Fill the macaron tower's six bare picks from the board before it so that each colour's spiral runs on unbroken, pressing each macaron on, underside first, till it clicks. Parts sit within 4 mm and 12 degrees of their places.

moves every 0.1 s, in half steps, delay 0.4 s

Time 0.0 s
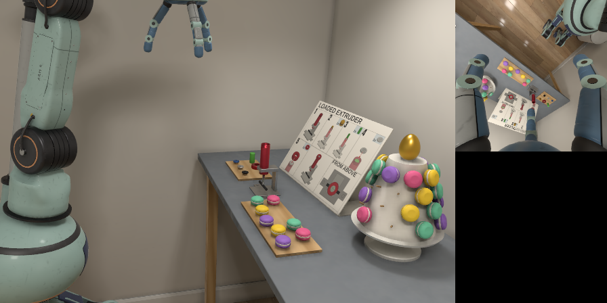C518 R477518484501600500458501591142t500418647i571541647m429541647e404494510

hold
B501498498
B504493495
B507486490
B511480484
B514474479
B516470477
B517467474
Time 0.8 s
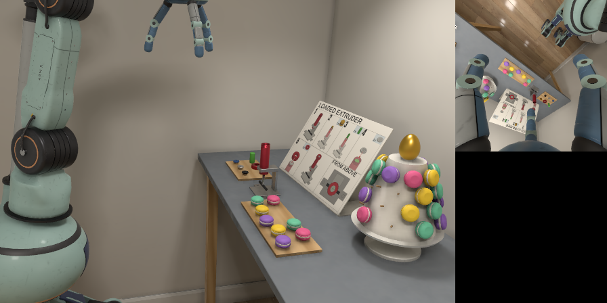C518 R479518481501600499459501591142t500418647i571541647m429541647e407494508

B518466473
B518467474
B516468476
B515471478
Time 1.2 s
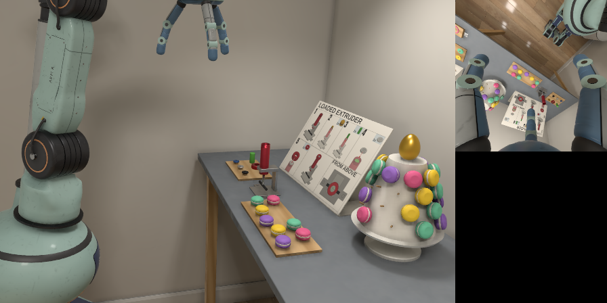C518 R488518466501600500466501594142t500418647i571541647m429541647e418494498

B512477481
B510482485
B506488490
hold
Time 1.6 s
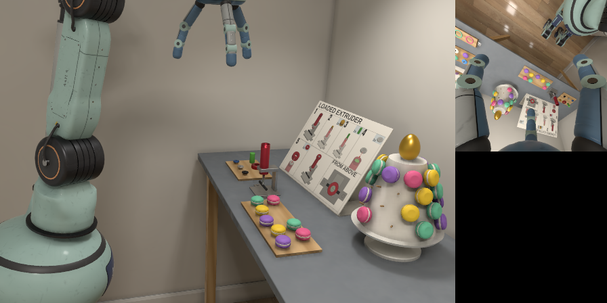C518 R498518448501600500473501596142t500418647i571541647m429541647e430494487

hold
hold
hold
hold
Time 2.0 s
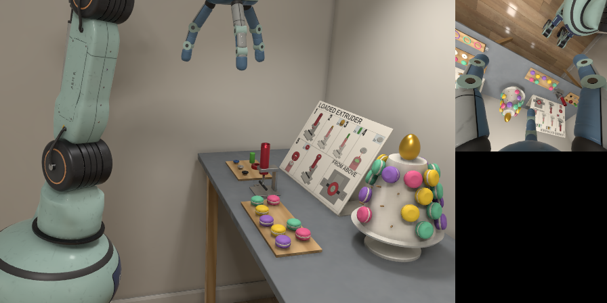C518 R501518441501600500476500597142t500418647i571541647m429541647e434494482

hold
hold
E499499
E492485
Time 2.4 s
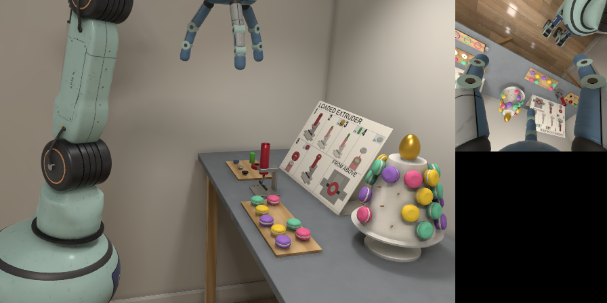C518 R500518442501600500476501597142t500418647i571541647m429541647e434494482

E480461
E470442
E470442
hold
hold
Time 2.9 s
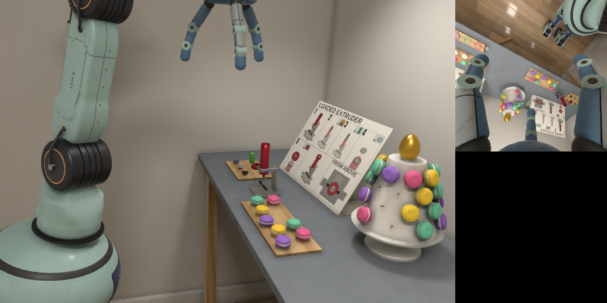C518 R500518442501600500476501597142t500418647i571541647m429541647e434494482

hold
hold
hold
hold
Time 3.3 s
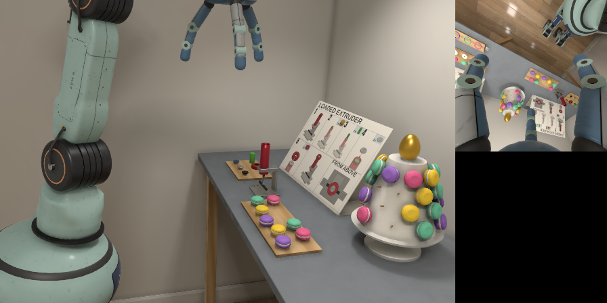C518 R500518442501600500476501597142t500418647i571541647m429541647e434494482

hold
R512516510500502500500t500508500i493496500m507496500
R525534523502504502500t500512500i490494500m510494500
R537548535503506504500t500511500i490494500m510494500
R547560544503510504500t500509499i491495499m509495499
R547566548502510502500t500506500i491495500m509495500
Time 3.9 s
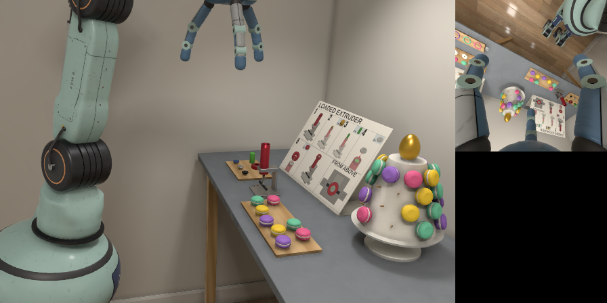C518 R501519443501600500477501597142t500420647i569540647m431540647e434494482

R545566550502508500500t500505500i490495500m510495500
R543566550500510500500t500505500i490494500m510494500
R545566550500510502500t500507500i490494500m510494500
R543566548502508500500t500508500i490494500m510494500
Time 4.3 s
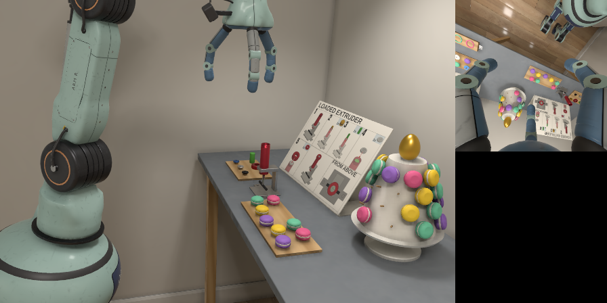C518 R511532452498600501483498598115t500434647i556532647m444532647e435495482

R541568549502508500500t500508500i490494500m510494500
R539570551500510500500t500508500i490494500m510494500
R540570553500510500500t500508500i490494500m510494500
R539570551502510500500t500509500i490494500m510495500
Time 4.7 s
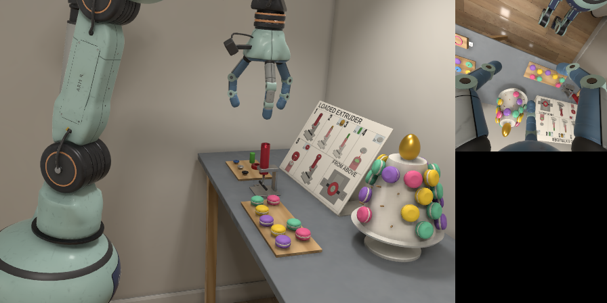C518 R521547462497600502490498599092t500441647i545526647m455526647e439496482

R537568549502510498500t500511500i495497500m505497500
R535570550500510498500t500512500i496498500m504498500
R536570552500510498500t500512500
R534570552500508498500t500506499i490494497m510494497
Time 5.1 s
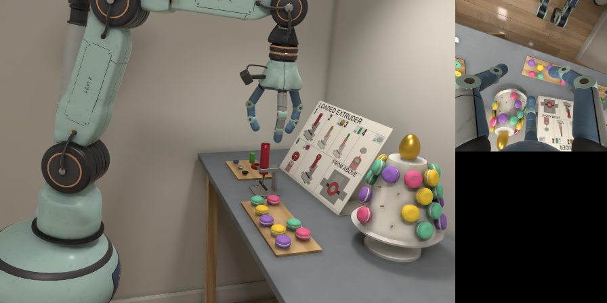C518 R529562474496600502497498600067t500451647i533519647m467519647e446498482

R533572550500508498500t500504500i499500500m501499500
R531572550500510498500
R531574550502510498500
R529576548502510498500
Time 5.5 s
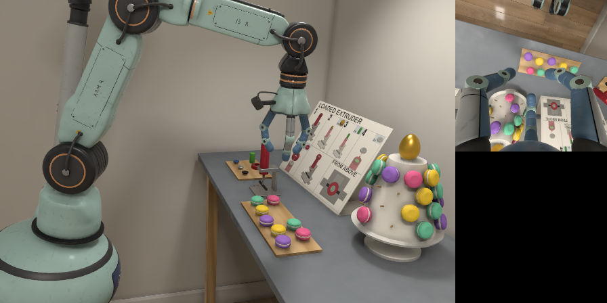C518 R537578485497600502504499600051t500465647i528516647m472516647e454501484

R527576547499510496500i501500500m499501500
R526578543499510496500
R524580541499510496500
R519584536500512498500
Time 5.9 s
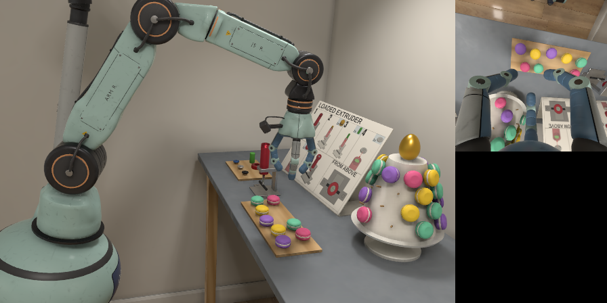C518 R544592495497600502511498599050t500466647i528517647m472516647e462505486

R514584528500512498500
R508570517498510498500
R503552506498506498500
R500526500
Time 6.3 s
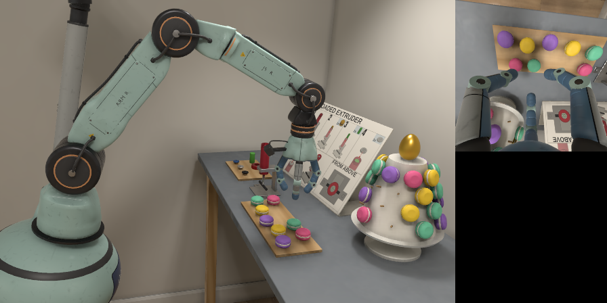C518 R550613505499600501520499598051t500466647i529517647m471517647e473514491

hold
R500498500500502500500
hold
hold
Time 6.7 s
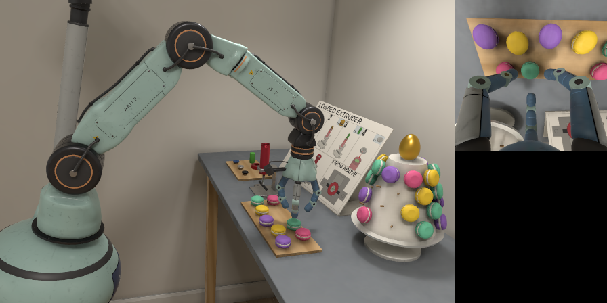C518 R551624507500600500525500597051t500466647i529517647m471517647e478518493

R498512498
R497526496
R500532498
R500532500
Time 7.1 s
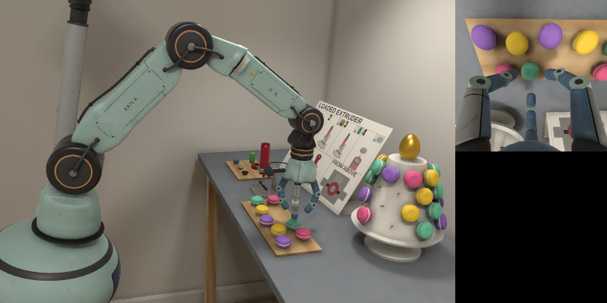C518 R551624507500600500526500597051t500466647i529517647m471517647e478518493

R498530500
R498524500
hold
R500504500
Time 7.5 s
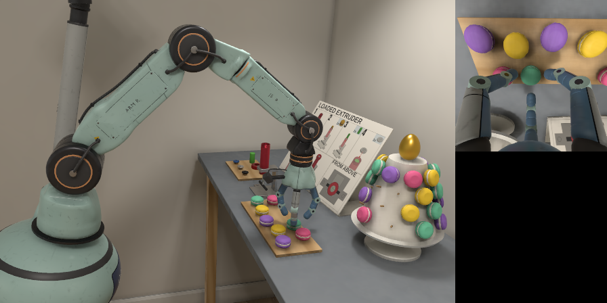C518 R551630507500600500526500597051t500466647i529517647m471517647e480521493

hold
hold
Rt500506500i495497500m505497500
hold
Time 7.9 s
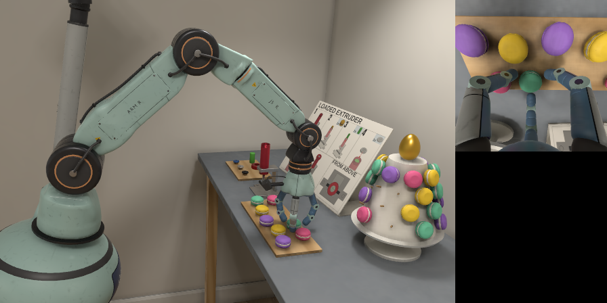C518 R551634507500600500526500597051t500466647i529517647m471517647e482522494

Rt500506500
Rt500506500i495497500m505497500
Rt500506500i495497500m505497500
Rt500503500
Rt500504498i495497498m505497498
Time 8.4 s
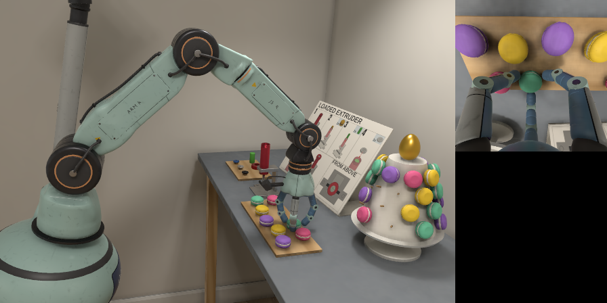C518 R551634507500600500526500597041t500472647i525514647m475514647e482522494

Rt500510495i487493494m513493494
Rt500517492i480489489m520489489
Rt500517493i479488489m521488489
R500496500500498500500m520488489
R502482502492492499500
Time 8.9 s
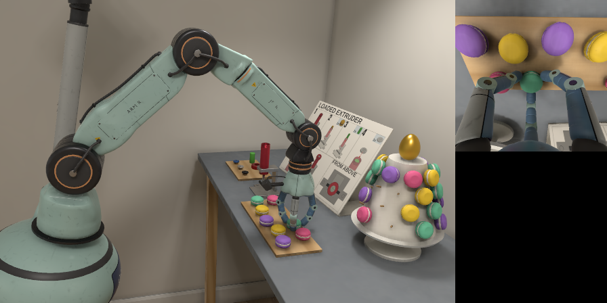C518 R551634507500600500526500597036t500474647i523513647m477513647e482522494

R507468505481488497500
R519458509471482494500
R532452514462476491500
R543452518458474490500
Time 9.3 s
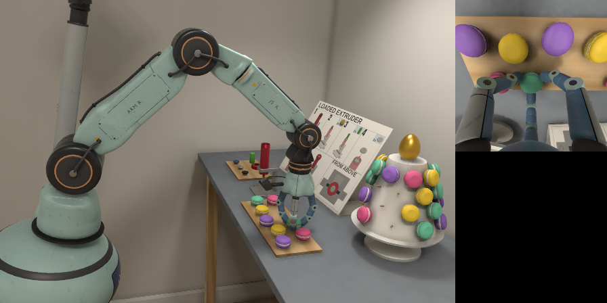C518 R551633507500600499525501597034t500476646i522512646m478513646e481521494

R547458522458474488500
R552462525458474486500
R552464525460476485500
R554464525460476485500
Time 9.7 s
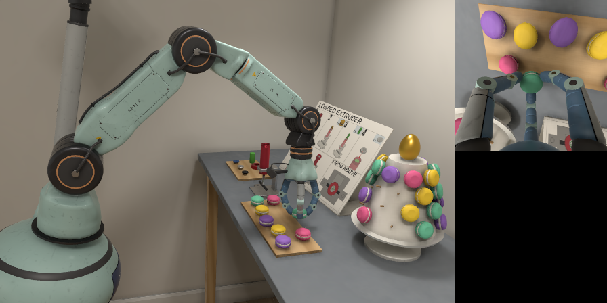C518 R556623509507597476511523597034t500476646i522512646m478513646e480522501

R556466524458474486500
R556470524458474486500
R554472525458476486500
R553474521458476486500
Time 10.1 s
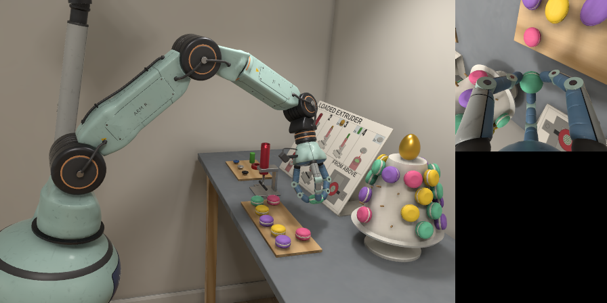C518 R568614513522584451497551586034t500476646i522512646m478513646e483529510

R553476519458476486500
R550484511458478486500
R547490503458480486500
R535498493464486491500
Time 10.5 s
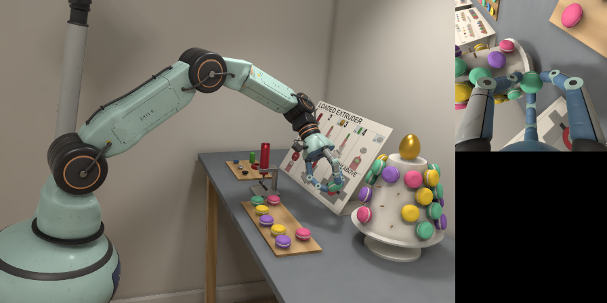C518 R580606517540563433489576565034t500476646i522512646m478513646e486539518

R522506487473492496500
R511506490483494496500
R503504495
hold
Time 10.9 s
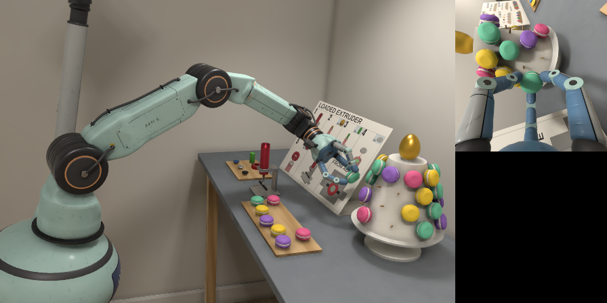C518 R591602519555536425489592537034t500476646i522512646m478513646e489549523

hold
R505502489500502500500
R507504479498504500500
R511506476
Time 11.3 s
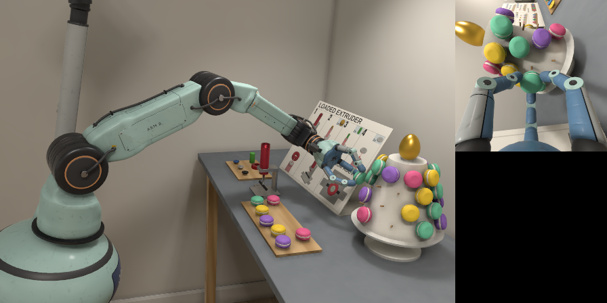C518 R594602517558528424490596527034t500476646i522512646m478513646e490551523

R511504478
R510504482
R508504487
R507504491
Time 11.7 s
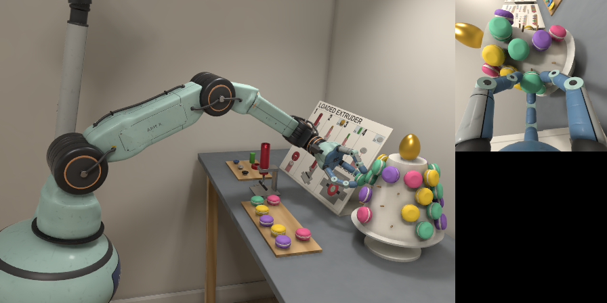C518 R594603515557527423490596527034t500476646i522512646m478513646e491551522

R507502491
R507502491
R505502493
R501502496
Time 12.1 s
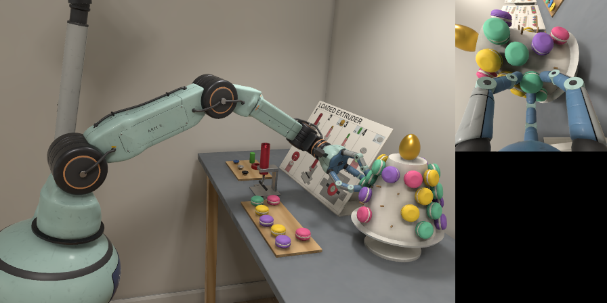C518 R597604511557527422491596526034t500476646i522512646m478513646e492552520

hold
hold
hold
R503502495
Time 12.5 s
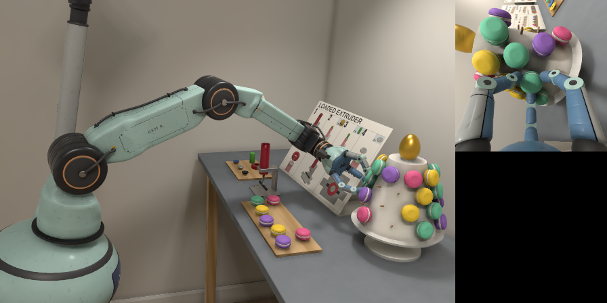C518 R598604509557527422491596526034t500476646i522512646m478513646e493553520

R507504491
R507504491
R507504491
R510504488
R512506486
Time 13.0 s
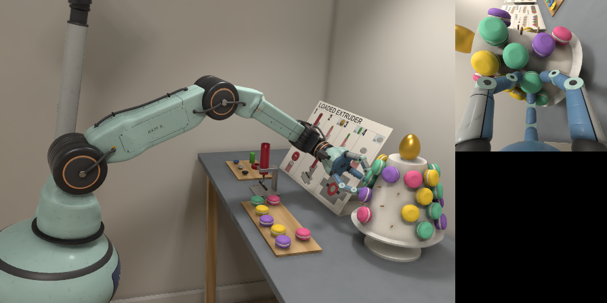C518 R598605508557527422491596526034t500476646i522512646m478513646e493553519

R512506484
R512506482
hold
hold
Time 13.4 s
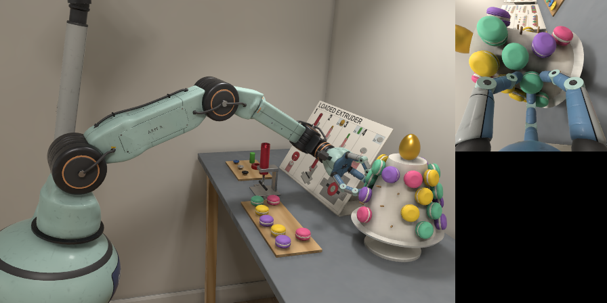C518 R599605508557527422491596526033t500476646i522512646m479513646e494554519

R507504489
R503502495
R500500500
R498498502
R498498502
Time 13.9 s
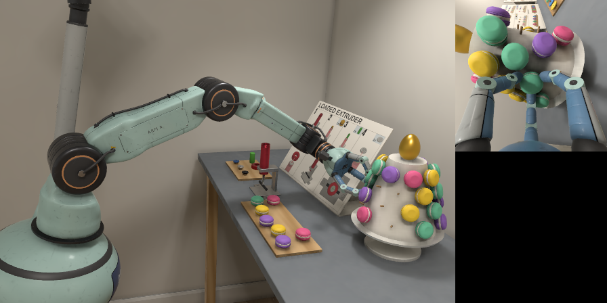C518 R599605508557527422491596526033t500476646i522512646m479513646e494554519

hold
hold
Rt500508497i489494496m510494496
Rt500499500i499500500m501500500
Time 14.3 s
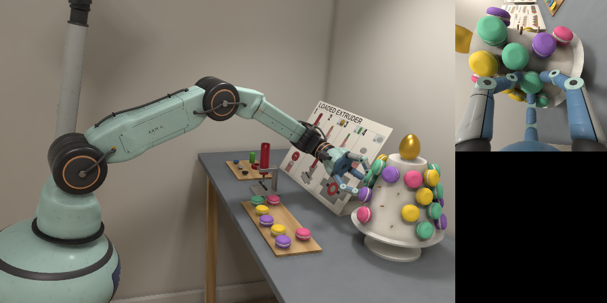C518 R599605508557527422490596526034t500476646i522513646m478513646e493553519

Rt500498500i502501500m498501500
Rt500498500
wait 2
R493498505506500503500
R482494515515500508500
R465492513526502514500
R447494497535506521500t500499500
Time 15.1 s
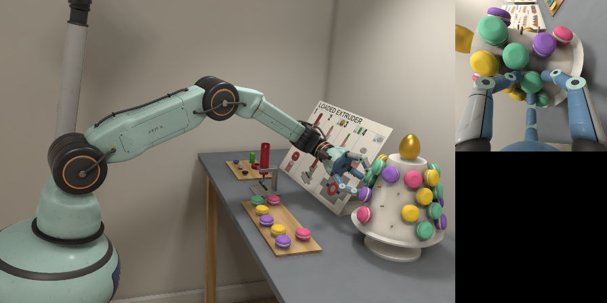C518 R598605509557527422491596526039t500473646i524514647m476514646e493553519

R433498481540510527500
R427504468540512529500i501501500m499500500
R421508457542512528500t500499500
R418512449542514528500
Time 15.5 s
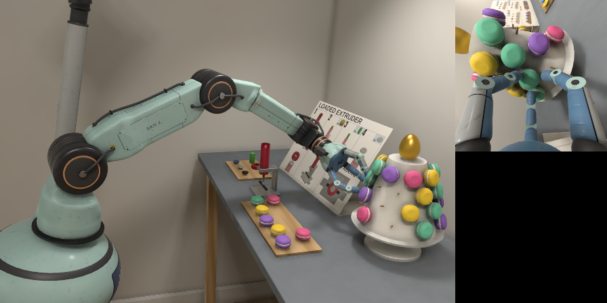C518 R593604511554542427483590540039t500473646i524514646m476514646e489542517

R418514445542514528500
R413518444542514528500
R411520442542514528500
R411522442542514526500
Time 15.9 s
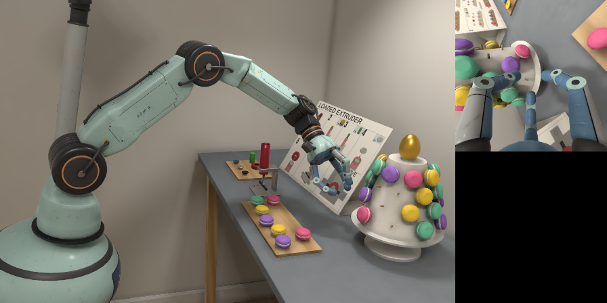C518 R576606504538571441472569566041t500472646i525514646m475514646e480524506

R416530445544512526500
R422536448546512524500
R442538462541512518500
R469536478532510512500
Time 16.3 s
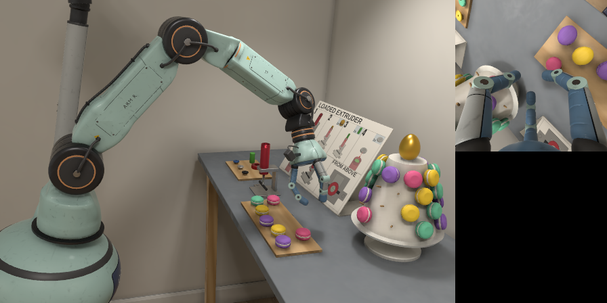C518 R556611492517592464468539586041t500471646i525515646m475514646e471512493

R489526491521506505500
hold
R498502498502500502500
hold
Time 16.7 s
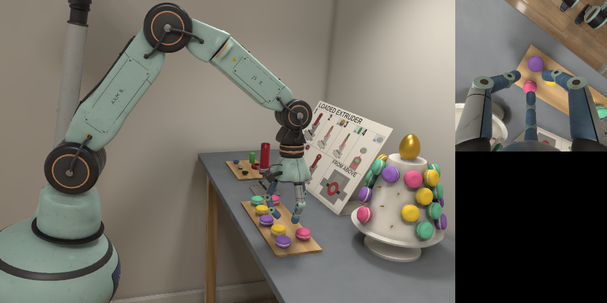C518 R541619484502600494472506596041t500471646i525515646m475514646e469510485

hold
R500522500t500495500i504502500m496503500
R500542500
R500544500
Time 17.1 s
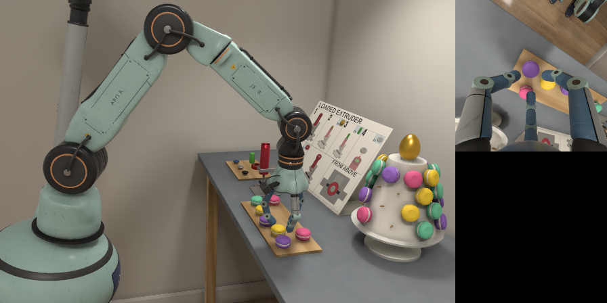C518 R540622484500600500474500597041t500471646i525515646m475514646e469510484

R500538500
R500532500
R498524500
R500512500
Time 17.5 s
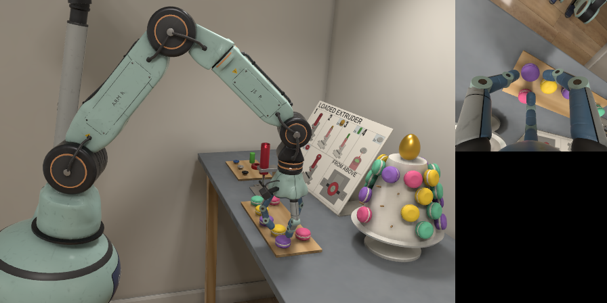C518 R540627484500600500474500597049t500467646i528516646m472516646e473513484

hold
hold
hold
Rt500505500i496498500m504498500
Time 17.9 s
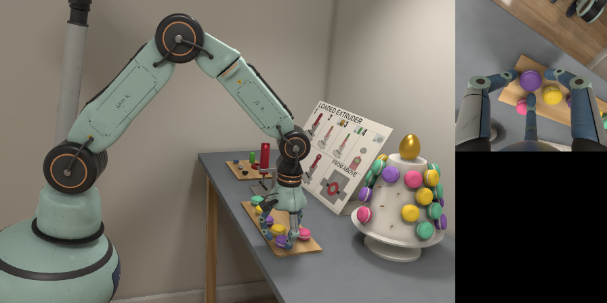C518 R540634484499600500474500597051t500467646i529517647m471517646e475515484

hold
Rt500505500i496498500
Rt500505500i496498500m503498500
Rt500505500i496498500m503498500
Rt500505500i496497500m503498500
Rt500499500i500499500m503498500
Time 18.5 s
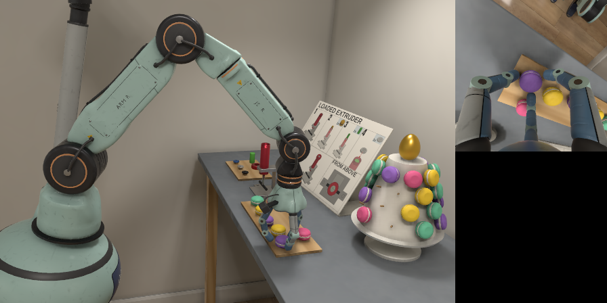C518 R540634484500600500474500597044t500471646i526515647m474515646e475515484

Rt500503499i497498499
Rt500509496i489493495m510494496
Rt500516494i481489491m516491492
R500492500494498497500t500512495i485491493m513492493
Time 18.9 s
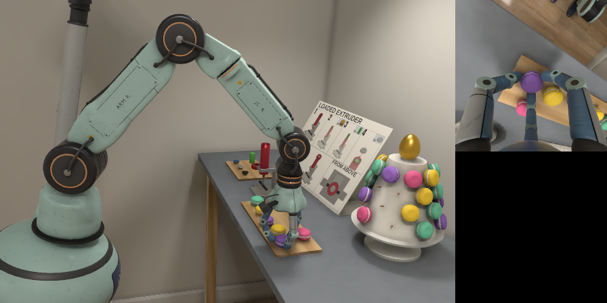C518 R540634484500600500474500597037t500474647i523514647m477514646e475515484

R503474504485494492500
R514458514476490485500m512493495
R532454528466486476500
R548456538462484471500
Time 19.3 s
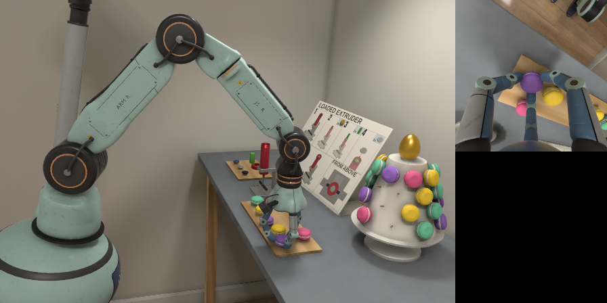C518 R540634483500600500474500596034t500476646i522513646m478513646e475515484

R557460545463482467500t500513495i484489492m515492493
R561466548465482465500t500514494i482488491m517491492
R562472550465482467500t500516493i481487490m519489491
R564476550465480465500
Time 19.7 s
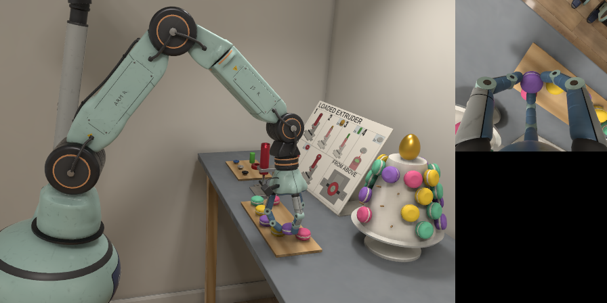C518 R547624488517596477467528590034t500476646i522514646m478513646e469511491

R561482546467480464500
R558484542469480464500i480487490m518490491
R558486540468480462500
R557492532468480462500
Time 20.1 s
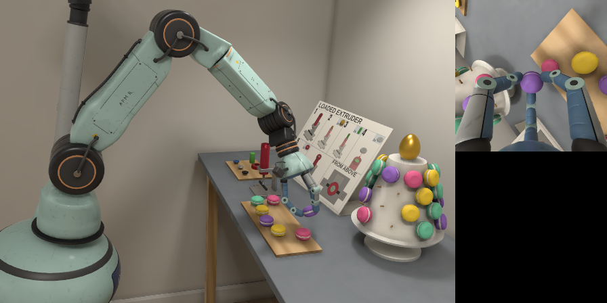C518 R561616498544579457466559574034t500476646i522513646m479512646e471514499

R556498522468480460500
R548502509473482463500
R534506497480486473500
R519508493486490484500
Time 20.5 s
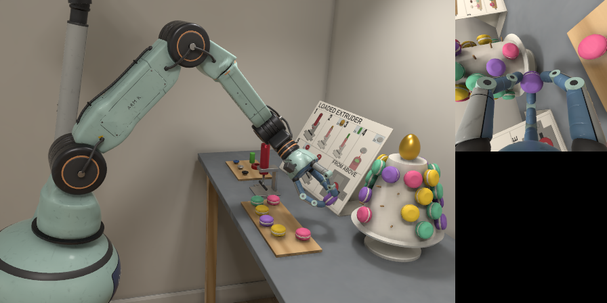C518 R575612506569552450476582553034t500476646i522513646m479513646e476521507

R507506495493496493500
Rt500511496i486491494m512493495
hold
R500500498
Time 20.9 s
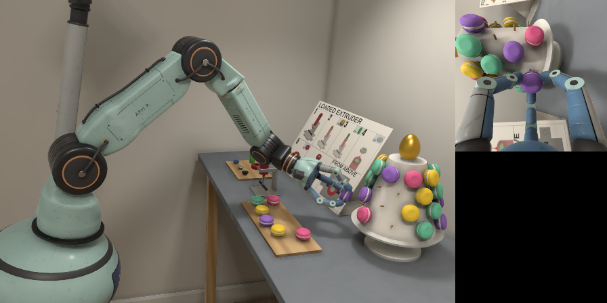C518 R583612507582530451489592538034t500476646i522513646m479513646e481528510

R505502495
R517502490
R521504489498502500500
R517504490
R511504492
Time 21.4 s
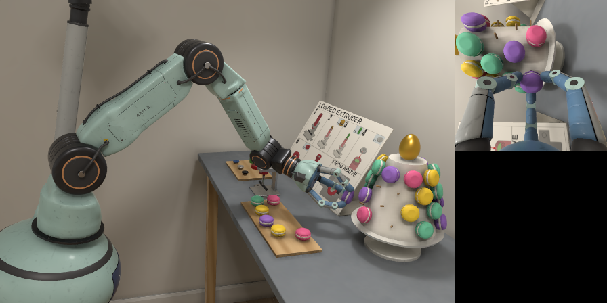C518 R584612507583528451490593536034t500476646i522513646m478513646e483529510

R509504495
R509502495
R509502495
R506502497
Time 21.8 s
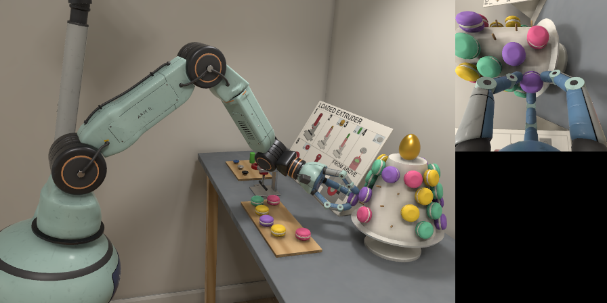C518 R587613504582527450490593535034t500476646i522513646m478513646e485532510

hold
hold
R504502497
R509504495i487490494
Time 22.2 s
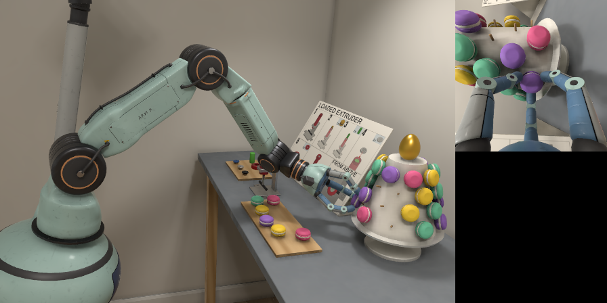C518 R589614503582527450490593535034t500476646i522513646m478513646e486532509

R509504493
R509502493t500512495i486489493m513492494
R513504492t500514495i484488492m515491493
R515506490t500515494i482487491m517490492
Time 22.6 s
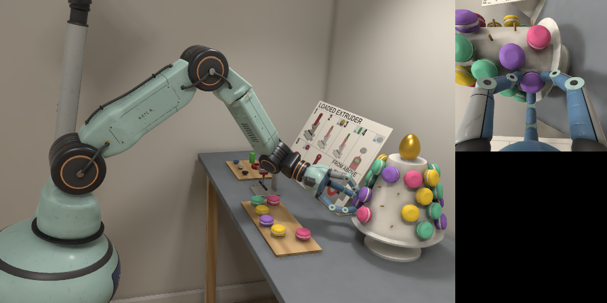C518 R590614503582527450490593535034t500476646i522513646m478513646e486533509

R517506490t500516493i480487490m518490491
R517504490i481487490
Ri480488490
hold
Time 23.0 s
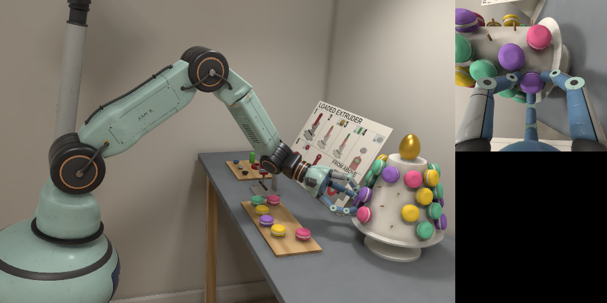C518 R591614503582527450490593535034t500476646i522513646m479512645e487534509

R509504493
R502500498
R498500500
R496498501
R496498501
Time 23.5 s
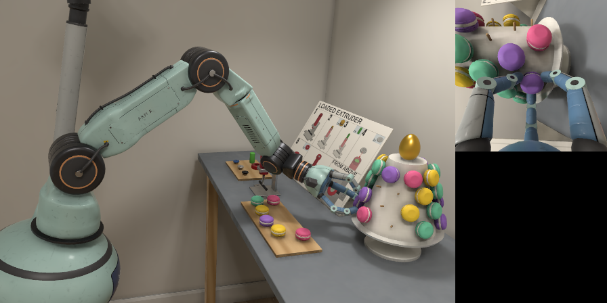C518 R591614503582527450490593535033t500477646i522513645m479513645e487534509

Rt500514495i482489492m516490493
Rt500515494i480488491m518489491
hold
Rt500512495i485490493m514491493
Rt500504498i495497498m505497498
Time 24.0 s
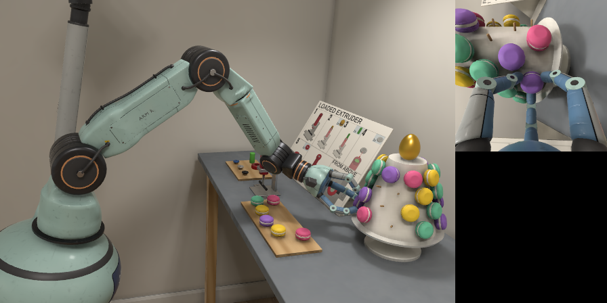C518 R590614503582527450490593535034t500476646i522514646m478513646e486533509

Rt500499500i501500500m499501500
Rt500497500i503502500m497502500
Rt500497500
hold
R496500503502502500500t500498500i501500500
R485496508509506505500t500498500
R470490514518514510500t500498500
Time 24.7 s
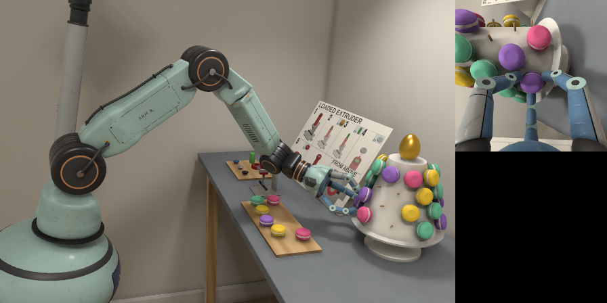C518 R590614503582527450490593535040t500473646i524515646m476515646e486533509

R452488517528522514500i501500500m499500501
R437490515535526519500
R429492512538528523500
R426496508538530525500
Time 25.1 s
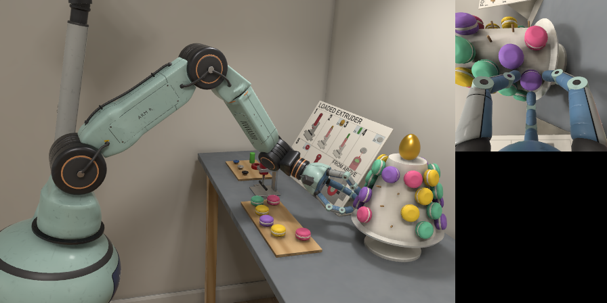C518 R586613505579534448489590542042t500471646i525515646m475515646e484530510

R428498506538530525500
R426500506538530523500
R426502504538530523500
R428502502538530525500
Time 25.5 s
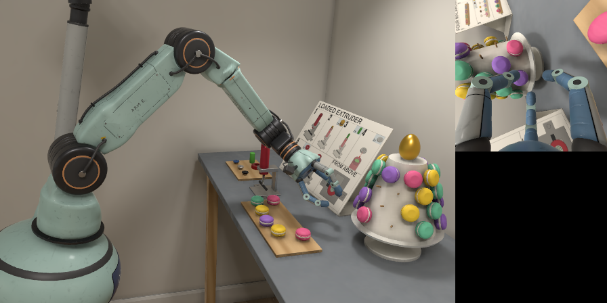C518 R571612507561559447488573567044t500470646i526515646m474515647e475520508

R430504502540528525500
R430506502540530525500
R432508502538530525500
R438510503538530525500
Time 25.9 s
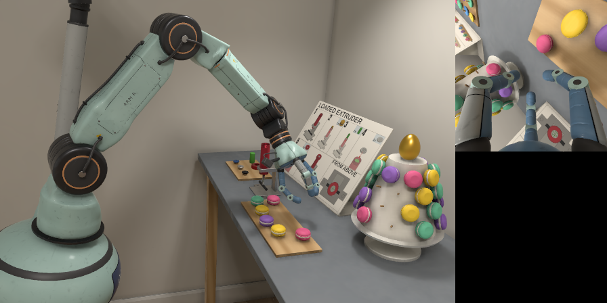C518 R556613509542579454494552585044t500470646i526516646m474515647e470514504

R448518501540530525500
R458524500538530523500
R475524497531524518500
R490522497524518513500
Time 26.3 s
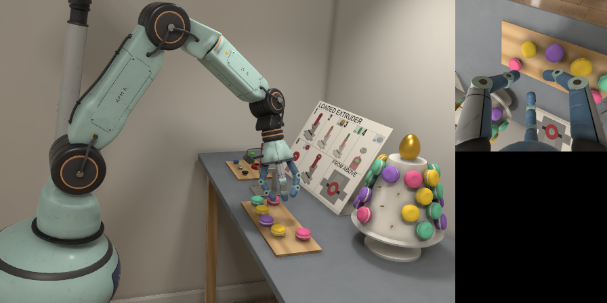C518 R539616510516596476509523597044t500470646i526516646m474515647e463508497

R498514498
hold
hold
hold
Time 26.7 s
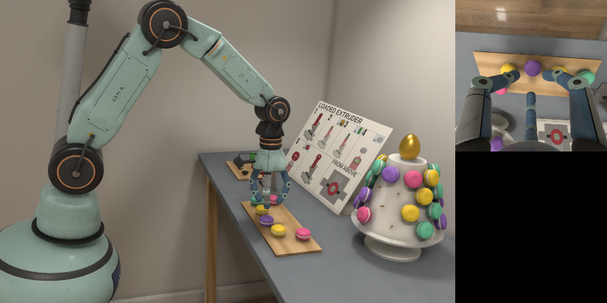C518 R532620511502600497524503597044t500470646i526515646m474515647e464507494

R502522500t500496500i503501500m497502500
R502542502
R500546500
R500538500502500500500
R500530500
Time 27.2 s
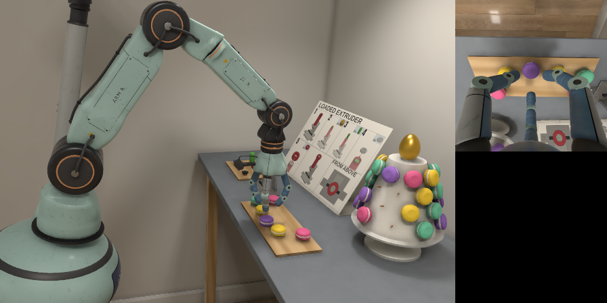C518 R532622511500600500526500597044t500470646i526516646m474515647e466509493

R498524500
R498514500
hold
hold
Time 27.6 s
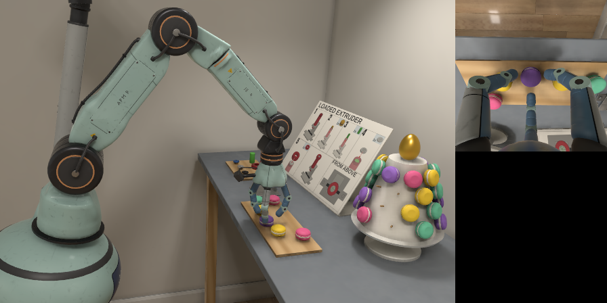C518 R533631511500600500525500597051t500466646i529516646m471517647e470512494

Rt500504500i496498500m505497500
hold
Rt500504500i496498500
Rt500504500i496498500m505497500
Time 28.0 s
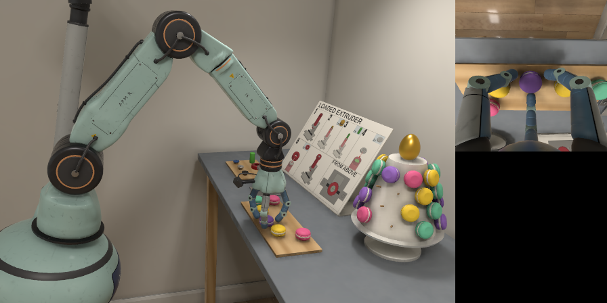C518 R532634511500600500526500597051t500466646i529517646m471517647e471513494

Rt500504500i496498500m505497500
Rt500504500i496498500
Rt500499500i496498500m500500499
Rt500503499i496498499m505497498
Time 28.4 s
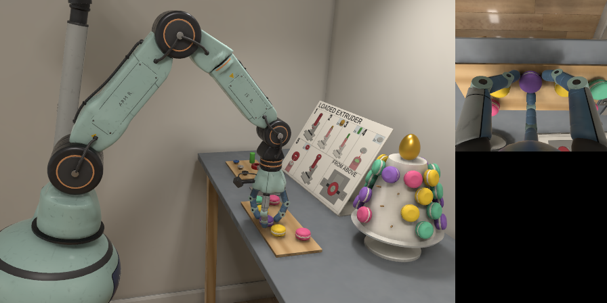C518 R532634511500600500526500597041t500471646i525514646m476514647e471513494

Rt500509497i489493495m513492494
Rt500513495i486492493m517491492
R502498500500500498500m515491493
R504482497501502490500
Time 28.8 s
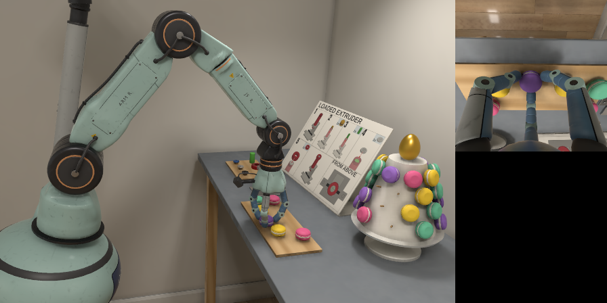C518 R532634511500600500526500597037t500472647i522513647m477513647e471513494

R507462495503504477500t500511496
R522450485503504465500
R541444476504506455500
R554444468505506451500
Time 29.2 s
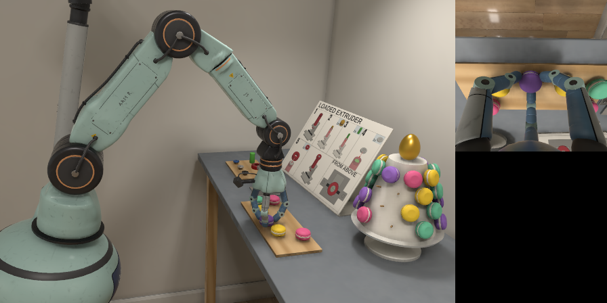C518 R533632511504600501526499596034t500474646i521512646m479512646e469511494

R561446463505506451500t500513495i485492493m516490492
R571446458507506451500t500512496i486492494m515490493
R574448453509504452500t500513495i484491492m517489492
R576448449511504452500t500515494i482490491m519488490
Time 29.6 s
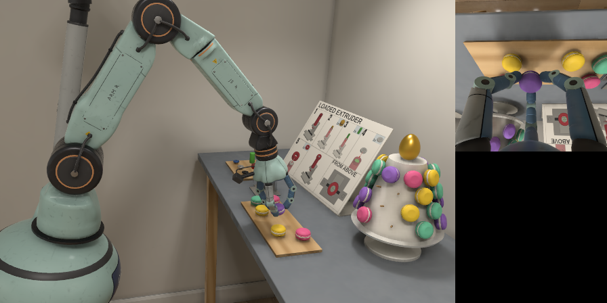C518 R542620506534594503528487595034t500474646i521512646m479512646e458504490

R577446445513502452500t500516493i481489490
R579444442516500453500
R579448444516498453500
R578456449518496453500
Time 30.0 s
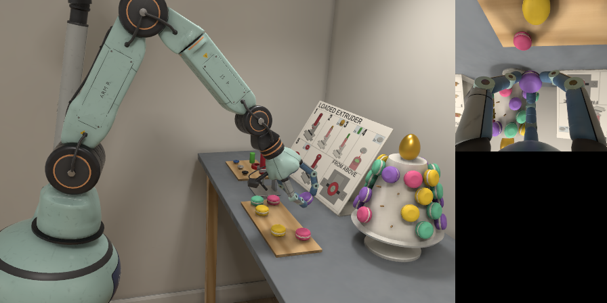C518 R558608497566575507524471593034t500474646i521512646m479512646e455502486

R573464457520494457500
R557482474517492465500
R539498490514492474500
R520504499
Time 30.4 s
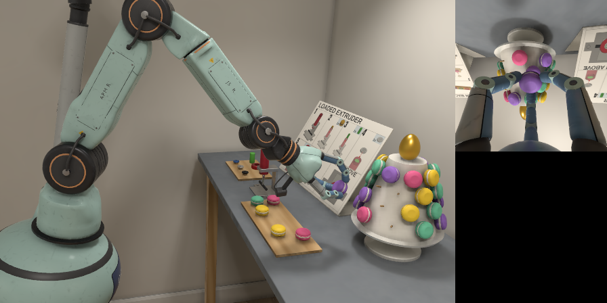C518 R576596485587547516509454588034t500474646i521512646m479512646e461505482

hold
R500500498500500498500t500511496i487493494m513491494
hold
hold
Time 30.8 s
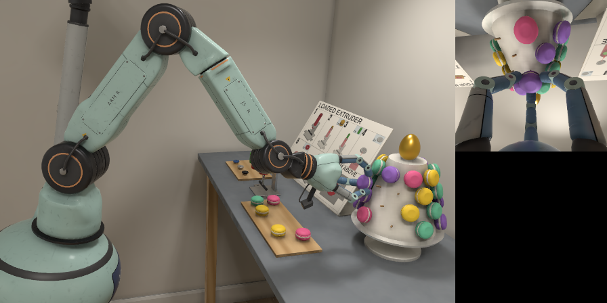C518 R585593482593529524495445583034t500474646i521512646m479512646e470510478

R511504505500502500500
R521508507500502498500
R521508505
R515504504
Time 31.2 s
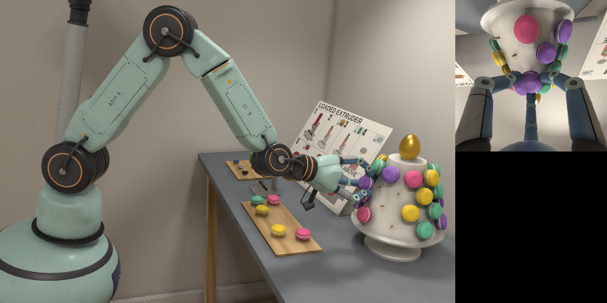C518 R585593482593528524494445583034t500474646i521512646m479512646e471511478

R510502503
R510502503
R510502503
R508502503i488492494
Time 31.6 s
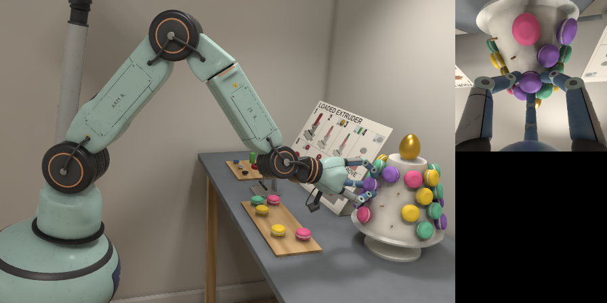C518 R589594483593527524495445583034t500474646i521512646m479512646e474513478

R504502501
hold
hold
R504502501
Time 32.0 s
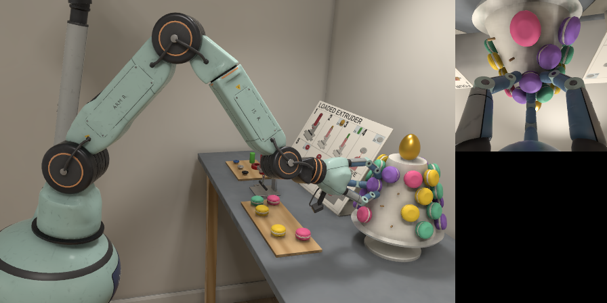C518 R591595484593527524495445583034t500474646i521512646m479512646e475514479

R510502503
R512504502
R510504503t500512496i487491494m514490493
R515504504t500514495i485490493m516489492
R517506504t500515494i483489492m518487491
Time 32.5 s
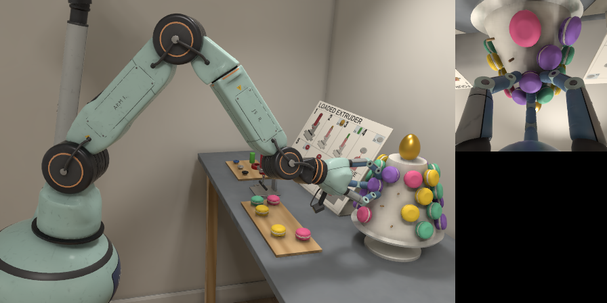C518 R592595484593527524495445583034t500474646i521512646m479512646e476515479

R519506503t500516493i482489491m519487490
R519506503t500515494i481489491m520488490
hold
hold
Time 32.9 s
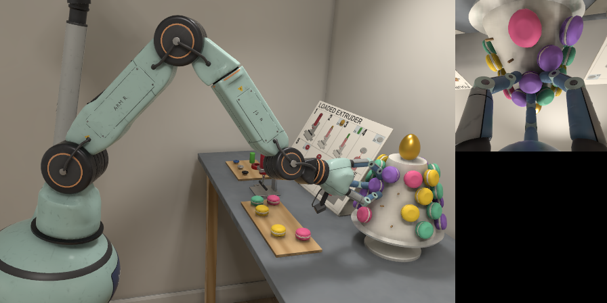C518 R593595484593527523495445583034t500474646i521512645m479512646e477516479

R510504503
R504502499
R500500498
R496498499
R496500499
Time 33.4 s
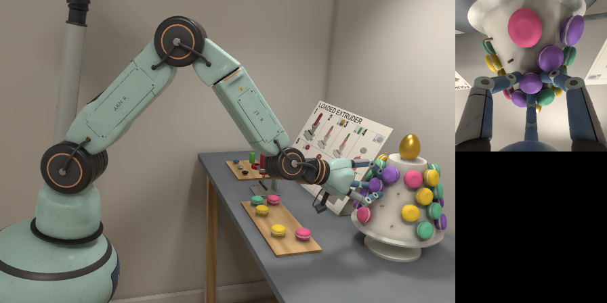C518 R593595484593527523495445583033t500474645i521512645m480512646e477516479

Rt500510496i487492494m515491493
Rt500512496i485491493m517490492
Rt500514495i483490492m519489491
Rt500511496i486492494m515491493
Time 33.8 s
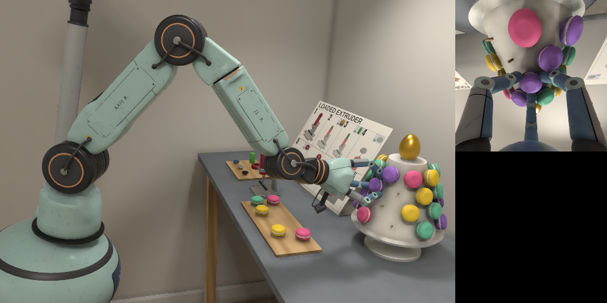C518 R593595484593527524495445583034t500474646i521512646m479512646e476515479

Rt500504499i495497498m505497498
Rt500499500i501500500m499500500
Rt500498500i501501500m499501500
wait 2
R496498499500502502500
R484496498499508510500t500502499i500499499m501499499
R469494496499514520500
R454500502499518535500t500501500
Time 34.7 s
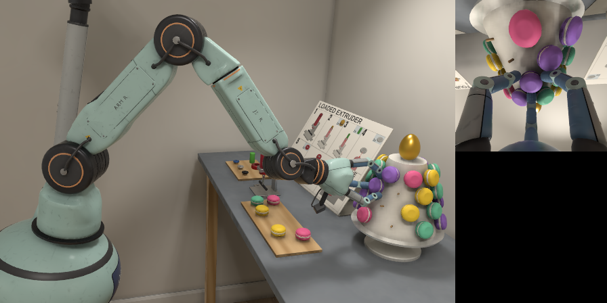C518 R592595484593527524495445583039t500472646i523514646m477514647e476515479

R447512510500522544500i501501500m498501500
R446522516498524547500t500499501i501501501
R448528517499524549500t500498501i502501501
R450532521501522550500
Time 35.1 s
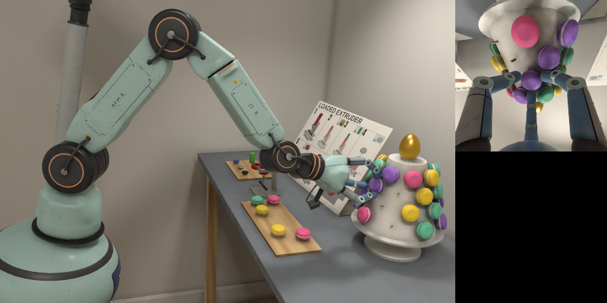C518 R587595483591537517507445583037t500473645i523513646m478513646e468509481

R453534523503522550500m499500500
R452536521503520550500
R452538521505518552500
R456538520507518551500
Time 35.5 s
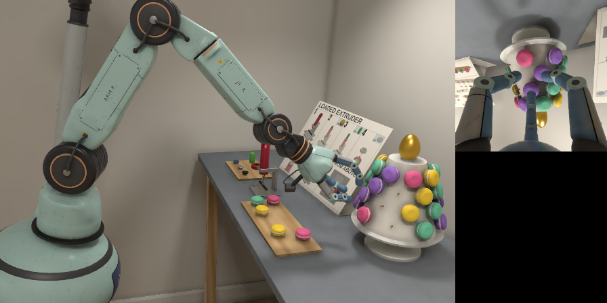C518 R577600486578563504535452580039t500473646i524514646m476514646e462505484

R462536517507516551500
R468540515507516551500
R471544512507516550500
R483540506506514540500
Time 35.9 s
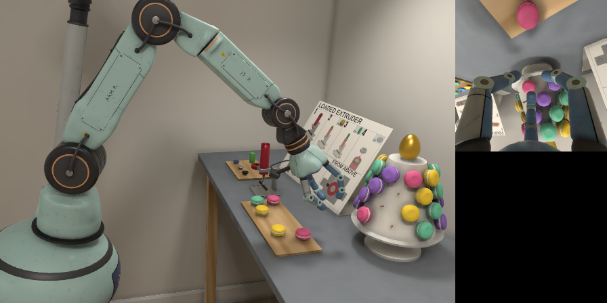C518 R564610491545589496565470570041t500471647i525514646m475514646e465507487

R494532503506510527500
R500518500504504516500
hold
R500500500
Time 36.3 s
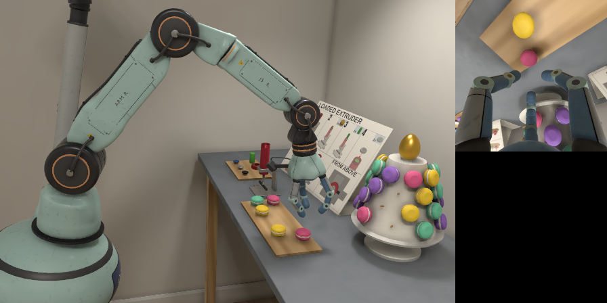C518 R556618494510599498580493560041t500471647i525514646m475514646e476515488

hold
R500504500t500495500i504503500m496502500
R500522498
R498540498
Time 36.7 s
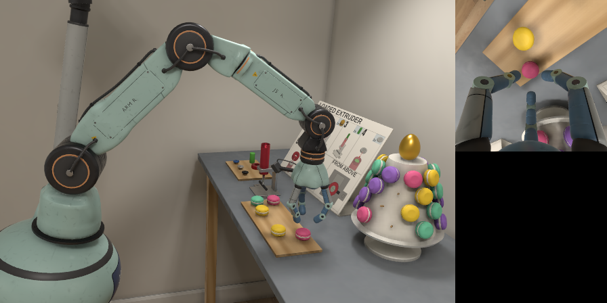C518 R555622494500600500582500558041t500471647i525514646m475514646e479518488

R500542500i502501500
R500536500
R500528500
R498524500
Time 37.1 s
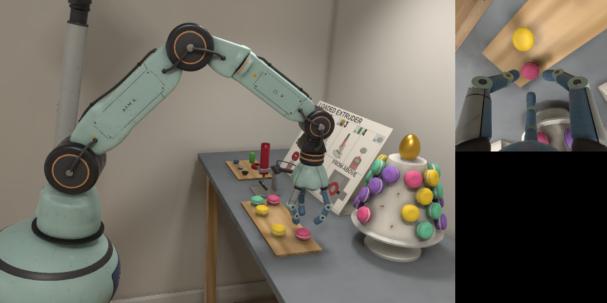C518 R555625494500600500582500558049t500467647i528516646m472516646e481520488

R500514500
hold
hold
hold
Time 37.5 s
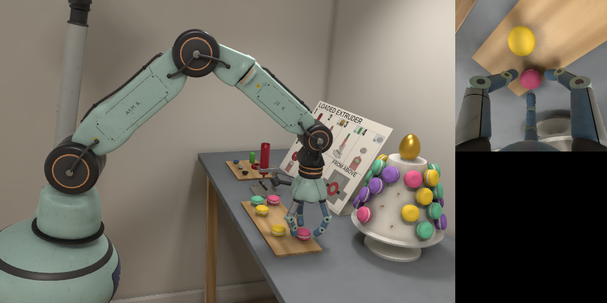C518 R555632494500600500582500558051t500467647i529517646m471516646e483523488

Rt500505500i496497500m504498500
hold
Rt500505500m504498500
Rt500505500i496498500m504498500
Rt500505500i496498500m504498500
Rt500505500i496498500m504498500
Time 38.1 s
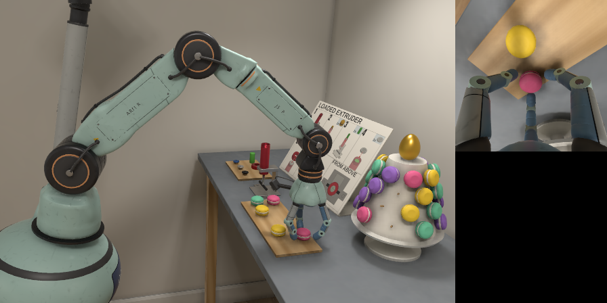C518 R555634494500600500582500558047t500469647i528516646m473516646e484523488

Rt500501500i499500500m500499500
Rt500506498i492495497m508495497
R500500500t500513495i484491493m515491493
Rt500517492i479488489m521488489
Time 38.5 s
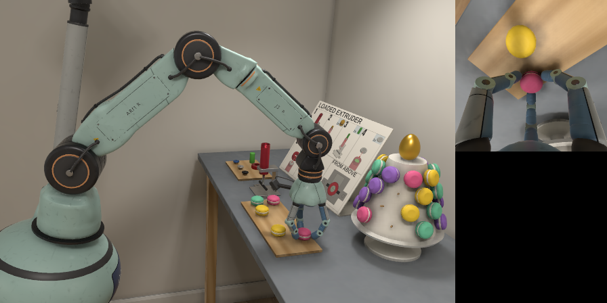C518 R555634494500600500582500558037t500474647i524514647m477514647e484523488

R500492498504504499500
R502478498512512498500
R507464491523518495500i481488490
R514458484531524492500
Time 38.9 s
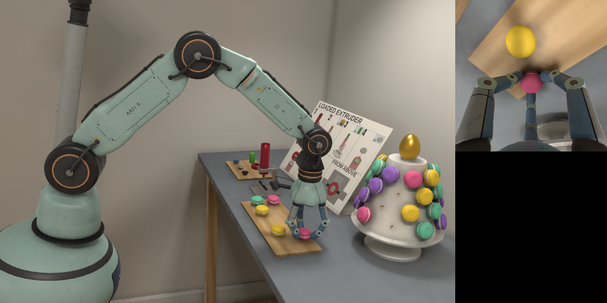C518 R555634494500600500582500558034t500476646i522513646m478513646e484523488

R521456475537530491500
R526458470539530490500
R530462468537530489500
R533464465537530487500
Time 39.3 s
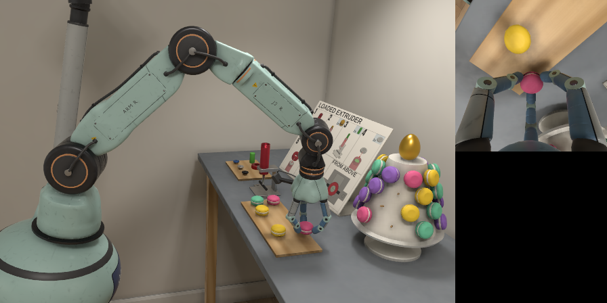C518 R556628493504599512587491548034t500476646i522513646m478513646e481520485

R535466463537532487500
R535468461537532487500
R535470461536530485500
R533470463536530485500
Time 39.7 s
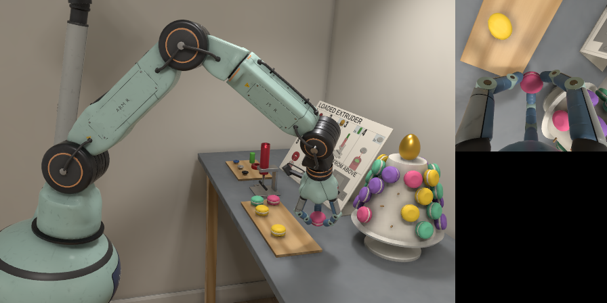C518 R563618486519590540594472519034t500476646i522513646m478513646e479517475

R533472465536530485500
R534476467536530485500
R534478469536530485500
R534478471536530485500
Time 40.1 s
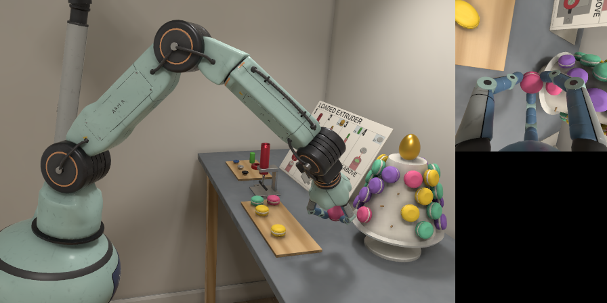C518 R572610478539573556591461487034t500476646i522513646m478513646e478518468

R535484479536530485500
R535490489536530485500
R532496496533526487500
R525502505527520490500t500515494m520490490
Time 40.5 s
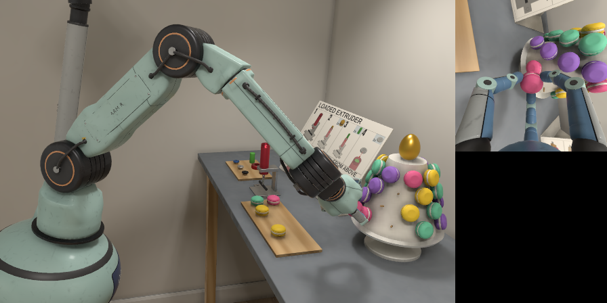C518 R580604471560552562580459456034t500476646i522513646m478513646e480521463

R515504506517512494500
hold
R500500502502502500500
hold
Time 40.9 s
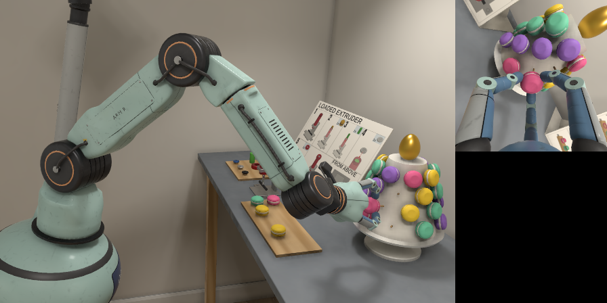C518 R587602470575530559566466433034t500476646i522513646m478513646e483525461

hold
R508506511500500498500
R515508520
R517508518500502498500
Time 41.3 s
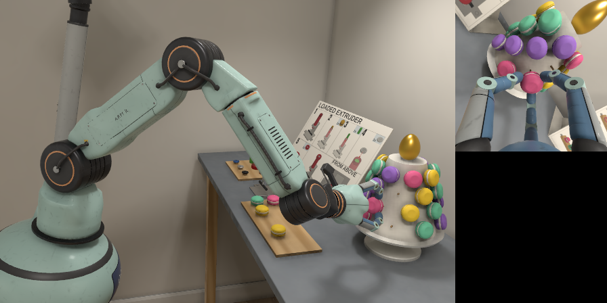C518 R588602470577528558564468430034t500476646i522513646m478513646e484525461

R512506510
R509504507
R509502505
R509502505
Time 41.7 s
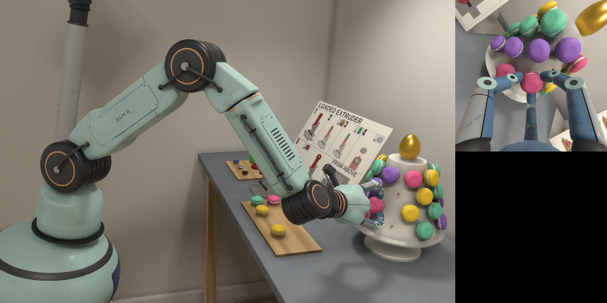C518 R590603473577527558564467430034t500476646i522513646m478513646e485526462

R507502505
hold
R500500502
hold
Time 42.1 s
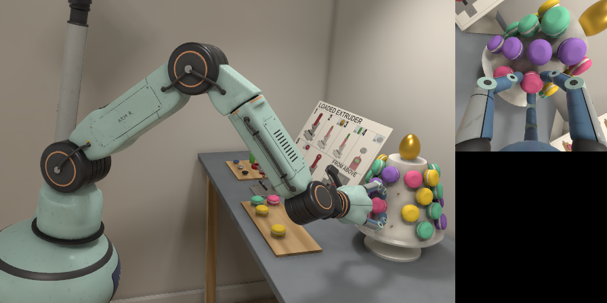C518 R592604475578527557563467430034t500476646i522513646m478513646e487528463

Ri480489490
hold
R505502503
R509502507
R509504507
R509504507
R512504510
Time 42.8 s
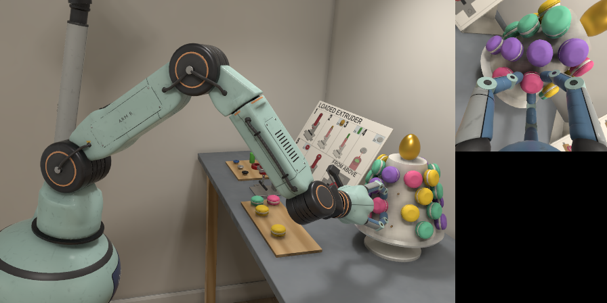C518 R593604475578527557563467430034t500476646i522513646m478513646e487528463

R514506512
R516506512
R516506512
hold
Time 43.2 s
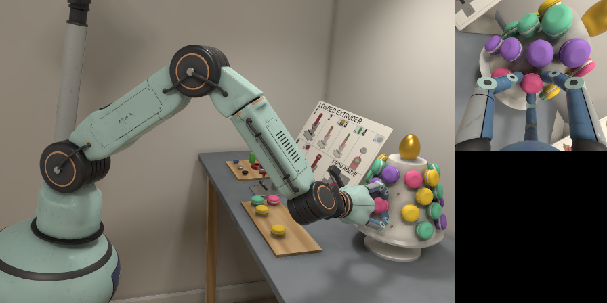C518 R594605476578526557563467430033t500476646i522513646m478513646e488529464

hold
R509504509
R503502504
R500500500
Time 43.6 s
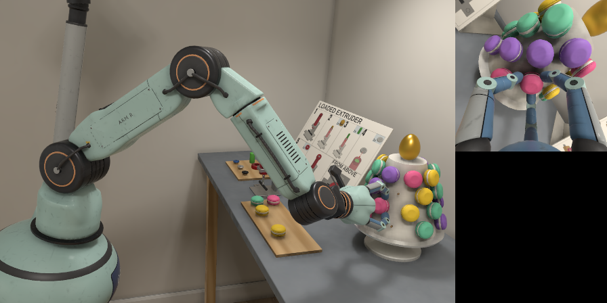C518 R594605476578526557563467430033t500476646i522513646m478513645e488529464

R496498499m519489491
hold
hold
Rt500511495i485491493m515491493
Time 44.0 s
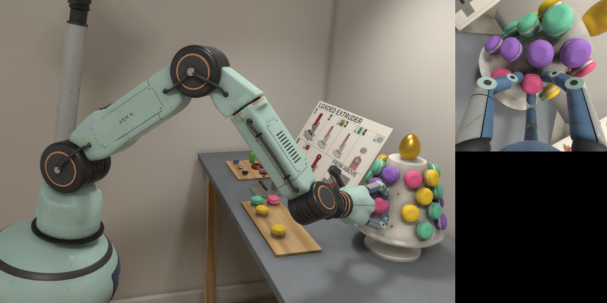C518 R594605476578527557563467430034t500477646i522513646m478513646e488529464

Rt500504498i495497498m505497498
Rt500499500i501500500m499501500
Rt500497500i503502500m497502500
Rt500497500
hold
R498500498500498502500
R487496492493494505500t500498500
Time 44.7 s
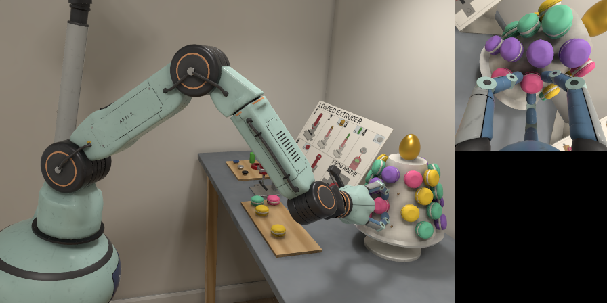C518 R594605476578527557563467430037t500475646i523514646m476514646e487528464

R472492488481490511500t500498500i501500500
R455492494472482516500t500498500
R444496504467478523500
R440502517465476525500
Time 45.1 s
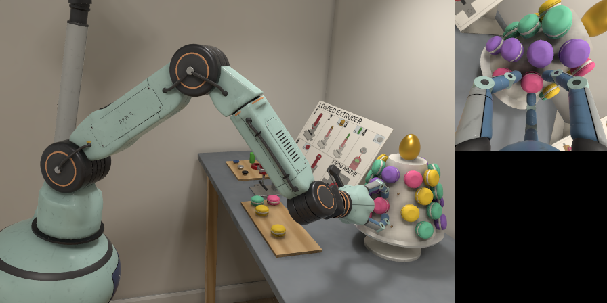C518 R593605475577528558564467431041t500473646i525515646m475515646e486528463

R437506527465474523500
R434510534463474523500
R433512538463474525500
R431512542463472525500
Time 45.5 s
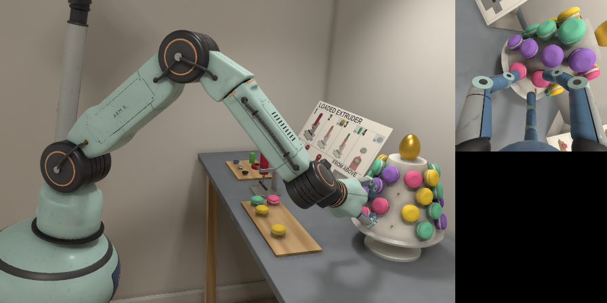C518 R582604475564550559577463448043t500471646i526515646m475515646e479519466

R433514542463474523500
R431518542461474524500
R431520544461474524500
R431522544461474524500
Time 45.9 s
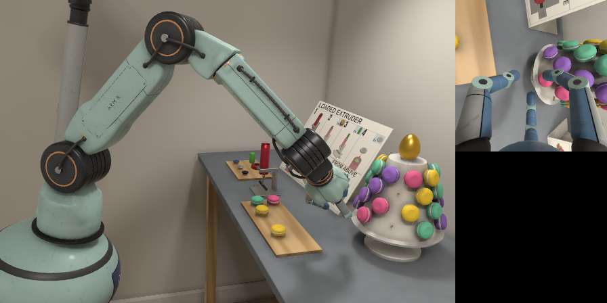C518 R569607481545572553589466470043t500470646i526515646m475515646e473513471

R437524539463474521500
R444530536463474521500
R456534530462476519500
R473532520465480513500
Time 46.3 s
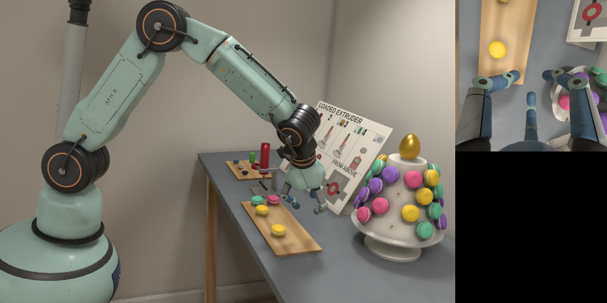C518 R551612491520592534598479500043t500470646i526515646m475515646e466508481

R489526510475486508500
R496514503486494504500
R500504500496498501500
hold
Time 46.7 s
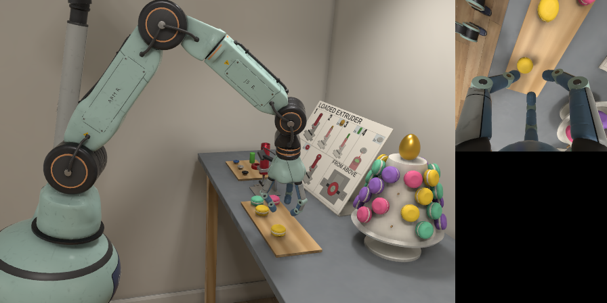C518 R540619497502600508598496521043t500470646i526515646m475515646e467509487

hold
R500522500t500496500i503502500m496502500
R500544500
R500546500
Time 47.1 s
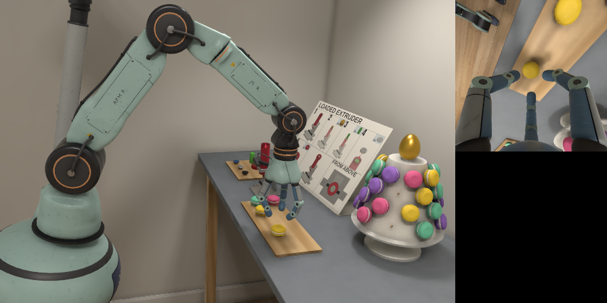C518 R539621498500600500597500526043t500470646i526515646m475515646e469510489

R500538500
R498530500
R498524500
R500514500
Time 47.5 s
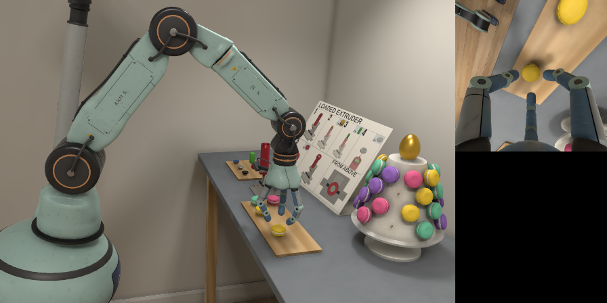C518 R539627498500600500597500526050t500467646i528517646m472517646e472512489

hold
hold
Rt500504500i497498500m503498500
hold
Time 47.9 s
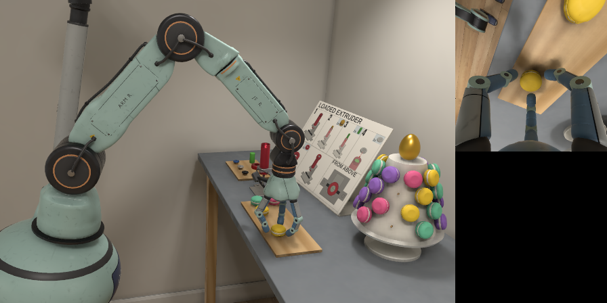C518 R539634498500600500597500526051t500467646i529517646m471517646e475514490

Ri497498500m503498500
Rt500504500i497498500m503498500
Rt500504500i497498500m503498500
Ri497498500m503498500
Rt500504500i497498500m503498500
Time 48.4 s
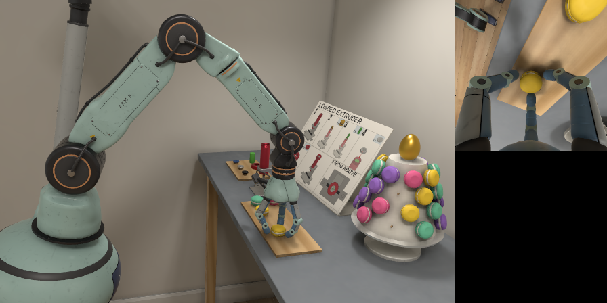C518 R539634498500600500597500526046t500470646i527516646m473516646e475514490

Rt500504500i497498500m503498500
Rt500501500i499500500m501500500
Rt500506498i492495497m508495497
Rt500512495i484491493m516491493
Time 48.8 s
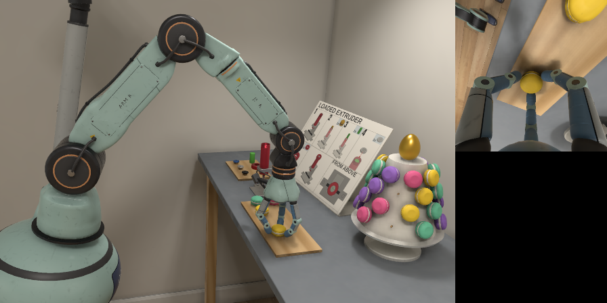C518 R539634498500600500597500526038t500474646i524514646m476514646e475514490

Rt500516493i480488490m520488490
R500496500502500502500
R505480495512500500500
R516462486524502497500m518490491
R542452466533504493500
R569452446541506488500
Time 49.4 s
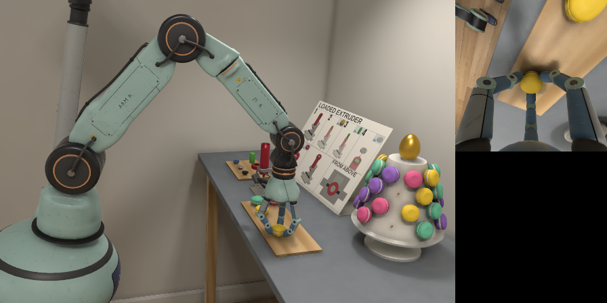C518 R539634498500600501597500526034t500476646i522513646m478513646e475514489

R582460434542506482500
R585468429542506480500
R585472427541506478500
R584476426541506476500
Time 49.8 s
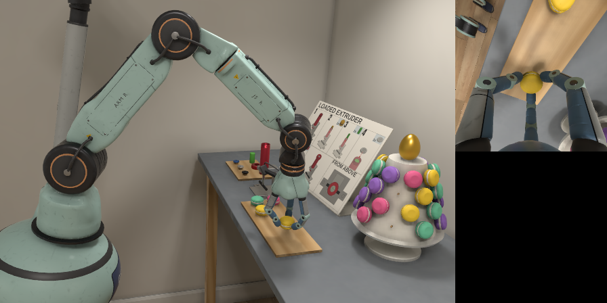C518 R546625493504598520597492523034t500476646i522513646m478513646e473513484

R582480426541506474500
R584484426541508472500
R579488432540508470500
R575490441542508470500
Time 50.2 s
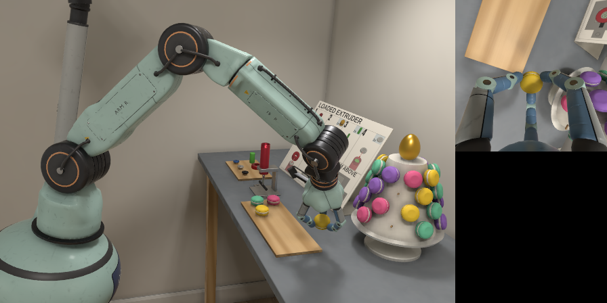C518 R567616476521583551594469512034t500476646i522513646m478513646e482522468

R569496458544508472500
R561502473542508472500
R544508494535504477500
R526510511526500486500
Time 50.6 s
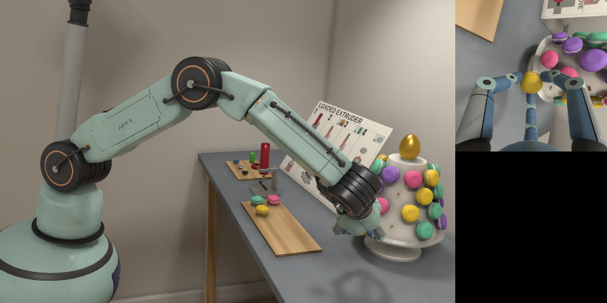C518 R585612462539558572585448495034t500476646i522513646m478513646e491538452

R512508512515498492500
R503504506506500497500
hold
hold
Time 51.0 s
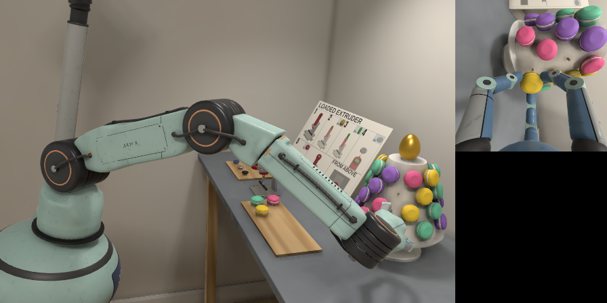C518 R595612459548530582576439478034t500476646i522513646m478513646e497555445

hold
hold
hold
R500500502
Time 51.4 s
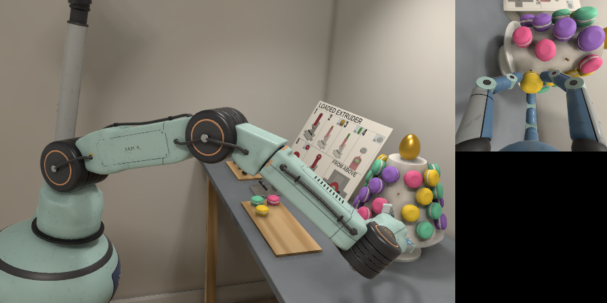C518 R596612460548528583575438477034t500476646i522513646m478513646e497557445

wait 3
R504504512
R507508521
R509508519
R508506513
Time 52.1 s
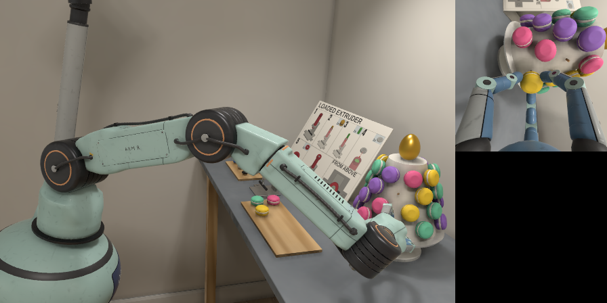C518 R596612460548528583575438477034t500476646i522513646m478513646e497556445

R506504511
R506502511
R505502509
R505504507
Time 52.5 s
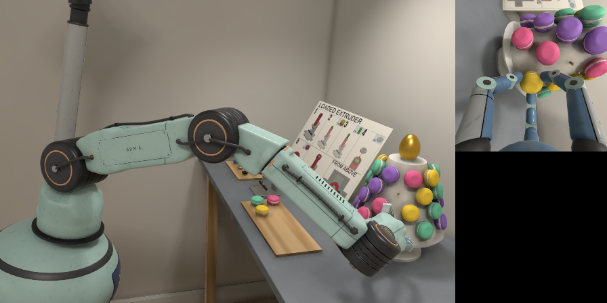C518 R597613464548528583575438477034t500476646i522513646m478513646e498557447

R503502504
hold
hold
R501502506
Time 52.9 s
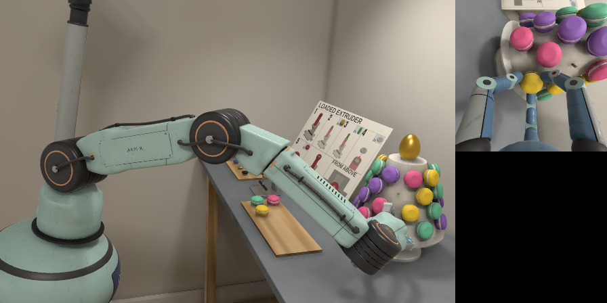C518 R599614466548528583575438477034t500476646i522513646m478513646e499558448

R503502510
R505504509
R506504511
R508504513
R508506517
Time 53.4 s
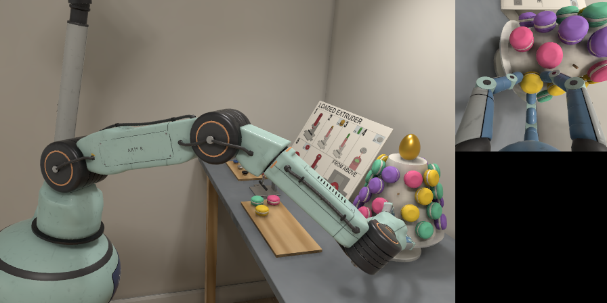C518 R599614467548528583575438477034t500476646i522513646m478513646e499558449

R509506519
R511506519500500500500
hold
R508506517
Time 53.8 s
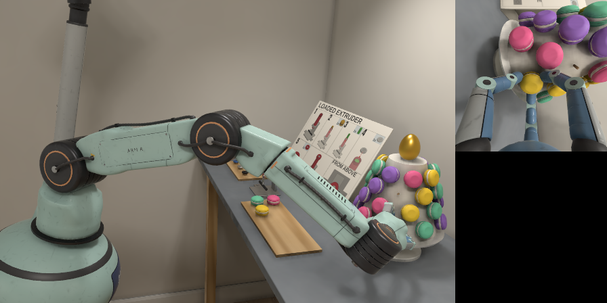C518 R599614467549528583575438477034t500476646i522513646m478512645e499559449

R504504512
R501502504
R498500500500500500500
R498500498
R498500498
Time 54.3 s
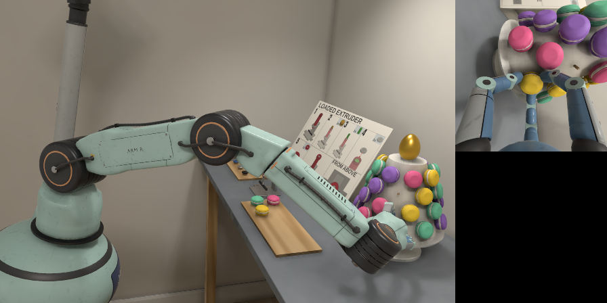C518 R599614467549528583575438476034t500476646i522513645m478513645e499558449

hold
hold
Rt500507497i490494496m510494496
Rt500499500i499500500m501500500
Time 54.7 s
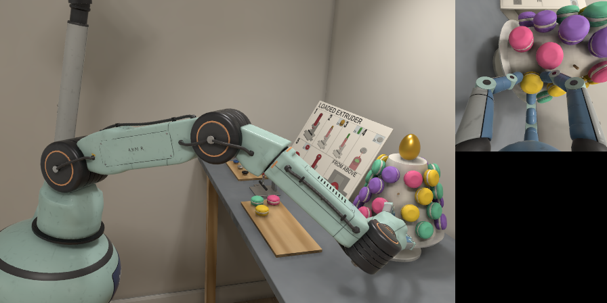C518 R599614467549528583575438477035t500476646i522513646m478513646e499558449

Rt500498500i502501500m498501500
Rt500497500i502501500m498501500
hold
Rt500499500
R493496495494500501500
R482490484482498504500
R458482490469492508500
R433476509459484512500t500499500i501500500
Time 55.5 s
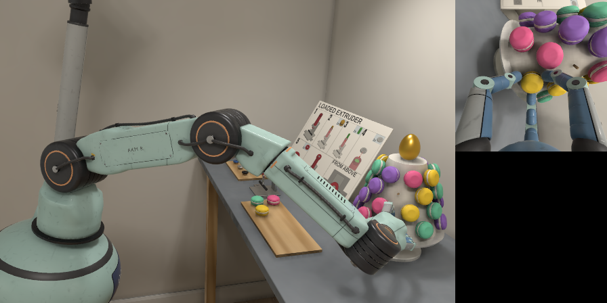C518 R599614467549528583575438477040t500473646i524515646m475515646e499558449

R416474536456478516500t500498500m499500500
R411476559456474518500
R418482580460472516500t500498500i501500500
R429490595462472515500t500499501
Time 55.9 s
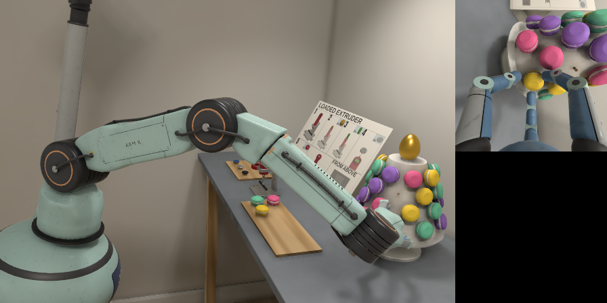C518 R592612465544543579578438490040t500473646i524515646m475515646e494544451

R438496604463472513500t500499501
R447500608467474511500
R451504612469476510500
R455506611471478508500
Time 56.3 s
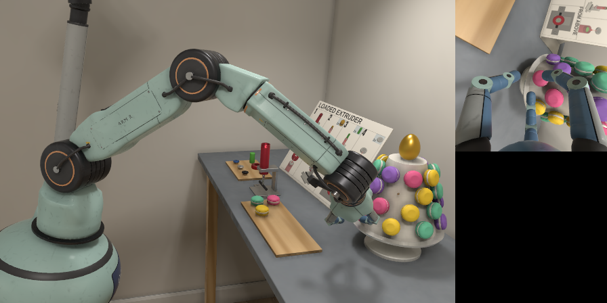C518 R574609479525569568583449522043t500471646i525515646m474514646e485525466

R453508612471478506500
R453510610470478504500
R451514612472478504500
R451516610472478502500
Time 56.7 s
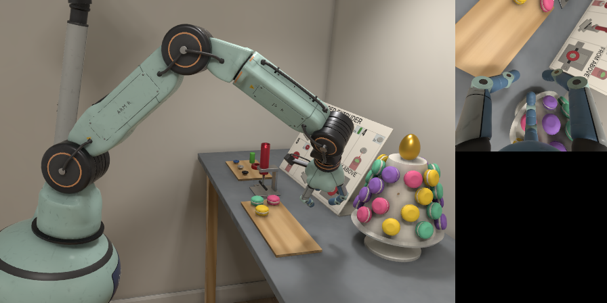C518 R563610499510584553581462545044t500470647i526515646m474515646e480519477

R450522606467478499500
R450530604465476495500
R461532580467478495500
R480528541471484494500
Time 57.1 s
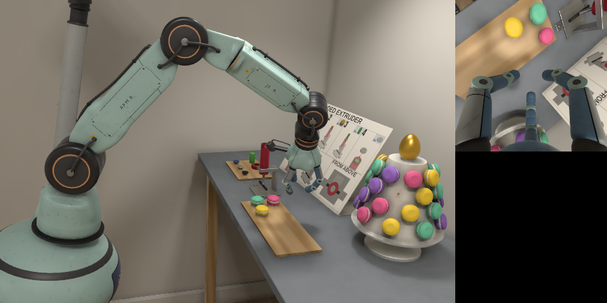C518 R551613526499595532572479566044t500470647i526515646m474515646e475516494

R492522515481490495500
hold
R500502500498500500500
hold
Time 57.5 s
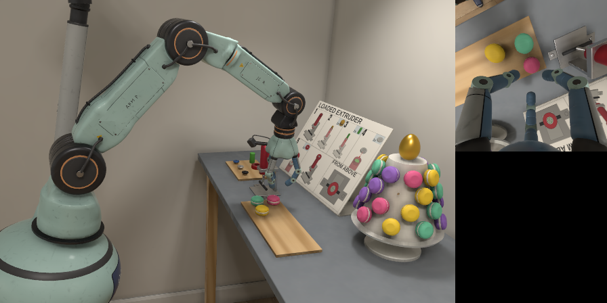C518 R541620545499600506559496580044t500470647i526515646m474515646e474519507

hold
R500522498t500497500i503502500m497502500
R498542498
R498544498t500497500
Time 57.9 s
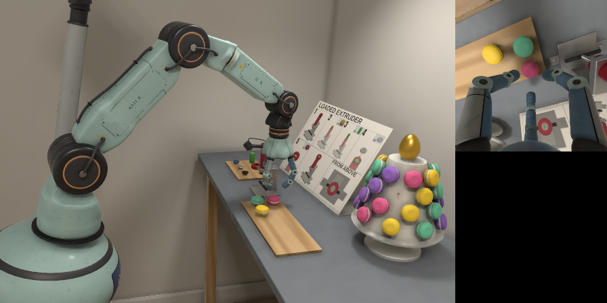C518 R541621546500600500557500582044t500470647i526515646m474515646e474519508

R500538498
R500532500
R500522500
R500512500
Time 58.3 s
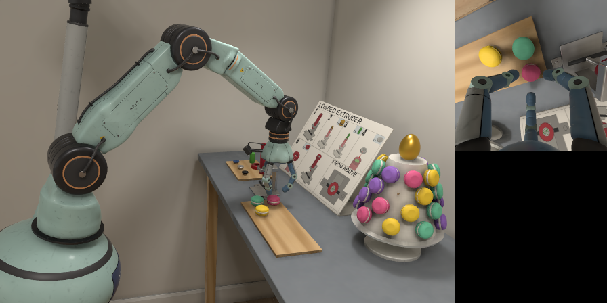C518 R541627546500600500557500582049t500467647i528516646m472516646e476522509

R500504500
hold
hold
hold
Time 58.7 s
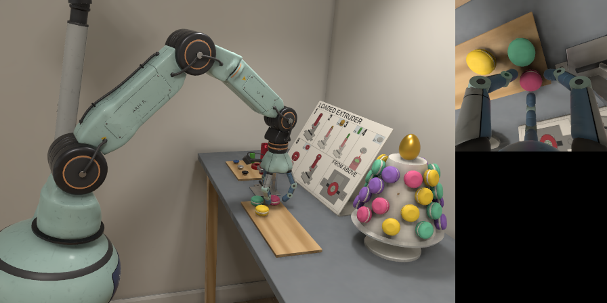C518 R541633545500600500557500582050t500466647i529517646m471516646e478524510

Rt500505500i496498500m503498500
hold
Rt500505500i496498500m503498500
Rt500505500i496498500m503498500
Rt500505500i496498500m503498500
Rt500505500i496498500m503498501
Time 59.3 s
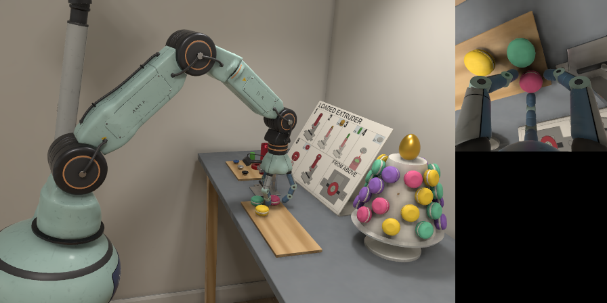C518 R541634545500600500557500582045t500470647i526515646m473515646e478524510

Rt500501500i500499500m503498501
Rt500504499i497498499m503499499
Rt500510496i489493495m511494495
Rt500513495i484491493m514492493
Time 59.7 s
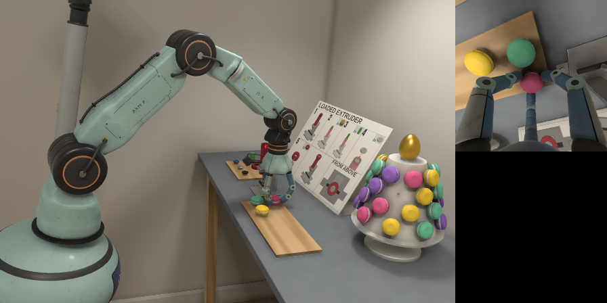C518 R541634545500600500557500582037t500475647i523514647m476513647e478524510

R500498498502500500500t500512495
R505480491510498501500
R511460480520496501500
R526448454528498498500
R541442430530498496500
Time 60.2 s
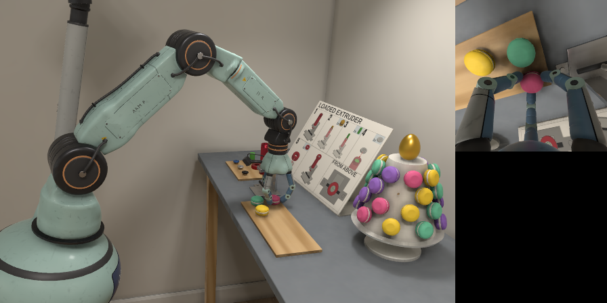C518 R541634546500600500557500582034t500476647i522513646m478513646e478524510

R547444415527500492500
R546450411525500490500
R546454409523500491500
R545458407521502489500
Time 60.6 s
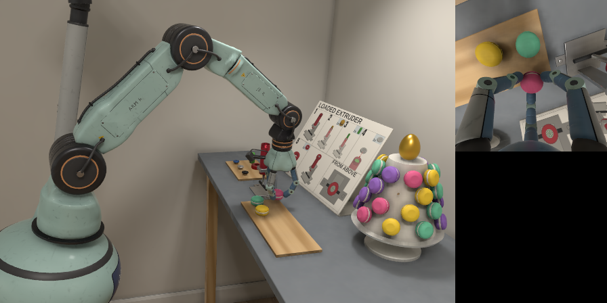C518 R545625539501599517556486582034t500476646i522513646m478513646e476517499

R545460405520502487500
R543460403522502487500
R543462403522502485500
R545464403522502483500
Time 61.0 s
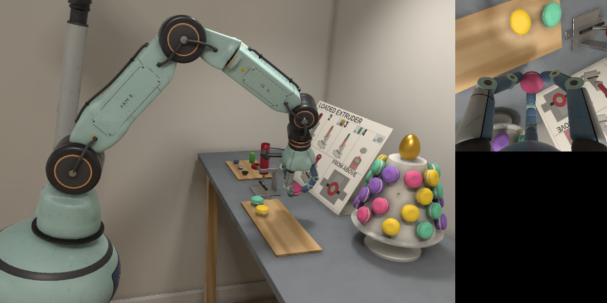C518 R555613519508594534554467578034t500476646i522513646m478513646e475514488

R545466403524502483500
R545468405524504481500t500512495i485491493m514492493
R549470406525504478500t500514494i483489492m516491492
R554472410527504476500t500515493i481488490m518490491
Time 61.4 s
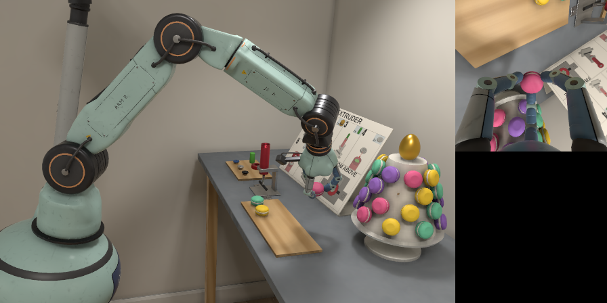C518 R565604498518585549550449570034t500476646i522513646m478513646e476515477

R565478416530506471500t500516493i480488490m519489491
R575484429534506469500
R580494448536504469500
R576502469536502469500
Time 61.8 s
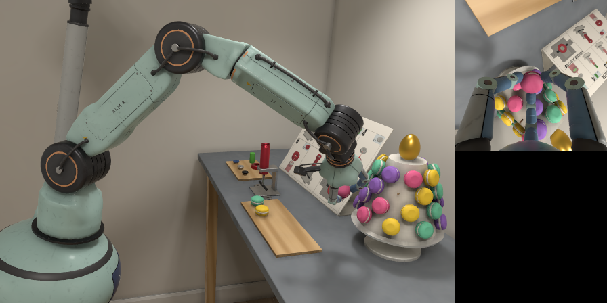C518 R576596478531571563542430558034t500476646i522513646m478513646e482522464

R555506492533498473500
R529508508524496483500
R512508510515498490500
R503504508506500497500t500513495i482490492m515490493
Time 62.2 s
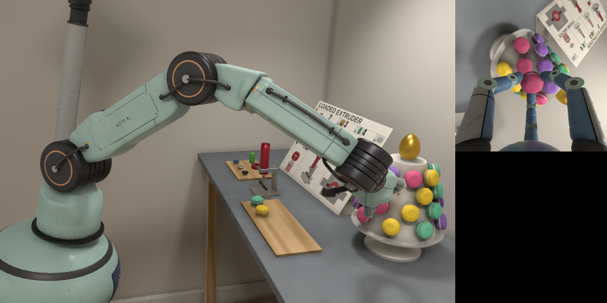C518 R592592464546545577525411537034t500477646i522513646m478513646e491539451

Rt500510496i485492493m512492494
hold
R500502502
R506504511t500511496i486492494m513492494
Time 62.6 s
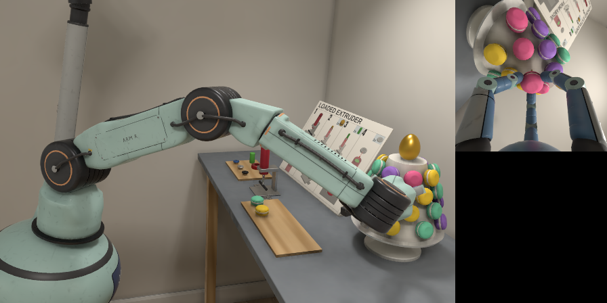C518 R598593465549527583514404524034t500477646i522513646m478513646e495547449

R509508521
R509508519498502500500
R508506513
R506502511
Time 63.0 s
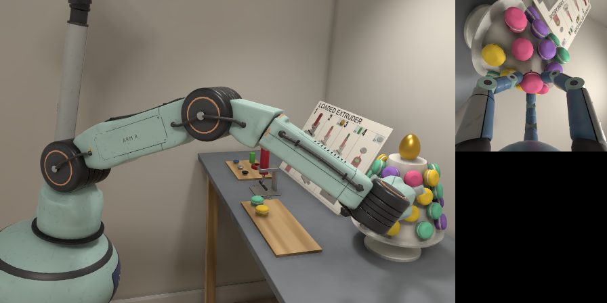C518 R598593465549528583514404524034t500476646i522513646m477512646e495547450

R505504509
R505504509
R505502507
hold
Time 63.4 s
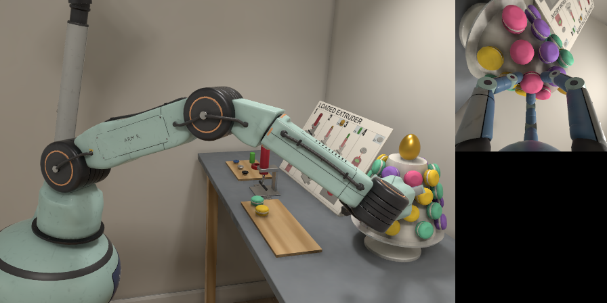C518 R600595469549528582514404524034t500476646i522513646m477512646e496547452

hold
R500500500m514493494
hold
hold
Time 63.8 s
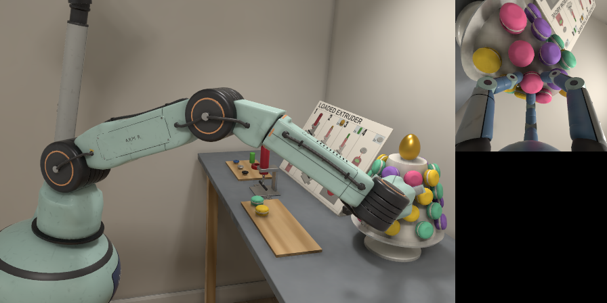C518 R601595471549528582514404524034t500476646i522513646m477512646e496548452

R503502504
R505504509
R506504511
R506504511t500512495i485491493m515492493
R508504513t500514494i483490492m517491492
R508506517t500515494i481489491m518490491
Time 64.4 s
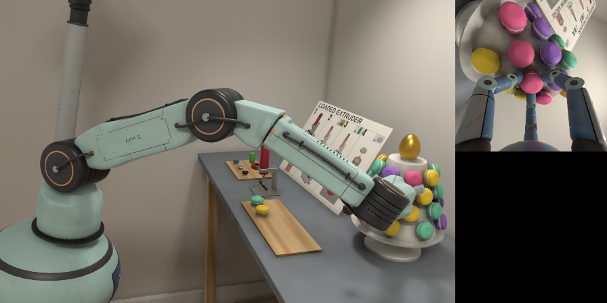C518 R602595471549528582514404524034t500476646i522513646m478513646e497548453

R511506519i480488491m519490491
R511506519t500515493
Rt500516493
R508506517
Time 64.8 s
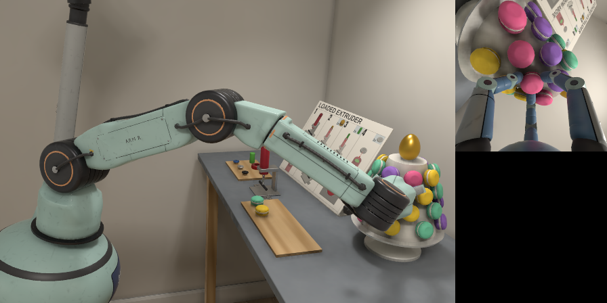C518 R602596472549528582514404524034t500477646i522513646m478513645e497549453

R506504511
R501502504
R498500500
R498498498
R498498498
hold
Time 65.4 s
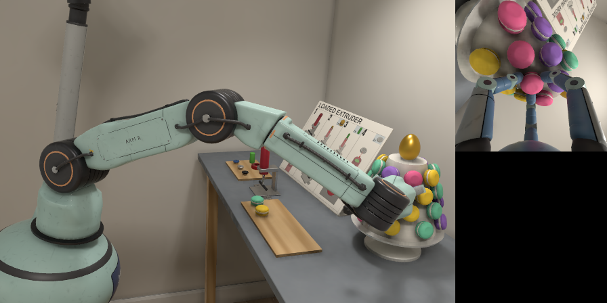C518 R602596472549528582514404524033t500477646i522513646m478513645e497549453

hold
Rt500508497i490494496m510494496
Rt500501500i499500500m501500500
Rt500498500i502501500m498501500
Rt500497500i503502500m497502500
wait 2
Rt500498500m501499500
hold
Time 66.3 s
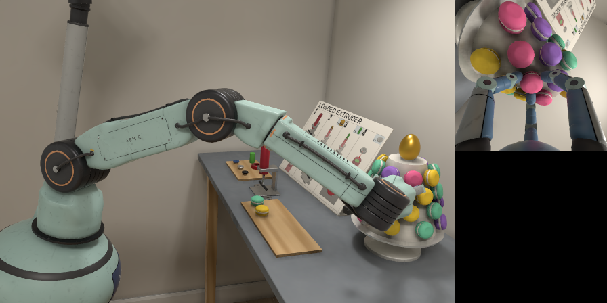C518 R602595471549528582514404524038t500474647i523514647m476514646e497548453

R497498494
R490494483m501500500
R477488463
R465480438i501500500m499501500
R460474429t500499500
R460476433
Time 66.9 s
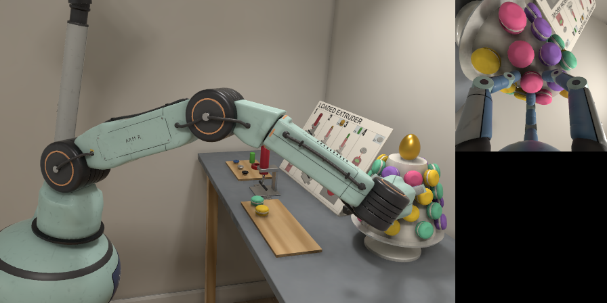C518 R601595471549528582514404524041t500471646i525515646m475514646e496548452

R471484452
R487492478
hold
hold
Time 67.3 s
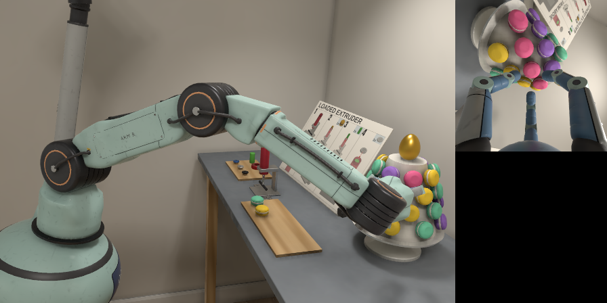C518 R593591457549528582514404524043t500471646i525515646m475514646e491543446

hold
hold
hold
hold
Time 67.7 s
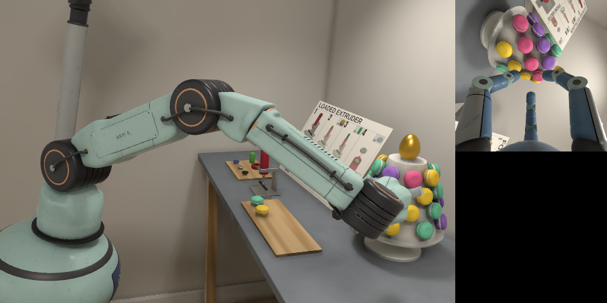C518 R591589453549528582514404525043t500470646i526515646m474515646e491543444

hold
hold
hold
hold
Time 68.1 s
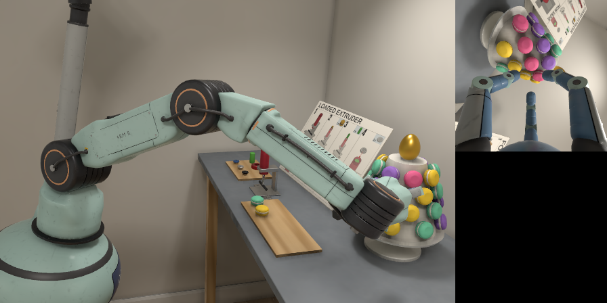C518 R591589453549528582514404524043t500470646i526515646m474515646e491543444

hold
hold
hold
hold
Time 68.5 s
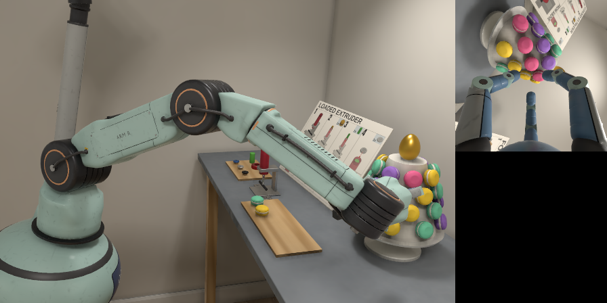C518 R591589453549528582514404524043t500470646i526515646m474515646e491543444

done
